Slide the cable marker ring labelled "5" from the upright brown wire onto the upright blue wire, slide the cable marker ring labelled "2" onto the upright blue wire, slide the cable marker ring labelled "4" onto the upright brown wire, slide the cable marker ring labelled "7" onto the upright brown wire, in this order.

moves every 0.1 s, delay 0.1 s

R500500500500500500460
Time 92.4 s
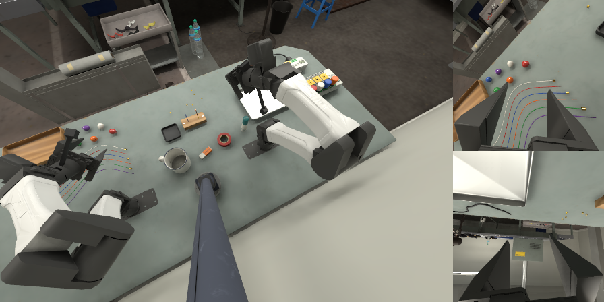C568 R516624373463565566431528433075 L378625305483570570580551469075

R496499499500500500460
R489498497500501500460
R477498492499500500480
R464497485497499501500
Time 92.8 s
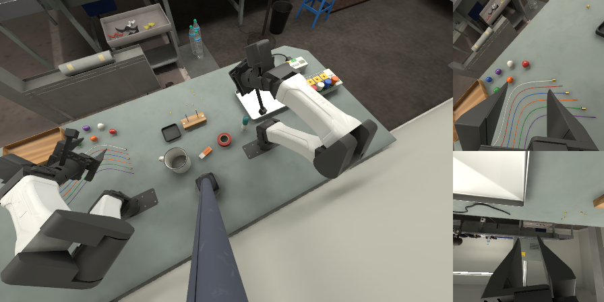C568 R514624372463565566431528433022 L378625305483570570580551469075

R452497479493497502500
R444497474487496503500
R441498472482495502500
R441500473480495500500
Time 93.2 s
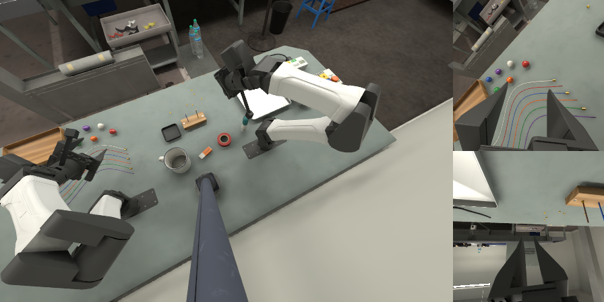C568 R497624364458571557434519428020 L378625305483570570580551469075

R442501474480495498500
R442501474482495496500
R448501476486496496500
R456502479490497496500
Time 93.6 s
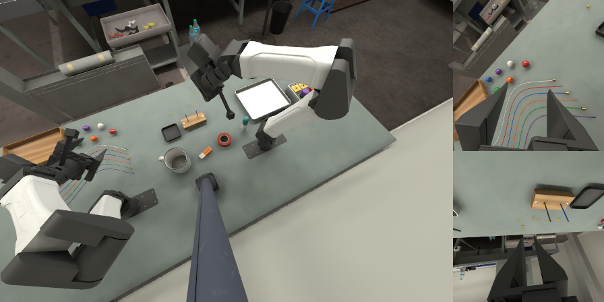C568 R478624356458583537438504422020 L378625305483570570580551469075

R467501484493499496500
R476501489
R485500494498500498500
hold
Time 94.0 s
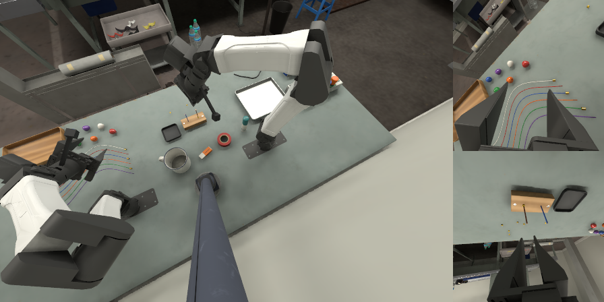C568 R468624351460587531439500421020 L378625305483570570580551469075

hold
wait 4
R500507501500500499500
R501515502500499498500
R501526503500498497500
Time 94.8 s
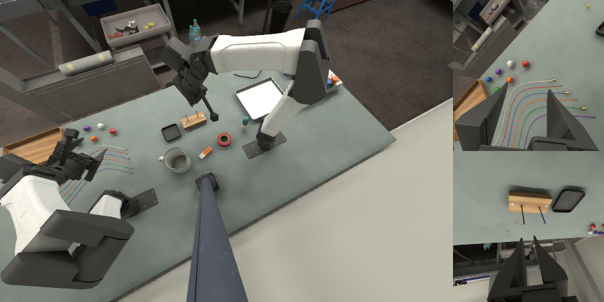C568 R467625351461587530439500420020 L378625305483570570580551469075

R501534502499496497500
R501539500500495496500
R501539498500495496500
R501537497501495496500
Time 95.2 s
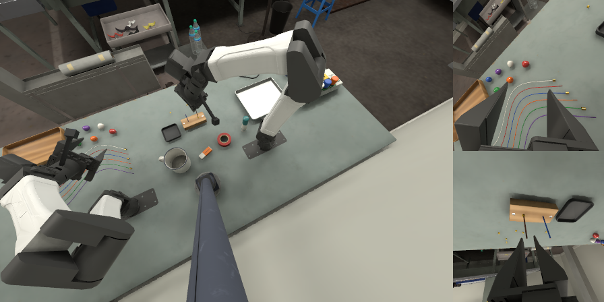C568 R467635351462588529443502418020 L378625305483570570580551469075

R501534498501496497500
R501529498500496498500
R501525499500497498500
R501519499
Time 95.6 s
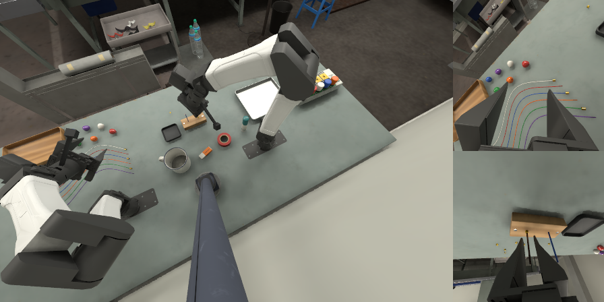C568 R467645351463589528446504416020 L378625305483570570580551469075

R501514499
R501509499
hold
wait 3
R501508499500499499486
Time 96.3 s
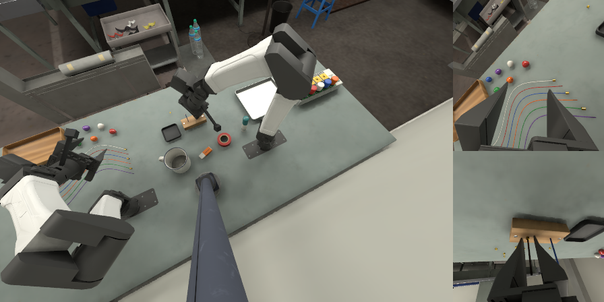C568 R467647351464589528447505415020 L378625305483570570580551469075

hold
hold
hold
R501508498
R501508498499499499497
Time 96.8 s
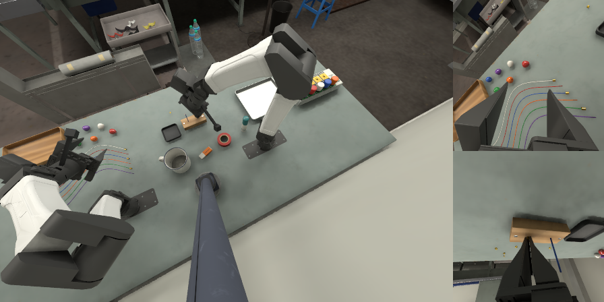C568 R467647351464589528447505415005 L378625305483570570580551469075

hold
hold
R499494499500499500506
R498480500500500501500
R498465500500503501500
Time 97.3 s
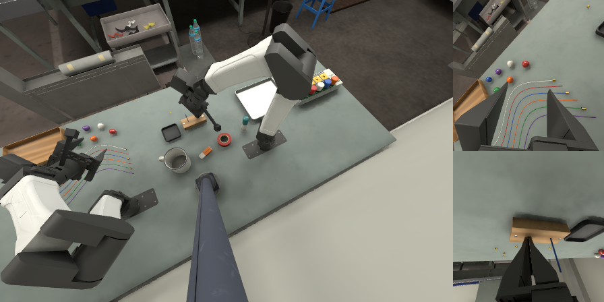C568 R467647351464589528447505415005 L378625305483570570580551469075

R497454500501506502500
R498450501501509502500
R497453500501511501500
R490466496501511500500
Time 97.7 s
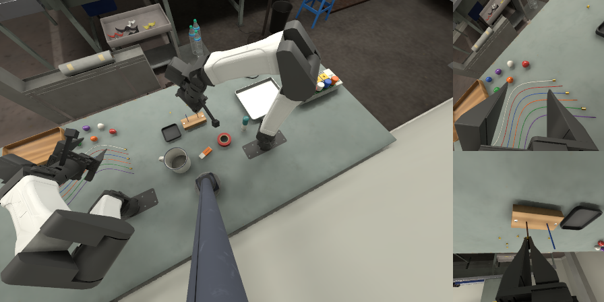C568 R467636351466589530442505418005 L378625305483570570580551469075

R483479493501511500500
R477493490501509499500
R476502489501508499500
R477505490501507500500
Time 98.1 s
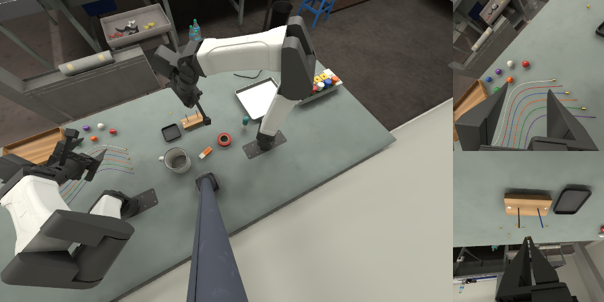C568 R463628350470589535433506426005 L378625305483570570580551469075

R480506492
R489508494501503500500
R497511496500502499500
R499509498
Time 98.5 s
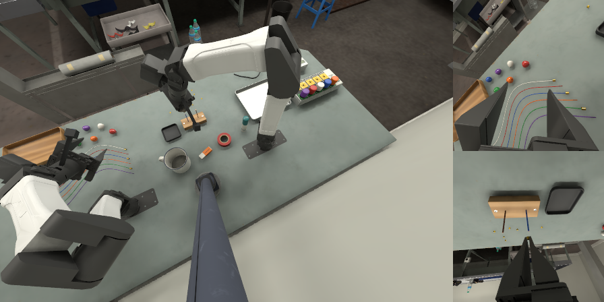C568 R457630347472589537428506431005 L378625305483570570580551469075

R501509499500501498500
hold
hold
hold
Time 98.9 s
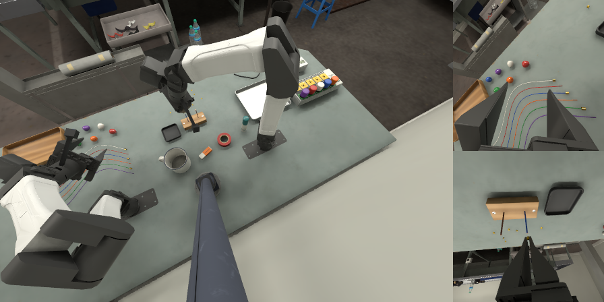C568 R456631347472589537427506432005 L378625305483570570580551469075

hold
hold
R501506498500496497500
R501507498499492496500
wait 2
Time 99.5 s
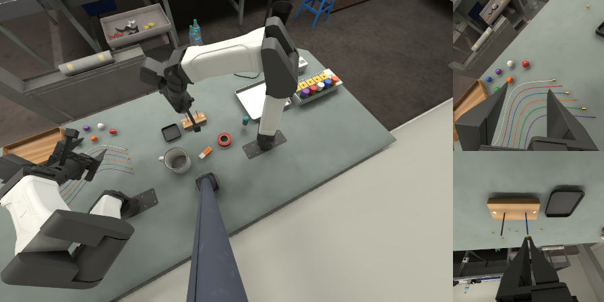C568 R457631346472589536431507428005 L378625305483570570580551469075

R500503498
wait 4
R501505500500501498500
R501507502500503498500
R501508502
R501508501500503498500
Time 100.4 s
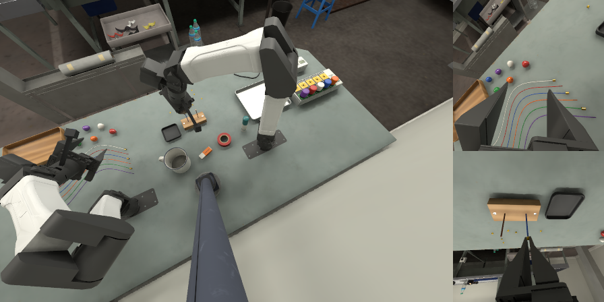C568 R457632347473590535431508428005 L378625305483570570580551469075

R500509501500503498500
R500511501500503497500
hold
hold
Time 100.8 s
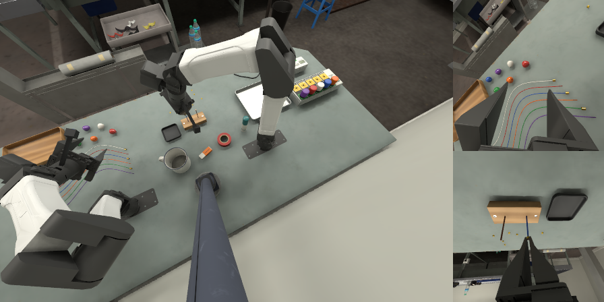C568 R457634346476590536430509430005 L378625305483570570580551469075

hold
R501507501
R501513500
R501520500502500502500
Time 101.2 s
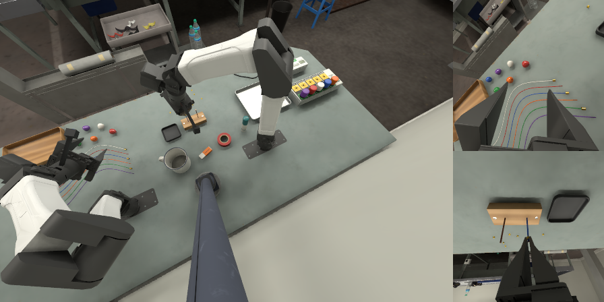C568 R457635346476590536429509430005 L378625305483570570580551469075

R501524500502500503500
R501527500502500503500
R501526500502500502500
R502522500
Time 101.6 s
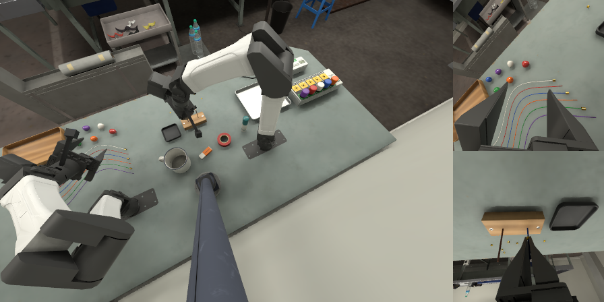C568 R457643346474589536429507430005 L378625305483570570580551469075

R502517500
R502512499
hold
hold
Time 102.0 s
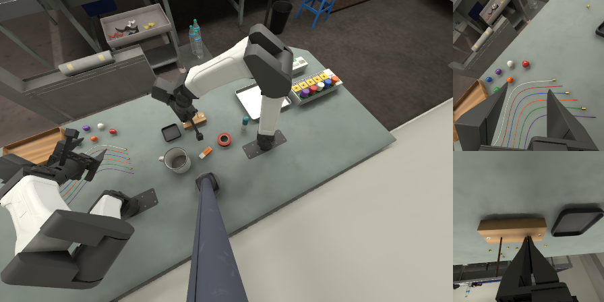C568 R457647346472589537429507430005 L378625305483570570580551469075

hold
R502505500501500499512
R501503500
R501503500500500499500
hold
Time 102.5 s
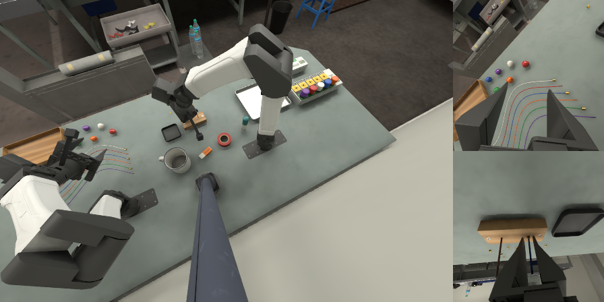C568 R457647346472588537429507430017 L378625305483570570580551469075

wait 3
R500496501499498498500
R499488503499495497500
R497479503498490495500
R495473505498487494500
R495470505497484493500
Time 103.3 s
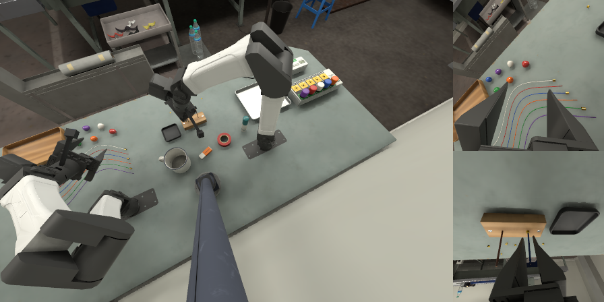C568 R457643347473590534434509425017 L378625305483570570580551469075

R496470505497482492500
R496474506496481492500
R496479509496481492500
R494490513496481493500
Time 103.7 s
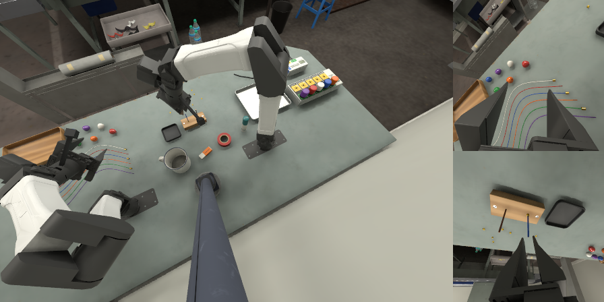C568 R455633348474593526452511413017 L378625305483570570580551469075

R492500516496480494500
R491509519496480495500
R490513521496479495500
R490515521496479496500
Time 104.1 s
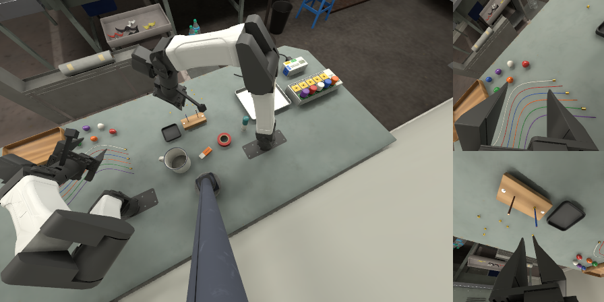C568 R452632353476596516475510404017 L378625305483570570580551469075

R490516521496478497500
R491516521496478498500
R490517521495478499500
R490518522495478500500
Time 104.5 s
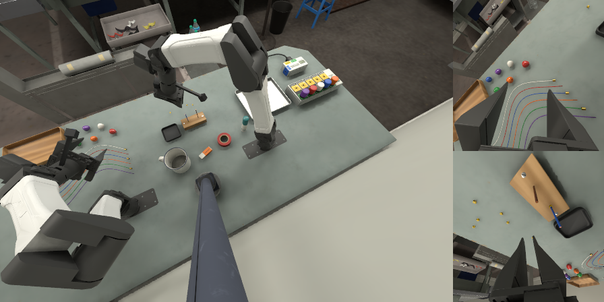C568 R449637360476597506501506400017 L378625305483570570580551469075

R490519523495478500500
R490519524496479501500
R490519524496481502500
R490518523496483502500
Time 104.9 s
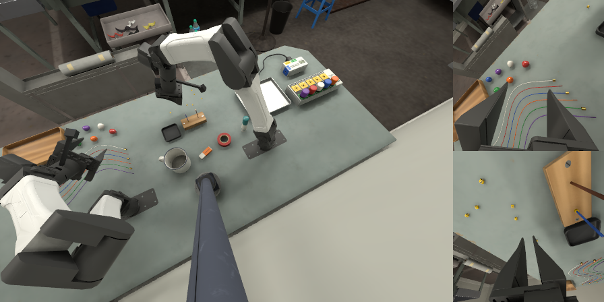C568 R445643368475597495526502403017 L378625305483570570580551469075

R491516522497486502500
R493514518498490502500
R495512514498493501500
hold
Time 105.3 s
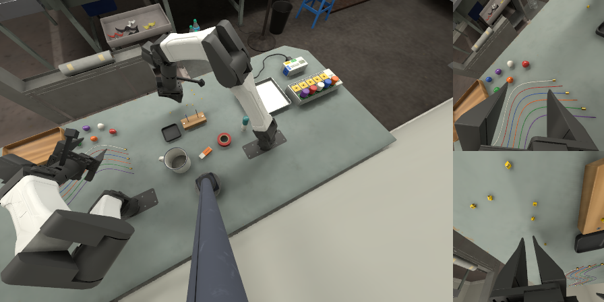C568 R443647374474596489541500409017 L378625305483570570580551469075

hold
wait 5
R502500501499502502500
R503497500500505504500
R506496498500510507500
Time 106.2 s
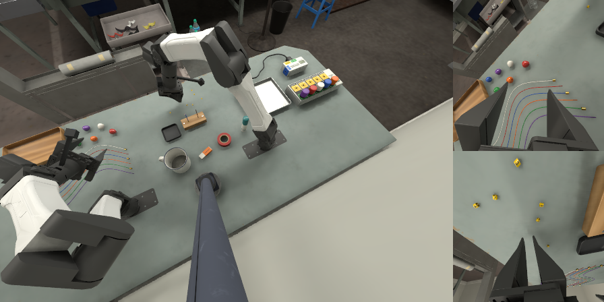C568 R442648375473596487542500409017 L378625305483570570580551469075

R508494497501513510500
R508492498501516514500
R507492499501517516500
R507493499501518517500
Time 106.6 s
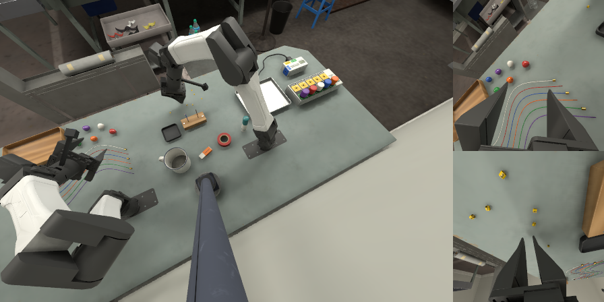C568 R444649374464593492530504405017 L378625305483570570580551469075

R507495498500517516500
R508496497499516516500
R508497497498515516500
R508497497498514515500
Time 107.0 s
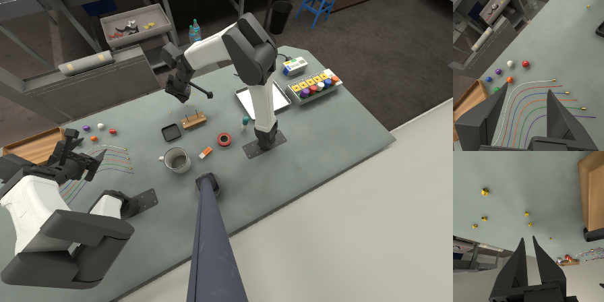C568 R446648374447585502509508401017 L378625305483570570580551469075

R507497498498512513500
R505498498499510511500
R504499499499508510500
R503500500499506508500
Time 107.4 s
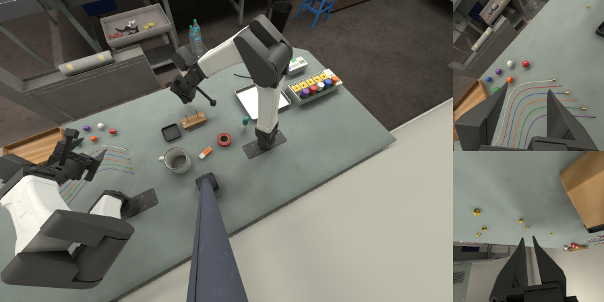C568 R449648373436576508494506400017 L378625305483570570580551469075

R502499501499504506500
R501498501
hold
hold
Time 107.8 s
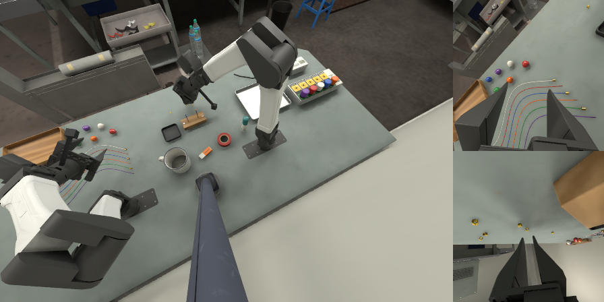C568 R449649373431572511488504401017 L378625305483570570580551469075

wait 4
R499501500500499501500
R498506500500498500500
R498509500
R498511500500498499500
R499509500
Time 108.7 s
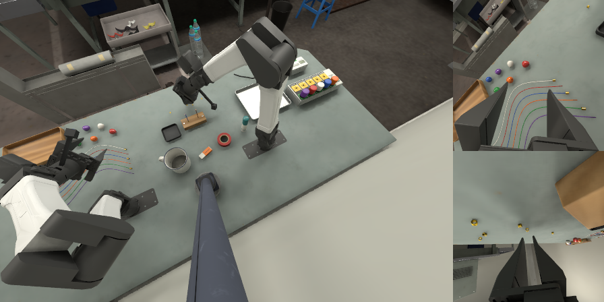C568 R449650373431572511489504401017 L378625305483570570580551469075

hold
hold
hold
R500507499499499499500
R501510499498500498500
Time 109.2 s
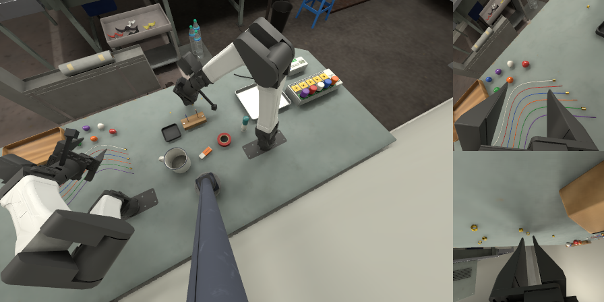C568 R449651373432573510490504401017 L378625305483570570580551469075

R502512498498500497500
R501512498
R502510499498500498500
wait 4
R501510499498500498489
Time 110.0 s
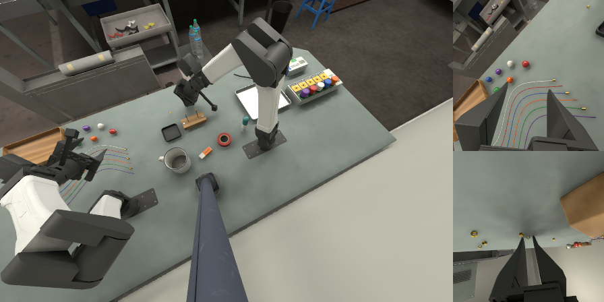C568 R449653373433574509490503401017 L378625305483570570580551469075

hold
R501510496
hold
hold
R502510496498499498497
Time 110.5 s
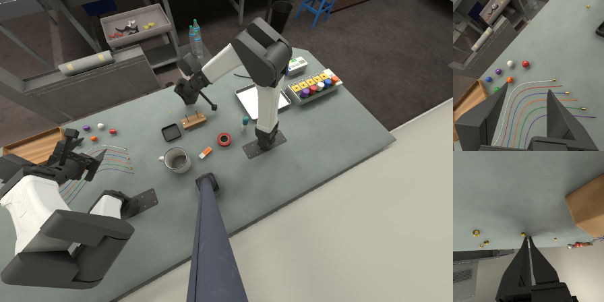C568 R449653373433574510490504401005 L378625305483570570580551469075

R502510496
hold
R502510496497500498506
hold
R502510495498499498500
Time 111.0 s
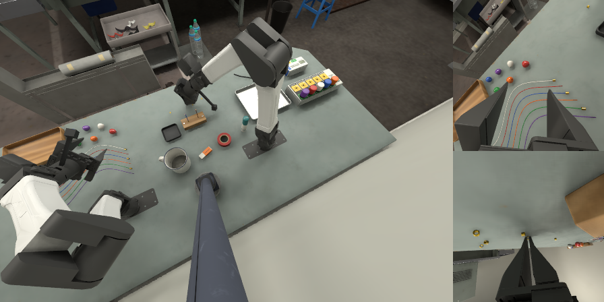C568 R449653373433574510489504401005 L378625305483570570580551469075

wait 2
R501503498496501498500
R500497499493503498500
R500492496489506497500
R500488495485508496500
R501488493482510495500
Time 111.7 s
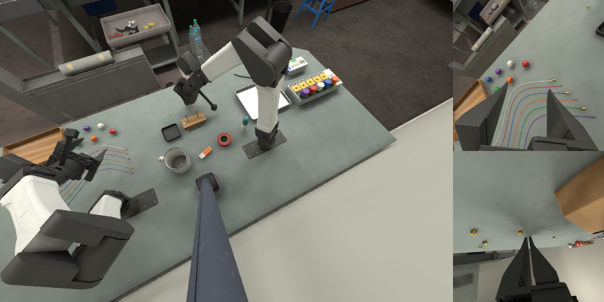C568 R449652372435575508487499401005 L378625305483570570580551469075

R502488492481511494500
R502489491481512494500
R503490491481513494500
R503491491480513493500
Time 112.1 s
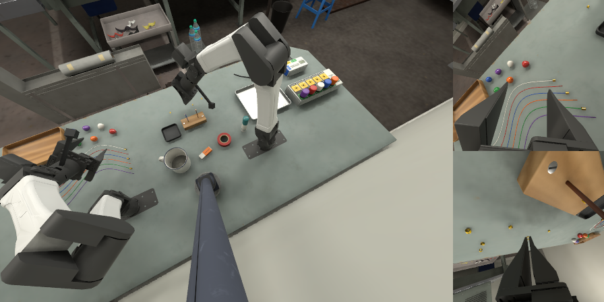C568 R450648370440580499474480405005 L378625305483570570580551469075

R503492492480513493500
R502492492481514492500
R503492492481514492500
R502492492481514492500
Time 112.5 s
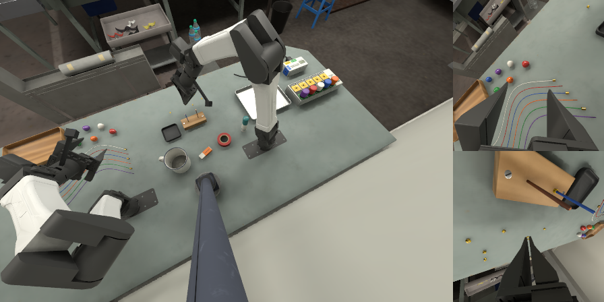C568 R451644366446584490458463417005 L378625305483570570580551469075

R502493493482514492500
R502493493482514491500
R503494492482514491500
R503493492482514490500
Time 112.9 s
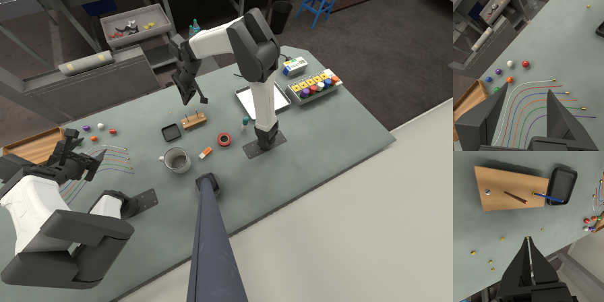C568 R452642363452586481442453434005 L378625305483570570580551469075

R503494492483514490500
R502493493483514490500
R502494493483515490500
R502493493483515490500
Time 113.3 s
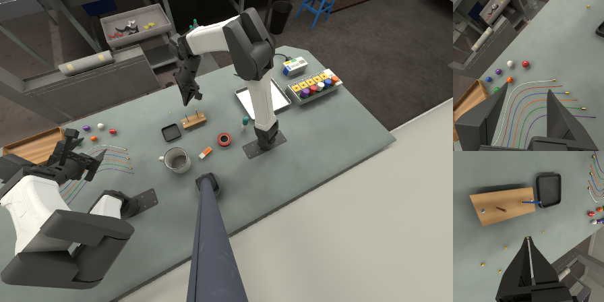C568 R453639360459586471427450454005 L378625305483570570580551469075

R502493492484515490500
R502493492484515489500
R501493492484515489500
R501493492484515488500
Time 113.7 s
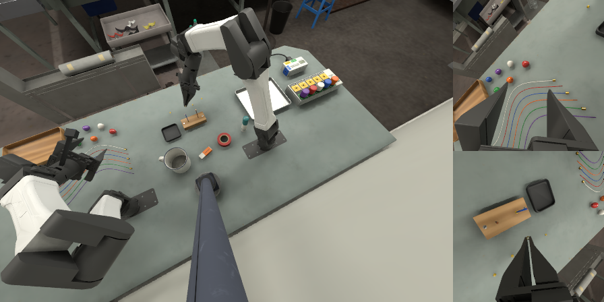C568 R454637357463585462415453476005 L378625305483570570580551469075

R502493492484515488500
R502493491484514488500
R502493492485514488500
R502494492487512489500
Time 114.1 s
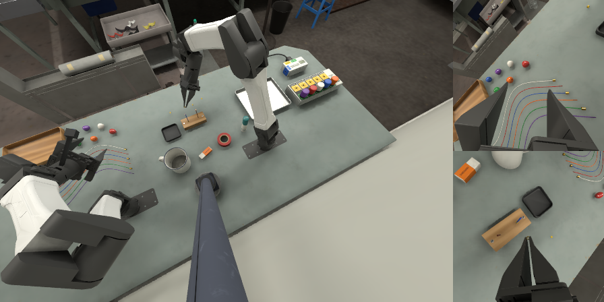C568 R455634354469583453407464499005 L378625305483570570580551469075

R502496493489510491500
R502498494491509492500
R503499494491509492500
R504495492489510491500
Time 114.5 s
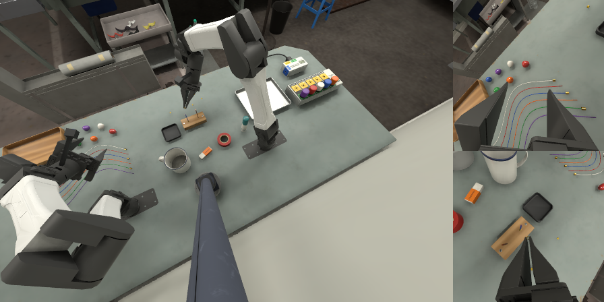C568 R456632351472580447404475514005 L378625305483570570580551469075

R505490488488511490500
R504488486488511489500
R503489486490510490500
R502490488492508492500
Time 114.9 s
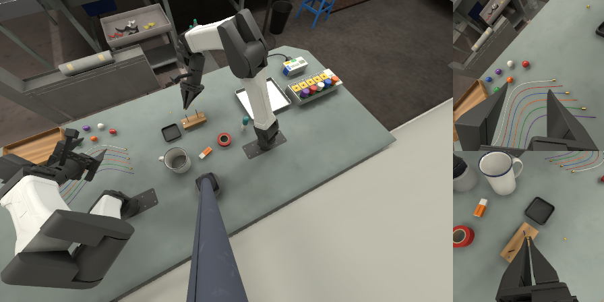C568 R457631348474576441404488527005 L378625305483570570580551469075

R501492490493507494500
R500498493494505495500
R500503495496504496500
R499503496
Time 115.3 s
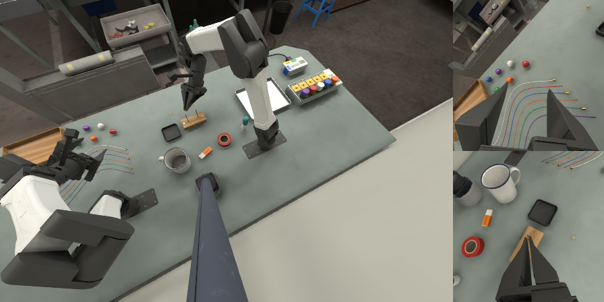C568 R457630346476574437407500536005 L378625305483570570580551469075

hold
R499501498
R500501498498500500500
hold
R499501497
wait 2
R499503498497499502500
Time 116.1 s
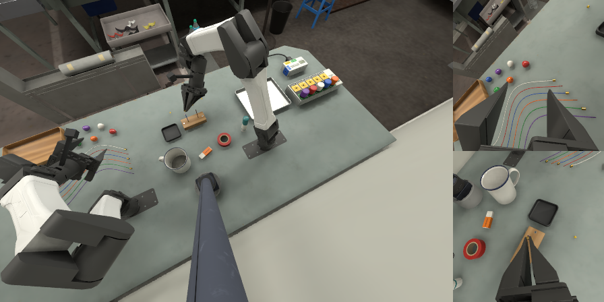C568 R457630345476573437407502537005 L378625305483570570580551469075

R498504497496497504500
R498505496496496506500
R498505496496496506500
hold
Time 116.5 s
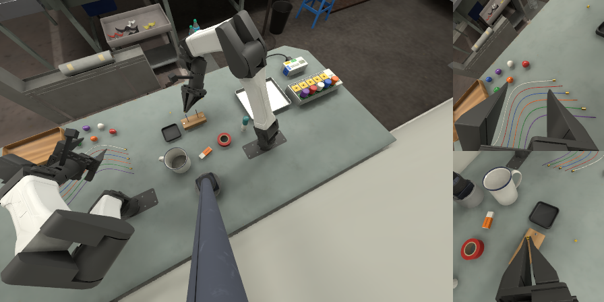C568 R457631345475571434406498534005 L378625305483570570580551469075

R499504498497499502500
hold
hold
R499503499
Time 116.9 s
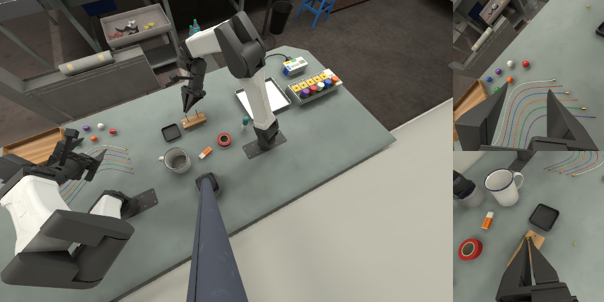C568 R457631344474569432406496533005 L378625305483570570580551469075

hold
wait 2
R500505500498500499500
R500508500498500498500
R500510499498500497500
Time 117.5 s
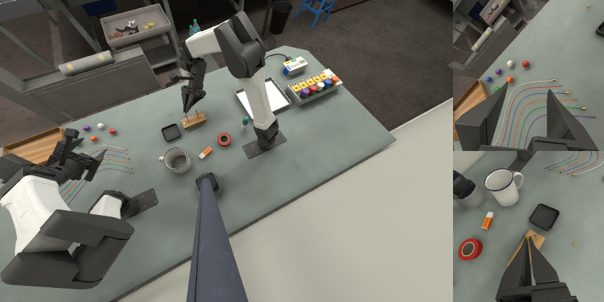C568 R457631344474569432406497533005 L378625305483570570580551469075

R500509500498501497500
R500510500498501497500
R500510500498501497500
R501509500
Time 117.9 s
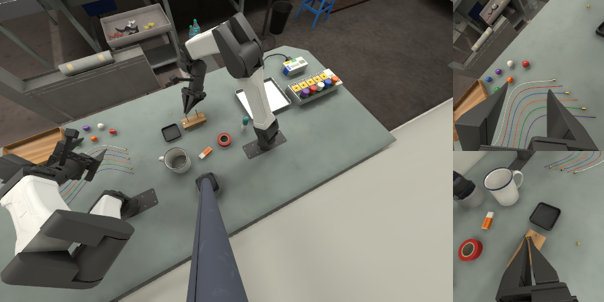C568 R457633344475568431406499533005 L378625305483570570580551469075

R500508500499500498500
R500507499
hold
R500506501
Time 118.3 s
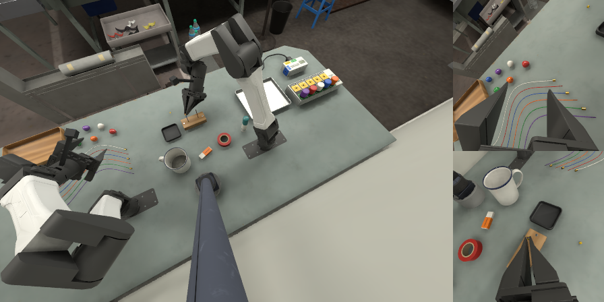C568 R457634344476568430406501533005 L378625305483570570580551469075

R499509501502498499500
R498512500504494500500
R499517500507490499500
R500521500509487499500
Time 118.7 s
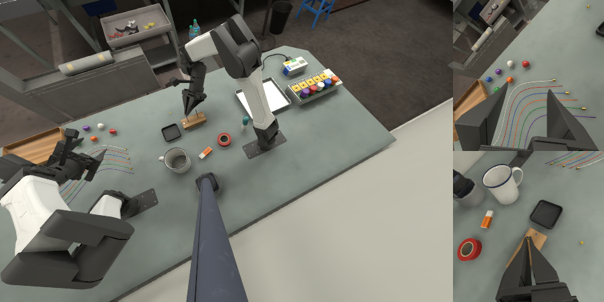C568 R457636344478568431405501532005 L378625305483570570580551469075

R499525500509487499500
R498527501508490499500
R499527500505493498500
R501524498503496498500
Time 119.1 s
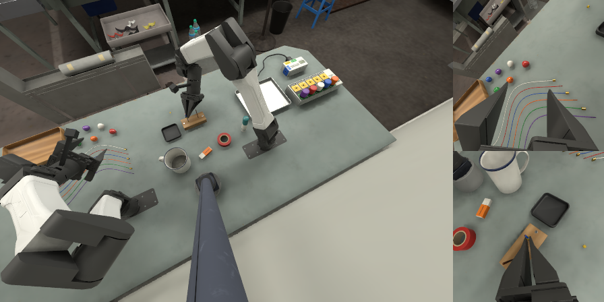C568 R457641344486574434402499520005 L378625305483570570581551469075

R501517498
hold
hold
R501508498500499499512
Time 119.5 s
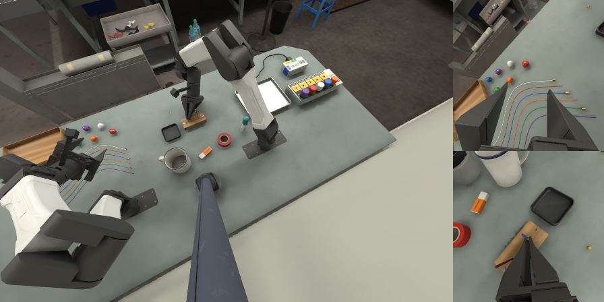C568 R457644344488576436402499518005 L378625305483570570580551469075

R500506499
hold
R500505499
hold
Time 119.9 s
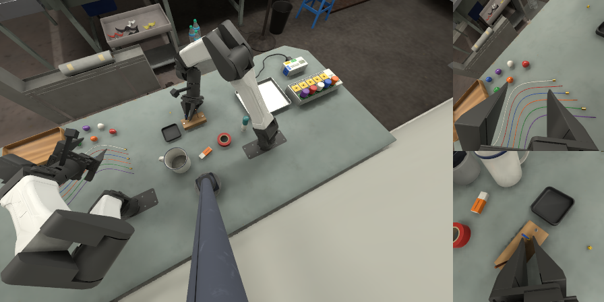C568 R457645344488576435402500518017 L378625305483570570580551469075

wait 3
R500495500503498501500
R500485502506496504500
R499473504510493506500
R499463505513491509500
R499459506516489510500
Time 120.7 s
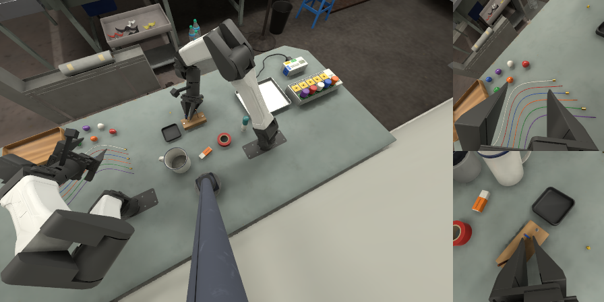C568 R457642344489578438401498515017 L378625305483570570580551469075

R500462508517489511500
R499472515518489510500
R499483523519490510500
R500493525519490508500
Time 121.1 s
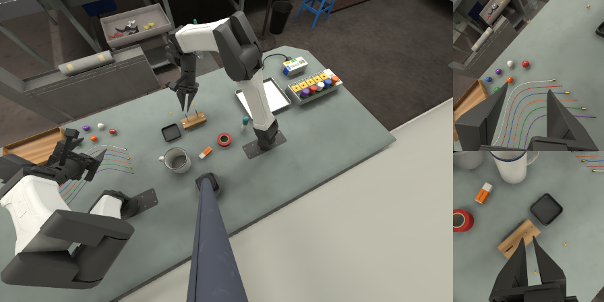C568 R457632348485586452401484501017 L378625305483570570580551469075

R501500525519489508500
R500504526519489508500
R500505528520489508500
R500506528520490508500
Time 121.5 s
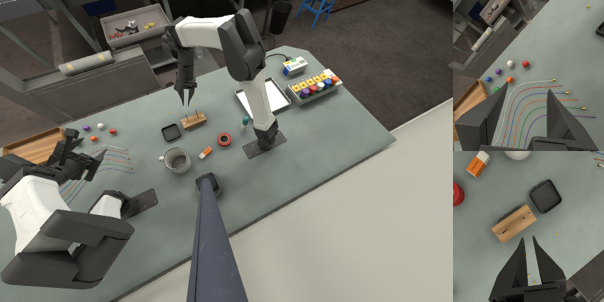C568 R457632356483593468404477485017 L378625305483570570580551469075

R500507527520490507500
R499507525520490506500
R498507524521490505500
R498507525521490505500
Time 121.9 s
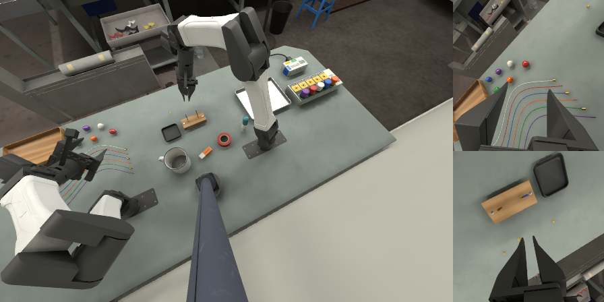C568 R456635364478597487409475468017 L378625305483570570580551469075

R498507525521490505500
R497507525522491505500
R497507525522491504500
R497507527522492504500
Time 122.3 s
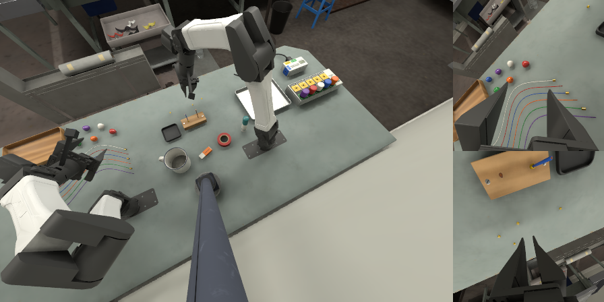C568 R455639373473596508414480453017 L378625305483570570581551469075

R497508529522493504500
R498508530522494503500
R499509532522495502500
R500512531519496501500
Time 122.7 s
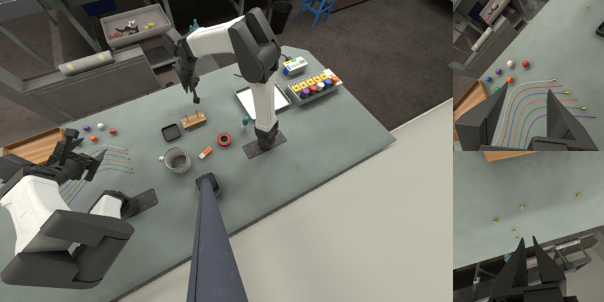C568 R455643383468590529419490442017 L378625305483570570581551469075

R500515528516496500500
R501514526513498500500
R501515524511499499500
R503517519508500498500
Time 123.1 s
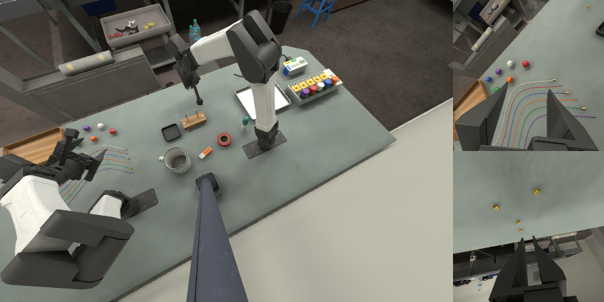C568 R454646392465582544422501437017 L378625305483570570580551469075

R504518511505499498500
hold
R504510503
hold
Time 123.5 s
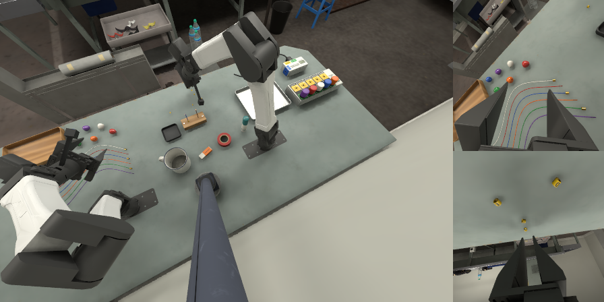C568 R454649397464579550423505437017 L378625305483570570580551469075

hold
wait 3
R502507502
R501508502
R501508503
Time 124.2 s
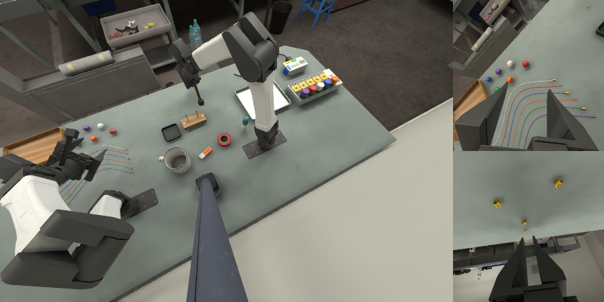C568 R454650397464579550423506436017 L378625305483570570580551469075

R501508504501501499500
R501506503501501499500
hold
hold
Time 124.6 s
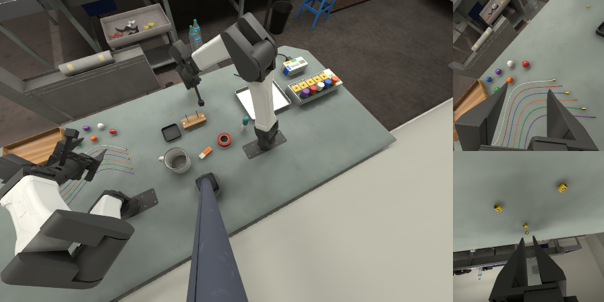C568 R454651397465579550423506437017 L378625305483570570580551469075

R501508500499500498500
R502512499
R503514499498500497500
R503513499
hold
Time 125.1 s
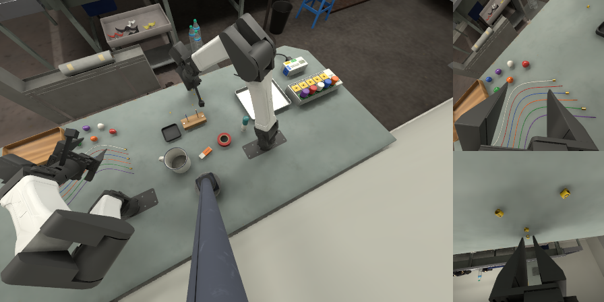C568 R454653397466580549423507436017 L378625305483570570580551469075

R502511499
R502511499498500498500
hold
hold
R502511498499500498489
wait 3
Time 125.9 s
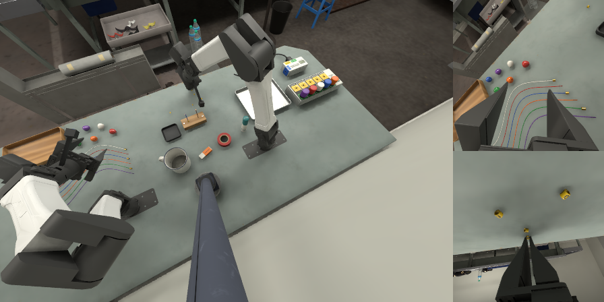C568 R454653397466580550423507437005 L378625305483570570580551469075

R503511499498500498497
hold
R502511498
R502511498499500498506
hold
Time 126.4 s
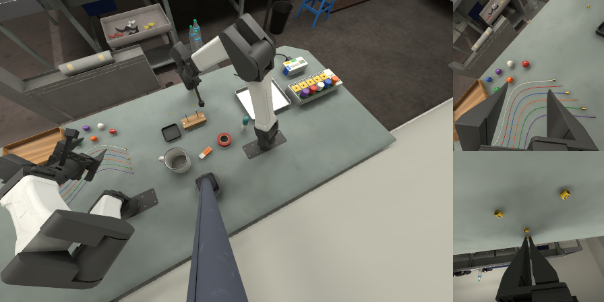C568 R454653397466580549423507436005 L378625305483570570580551469075

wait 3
R501497499497501500500
R500484497494502502500
R502478490489503503500
R504475486486505503500
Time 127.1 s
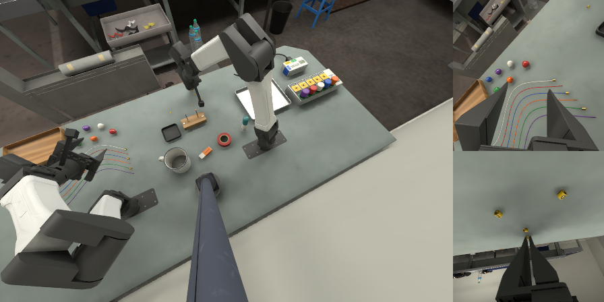C568 R454653396466582547423505437005 L378625305483570570580551469075

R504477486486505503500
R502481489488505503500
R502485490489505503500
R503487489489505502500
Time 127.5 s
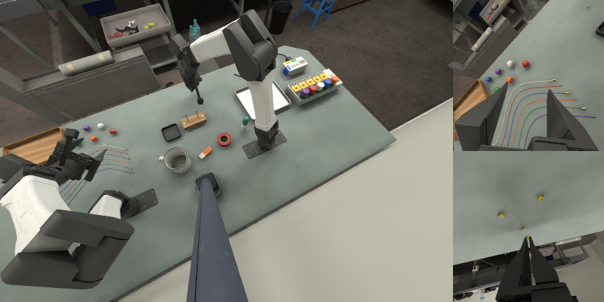C568 R456649390468589534420494441005 L378625305483570570580551469075

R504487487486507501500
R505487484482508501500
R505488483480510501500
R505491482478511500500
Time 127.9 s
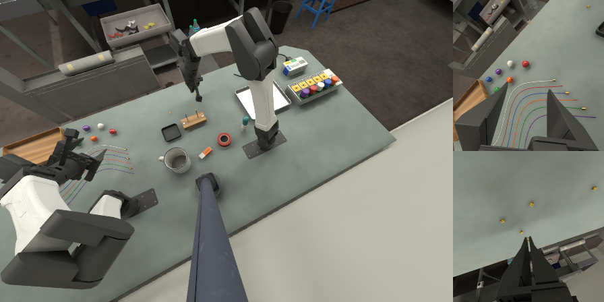C568 R457646386469593521416484448005 L378625305483570570580551469075

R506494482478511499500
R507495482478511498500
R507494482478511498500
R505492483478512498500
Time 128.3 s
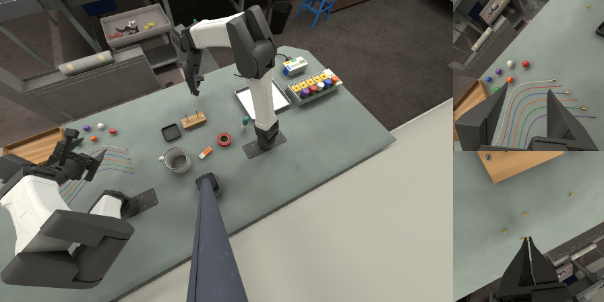C568 R459642379471596502411474464005 L378625305483570570580551469075

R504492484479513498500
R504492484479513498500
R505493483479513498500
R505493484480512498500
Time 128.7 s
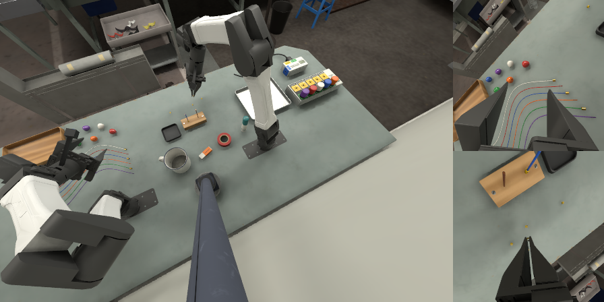C568 R461640373473595482406470484005 L378625305483570570580551469075

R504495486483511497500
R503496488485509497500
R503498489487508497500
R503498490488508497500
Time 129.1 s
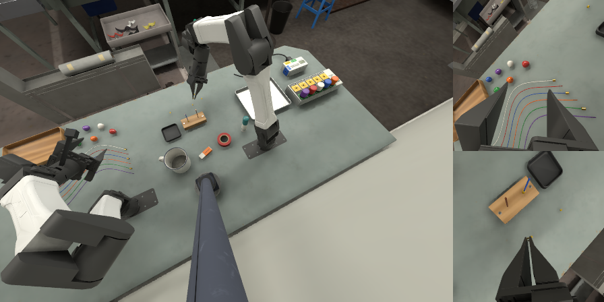C568 R463637367473590467404471502005 L378625305483570570580551469075

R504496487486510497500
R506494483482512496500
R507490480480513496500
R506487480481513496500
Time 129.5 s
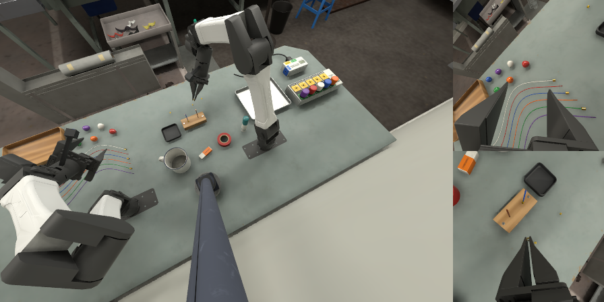C568 R464636363471585457404475515005 L378625305483570570580551469075

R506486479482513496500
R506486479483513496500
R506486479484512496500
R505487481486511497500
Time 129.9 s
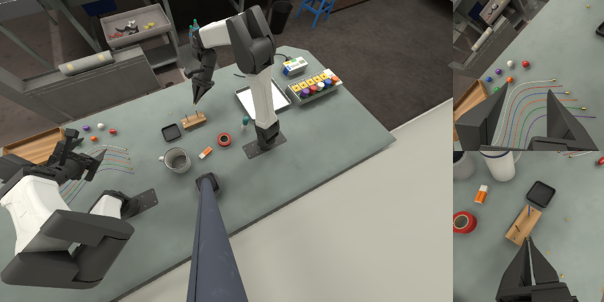C568 R466633357469576444407486533005 L378625305483570570580551469075

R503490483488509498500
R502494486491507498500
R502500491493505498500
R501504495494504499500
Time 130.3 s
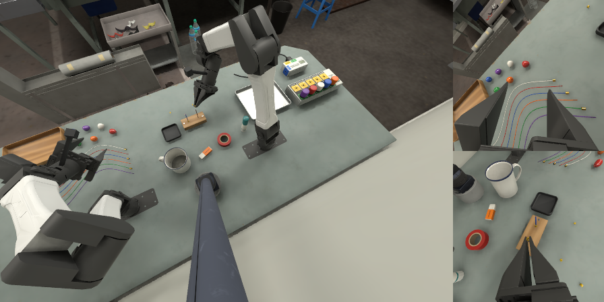C568 R467630351465569437410495544005 L378625305483570570580551469075

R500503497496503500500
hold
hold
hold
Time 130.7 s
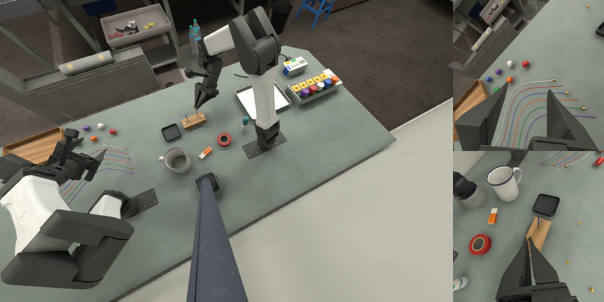C568 R467631349464567435412498547005 L378625305483570570580551469075

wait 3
R500501499499499502500
R499502499499498504500
R500502499499498504500
hold
hold
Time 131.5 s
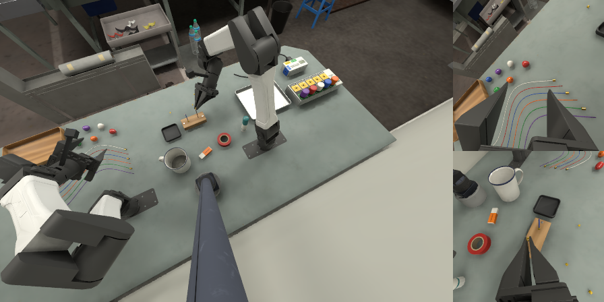C568 R467631349464566434411495545005 L378625305483570570580551469075

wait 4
R499504500498501499500
R499505500498501497500
R499505501498502497500
hold
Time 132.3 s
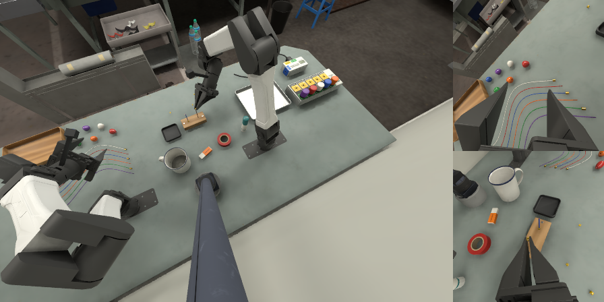C568 R467632349464566433411497545005 L378625305483570570580551469075

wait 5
R501506501500499499500
R501509501500499498500
R501510500
R501510501499499498500
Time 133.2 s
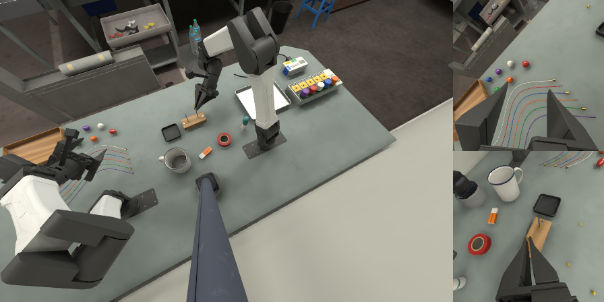C568 R467632349465566433411498545005 L378625305483570570580551469075

R501512502
R501514502499499498500
R502513501
hold
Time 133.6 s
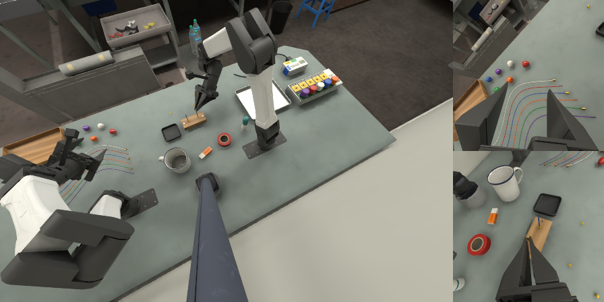C568 R467634349465564432411500545005 L378625305483570570580551469075

hold
R501510499501499498500
R501514498502499497500
R501518499506499496500
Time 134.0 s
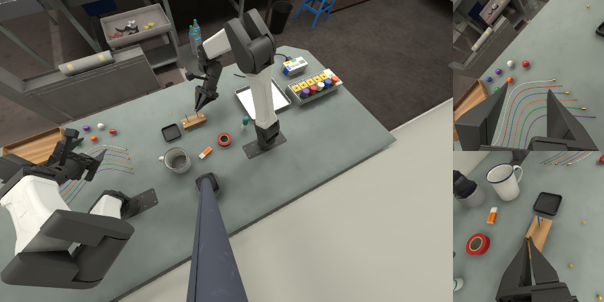C568 R467635349466565432411500545005 L378625305483570570580551469075

R501522500510499496500
R501523500512499496500
R501520500511499497500
R500515500509499498500
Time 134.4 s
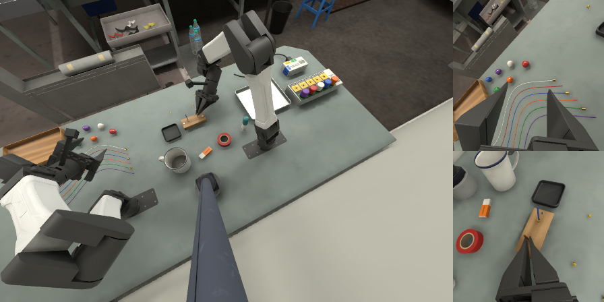C568 R467642348469572437410500545005 L378625305483570570581551469075

R501511500
R501506500
hold
R500501500502500499500
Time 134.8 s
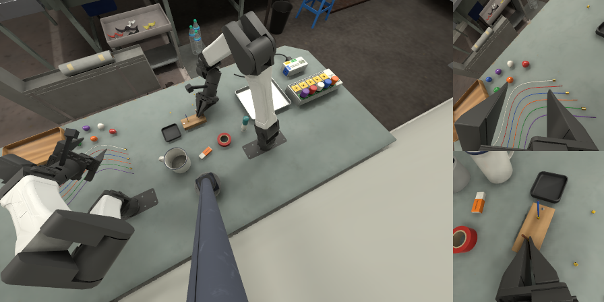C568 R467646349470575441410499544005 L378625305483570570580551469075

hold
hold
R500501500502500500512
hold
R500500500501499500500
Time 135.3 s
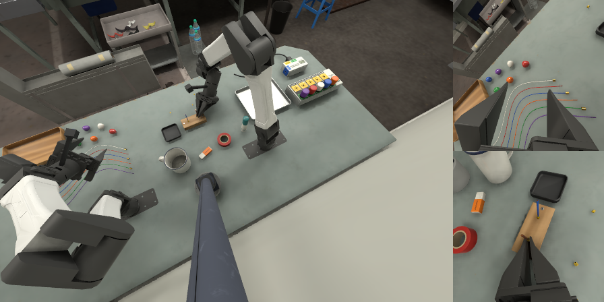C568 R467646349470575441411500545016 L378625305483570570580551469075

hold
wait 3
R500494502503498502500
R500488503505496504500
R501481505508493508500
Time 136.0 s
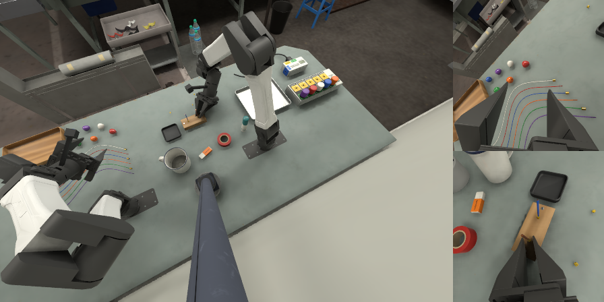C568 R467646349470575441410499544017 L378625305483570570580551469075

R501475506511490511500
R500472505513487513500
R500472505514486514500
R501474505515486514500
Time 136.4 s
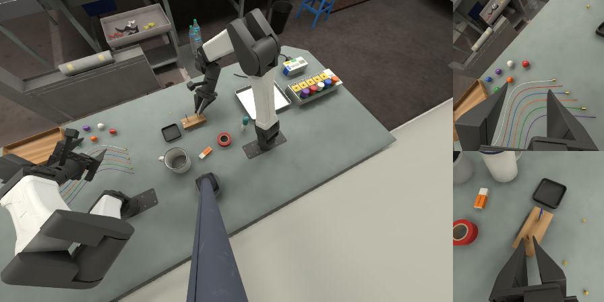C568 R468640350468577445407486534017 L378625305483570570581551469075

R501476504515485514500
R500478506515485513500
R499481509515485513500
R498490514515486513500
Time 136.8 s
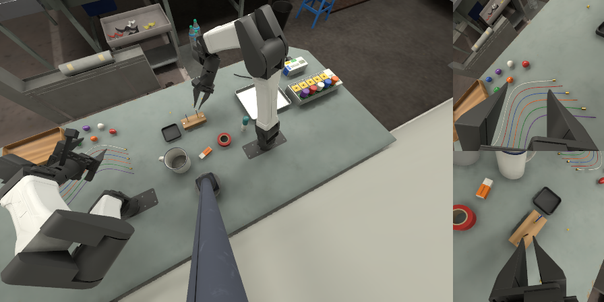C568 R468633351464580452407467515017 L378625305483570570581551469075

R497500518515486512500
R495504519515486512500
R494506520516486512500
R495509521516486512500
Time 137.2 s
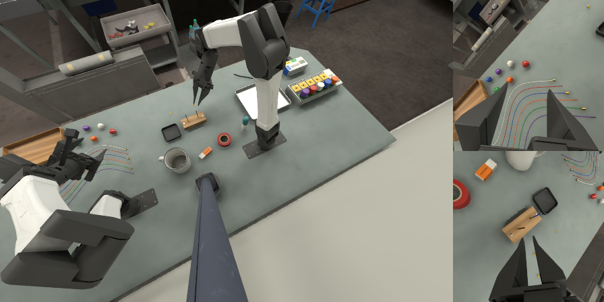C568 R467631356459581458412453494017 L378625305483570570580551469075

R496511520516486511500
R497511519516486510500
R497511517515487509500
R498509514513489508500
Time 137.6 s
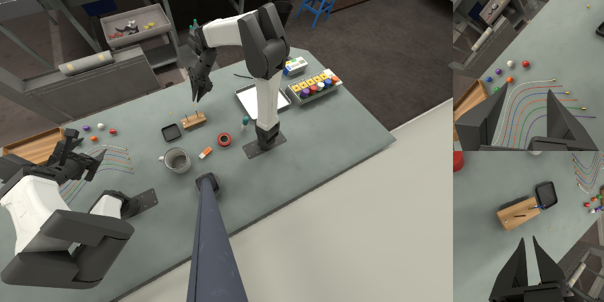C568 R466634361454582465422444470017 L378625305483570570581551469075

R498506512511491507500
R499505509510492505500
R499503509510492505500
R499504510513490506500
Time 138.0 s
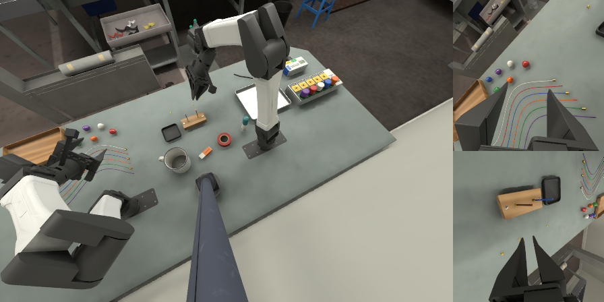C568 R464636365451582471432443454017 L378625305483570570580551469075

R497505512515488508500
R496505514517487509500
R495505515518486509500
R495504515519486509500
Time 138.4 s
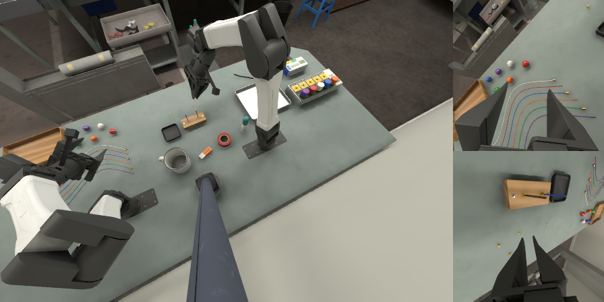C568 R463638369447582476444445438017 L378625305483570570580551469075

R495505515519486509500
R495505514519486508500
R494506514519486508500
R494506515519486507500
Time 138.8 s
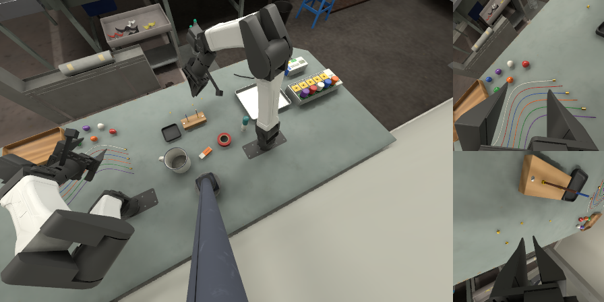C568 R461640374442580484461455420017 L378625305483570570581551469075

R495506516519486507500
R495505516520486507500
R495506517520487507500
R496510519519488506500
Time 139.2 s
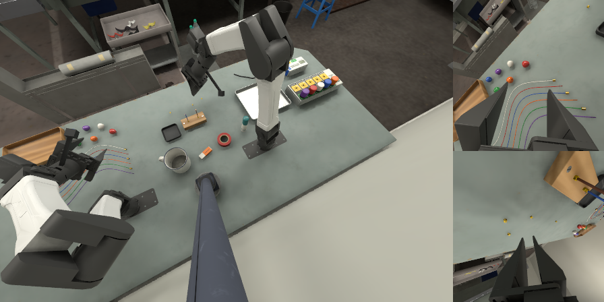C568 R460643379438578491478471407017 L378625305483570570580551469075

R497514519518488504500
R497514518516489504500
R497515518515491503500
R498517515512493502500
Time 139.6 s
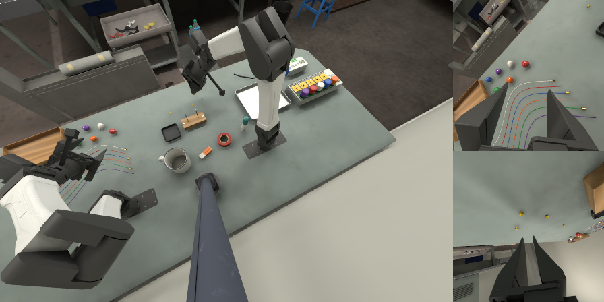C568 R458646385433575498493491401017 L378625305483570570580551469075

R500517512509494501500
R500515507507495500500
R499512504505497500500
hold
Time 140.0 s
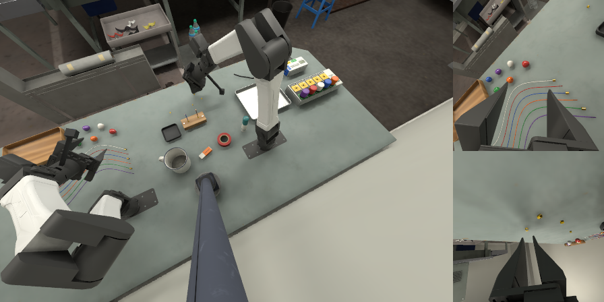C568 R457649389431573501502503400017 L378625305483570570580551469075

R501507501
hold
R502507500
hold
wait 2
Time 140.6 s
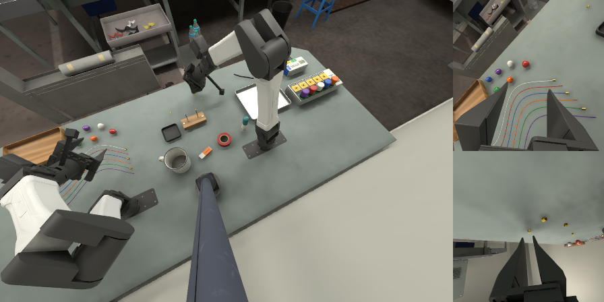C568 R456650390431572502502505400017 L378625305483570570580551469075

R500507498499499499500
R499508496497499500500
R500508496497499500500
hold
hold
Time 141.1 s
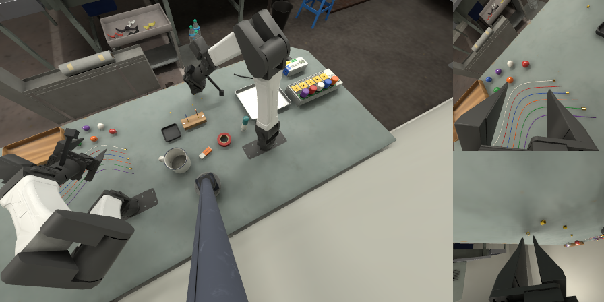C568 R456651389430572500503504400017 L378625305483570570580551469075

hold
R501508498498500499500
R501511498498500498500
R501514497497500498500
R503514498497500498500
hold
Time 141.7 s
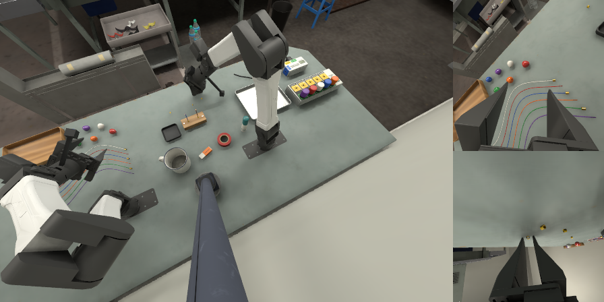C568 R456653389431573500503502400017 L378625305483570570580551469075

R501512497
hold
R502511498498500498500
hold
hold
R502512498498500498489
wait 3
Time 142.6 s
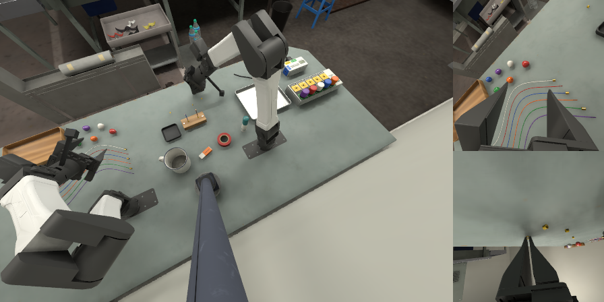C568 R456653389431572500503503400005 L378625305483570570580551469075

hold
R503511495497500498497
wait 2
R500498498501498497506
R498485501505496496500
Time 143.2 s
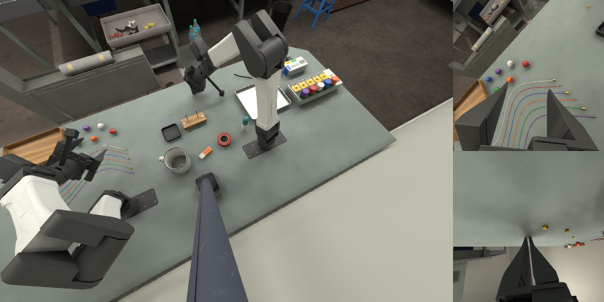C568 R456653389431572500503503400005 L378625305483570570580551469075

R498474502508493493500
R497466501511491490500
R496460499513488489500
R497460497514487488500
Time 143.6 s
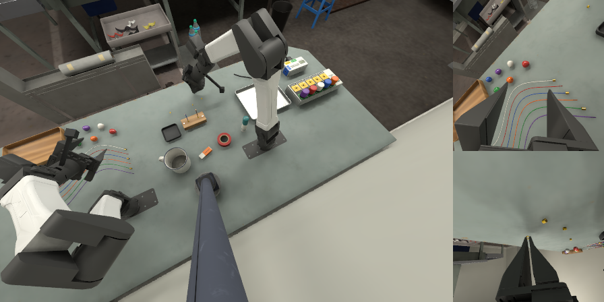C568 R457650389438578500510508401005 L378625305483570570581551469075

R499466494514486487500
R501472490513486486500
R502477486513485486500
R502480484513485487500
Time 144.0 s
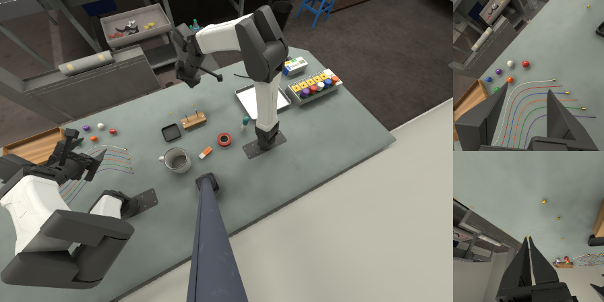C568 R456640387451587504527520406005 L378625305483570570581551469075

R502482484514485487500
R502484484513485487500
R503487483513484487500
R505490481512484487500
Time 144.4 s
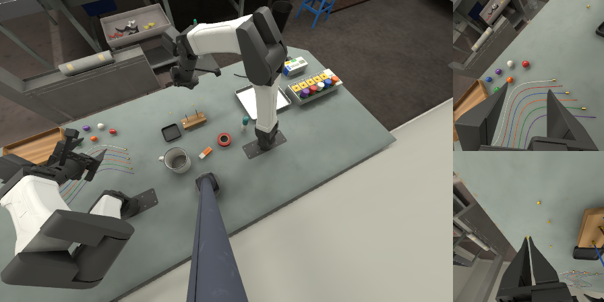C568 R458636382465593509547526415005 L378625305483570570580551469075

R505491482513484487500
R505492482513484487500
R507494482512483487500
R507495481512483486500
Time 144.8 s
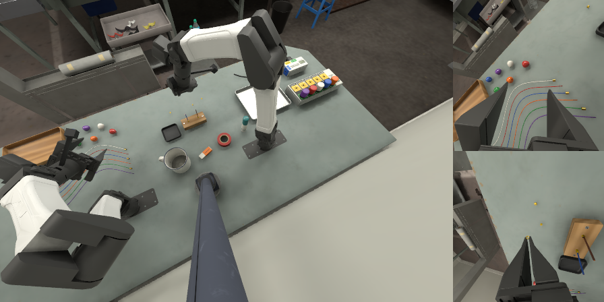C568 R459634376477596518565529430005 L378625305483570570580551469075

R507495482512484487500
R507495482512484487500
R507494483512483487500
R507494483512483487500
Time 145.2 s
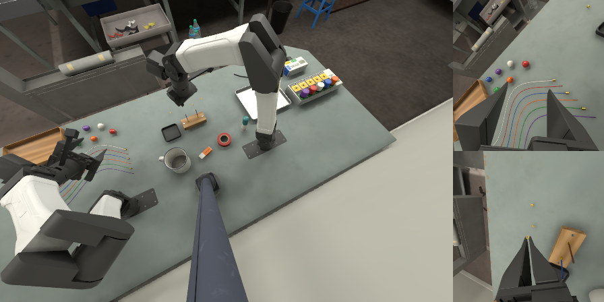C568 R460633371487595527581526448005 L378625305483570570580551469075

R506494483513483488500
R506494482513483488500
R507494482513483488500
R507494482513483487500
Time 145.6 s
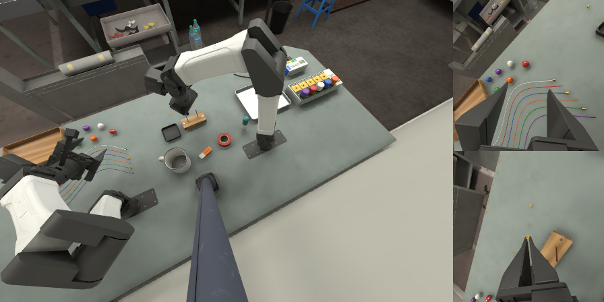C568 R461632366493592538592521466005 L378625305483570570580551469075

R507494482513484488500
R507493482513484488500
R507493481512484488500
R508493481512484489500
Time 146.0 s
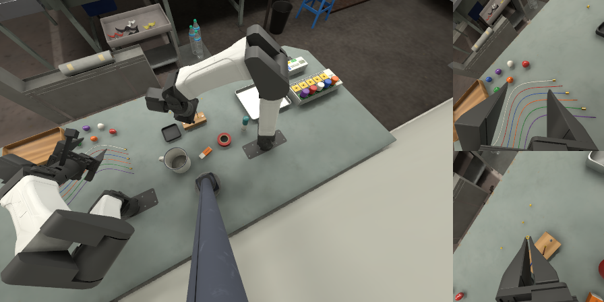C568 R463630359497586551599510489005 L378625305483570570580551469075

R507494481511485490500
R507495483511487491500
R505497485509489493500
R504499488508491495500
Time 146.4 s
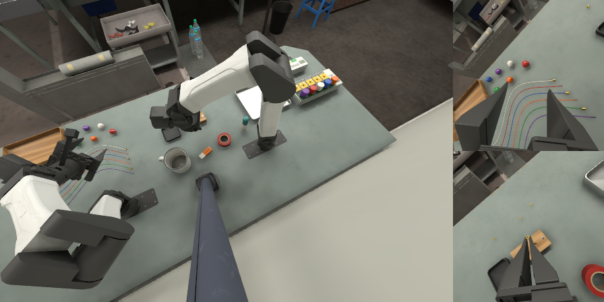C568 R464629353496579561600499507005 L378625305483570570581551469075

R503502492506494496500
R503504496504496497500
R501503498503497498500
R501503499
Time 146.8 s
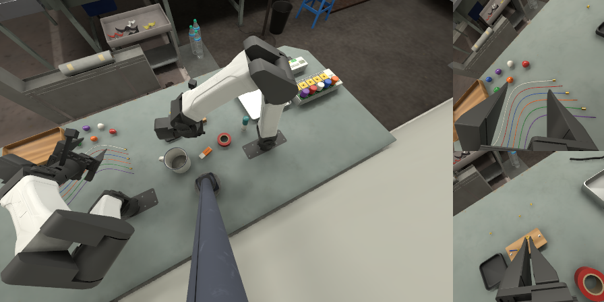C568 R465630350495575566599493515005 L378625305483570570580551469075

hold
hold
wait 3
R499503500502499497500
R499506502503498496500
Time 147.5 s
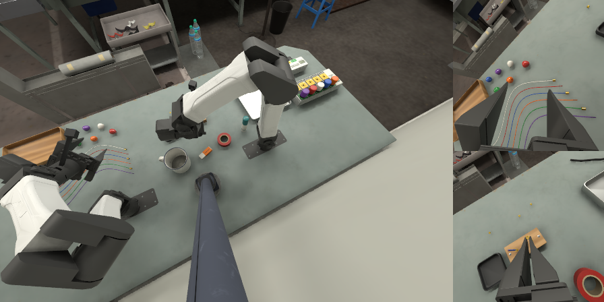C568 R466630350495574567599492515005 L378625305483570570580551469075

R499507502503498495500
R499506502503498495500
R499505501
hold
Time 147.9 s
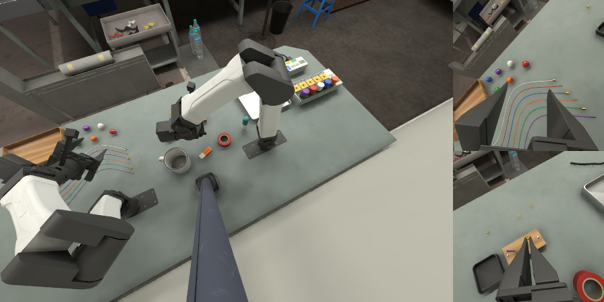C568 R465632350497573568598488517005 L378625305483570570581551469075

hold
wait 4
R499503500501499498500
R500506500500499497500
R500507500
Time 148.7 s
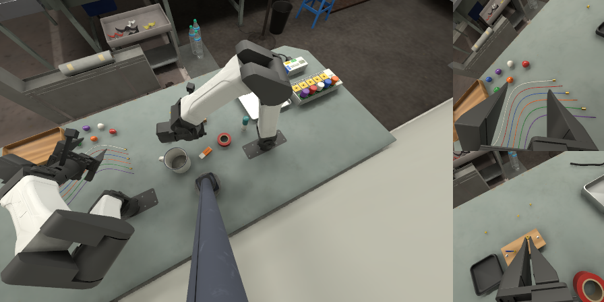C568 R465632350498573569598486517005 L378625305483570570580551469075

R500508500500499496500
R501509500
R500510499500499495500
R500509500
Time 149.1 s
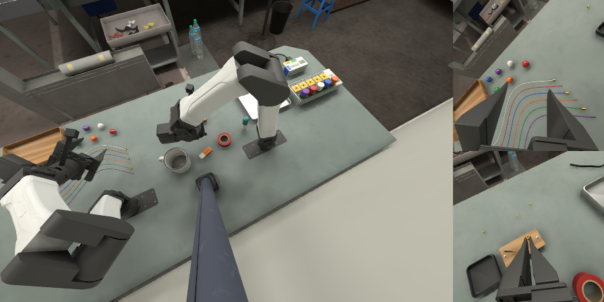C568 R466634350500572569597484517005 L378625305483570570580551469075

hold
R499504499
hold
R499504499
R501508500
R502513501498500499500
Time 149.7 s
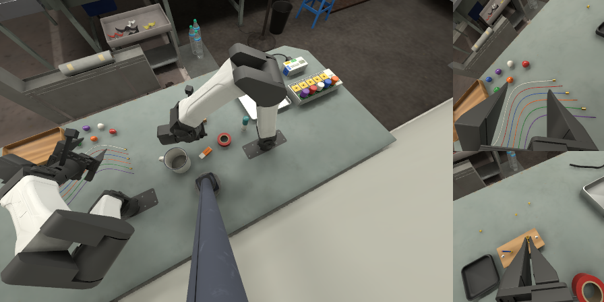C568 R466635350502572569597481517005 L378625305483570570580551469075

R502521501497500500500
R502526501495501502500
R502527501495501502500
R502525501495501502500
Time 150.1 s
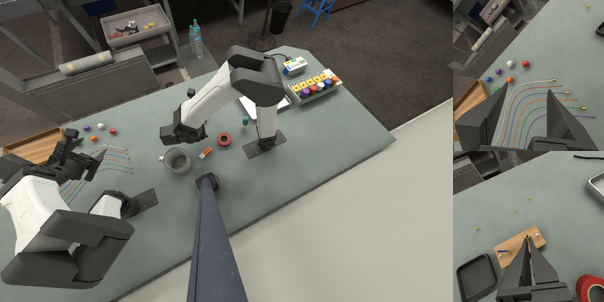C568 R466640351500574567597484518005 L378625305483570570580551469075

R502521501
R502516501
hold
R502508501
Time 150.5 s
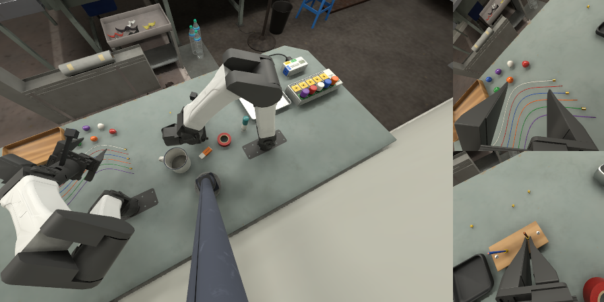C568 R466646350499576565597486518005 L378625305483570570581551469075

hold
hold
R502504501499500500512
R501503501
hold
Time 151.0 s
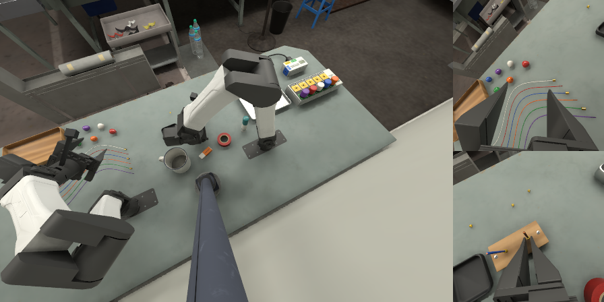C568 R466646350498576565597487518017 L378625305483570570580551469075

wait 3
R500493500497502500500
R499485499495504500500
R498474497491506500500
R497466495487509500500
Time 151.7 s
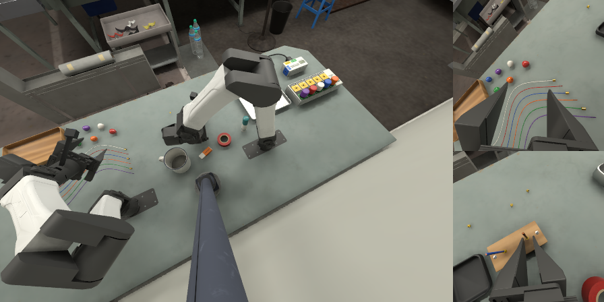C568 R466645350501577563597485517017 L378625305483570570580551469075

R498464495484511499500
R500465495482512498500
R506467498482512499500
R511469501481511501500
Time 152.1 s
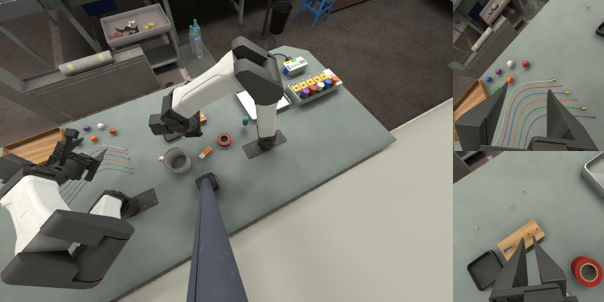C568 R466635349510586549598484509017 L378625305483570570580551469075

R516476505481511503500
R519482508481512504500
R521488510481512504500
R523490510481512504500
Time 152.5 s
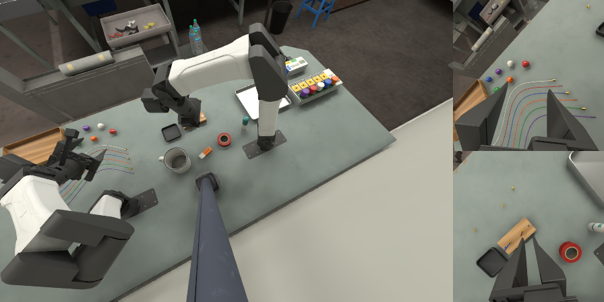C568 R471628350515595528599485499017 L378625305483570570581551469075

R525492510481512505500
R526493510482512506500
R526493511483512508500
R527494511483511509500
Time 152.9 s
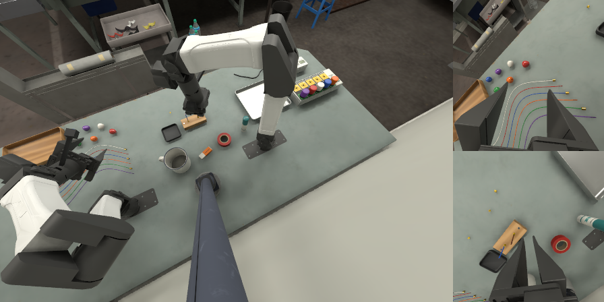C568 R479626354513599504598488487017 L378625305483570570580551469075

R529494511484511509500
R528494511485511509500
R527494510487509508500
R524494509490508507500
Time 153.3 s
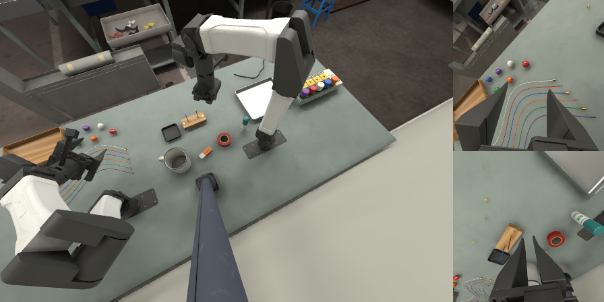C568 R487624358502599484597494476017 L378625305483570570581551469075

R520495507493505506500
R516495505495504504500
R511497502
R507498499498501501500
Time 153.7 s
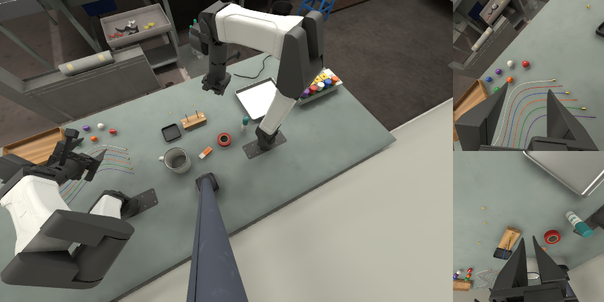C568 R493622361493597476595499469017 L378625305483570570580551469075

hold
hold
hold
hold
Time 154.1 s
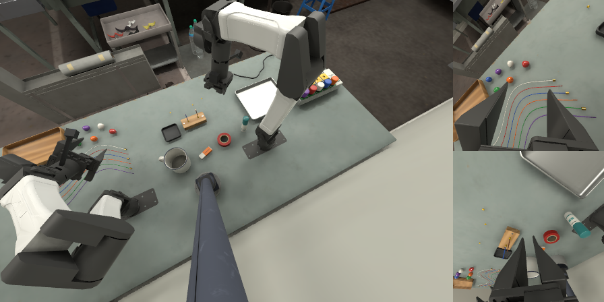C568 R494622362492596475595499468017 L378625305483570570580551469075

hold
hold
hold
hold
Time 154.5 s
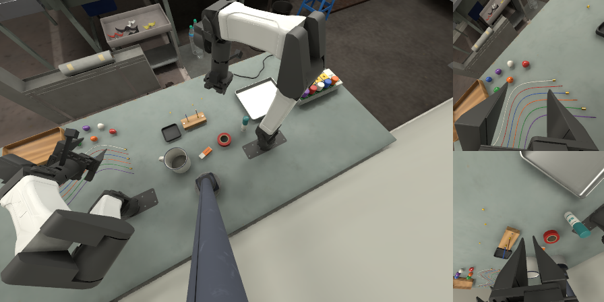C568 R494622362492596475595499468017 L378625305483570570580551469075

hold
hold
hold
hold
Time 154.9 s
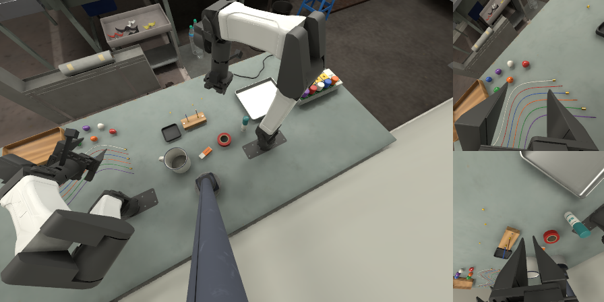C568 R494622362492596475595499468017 L378625305483570570580551469075

done
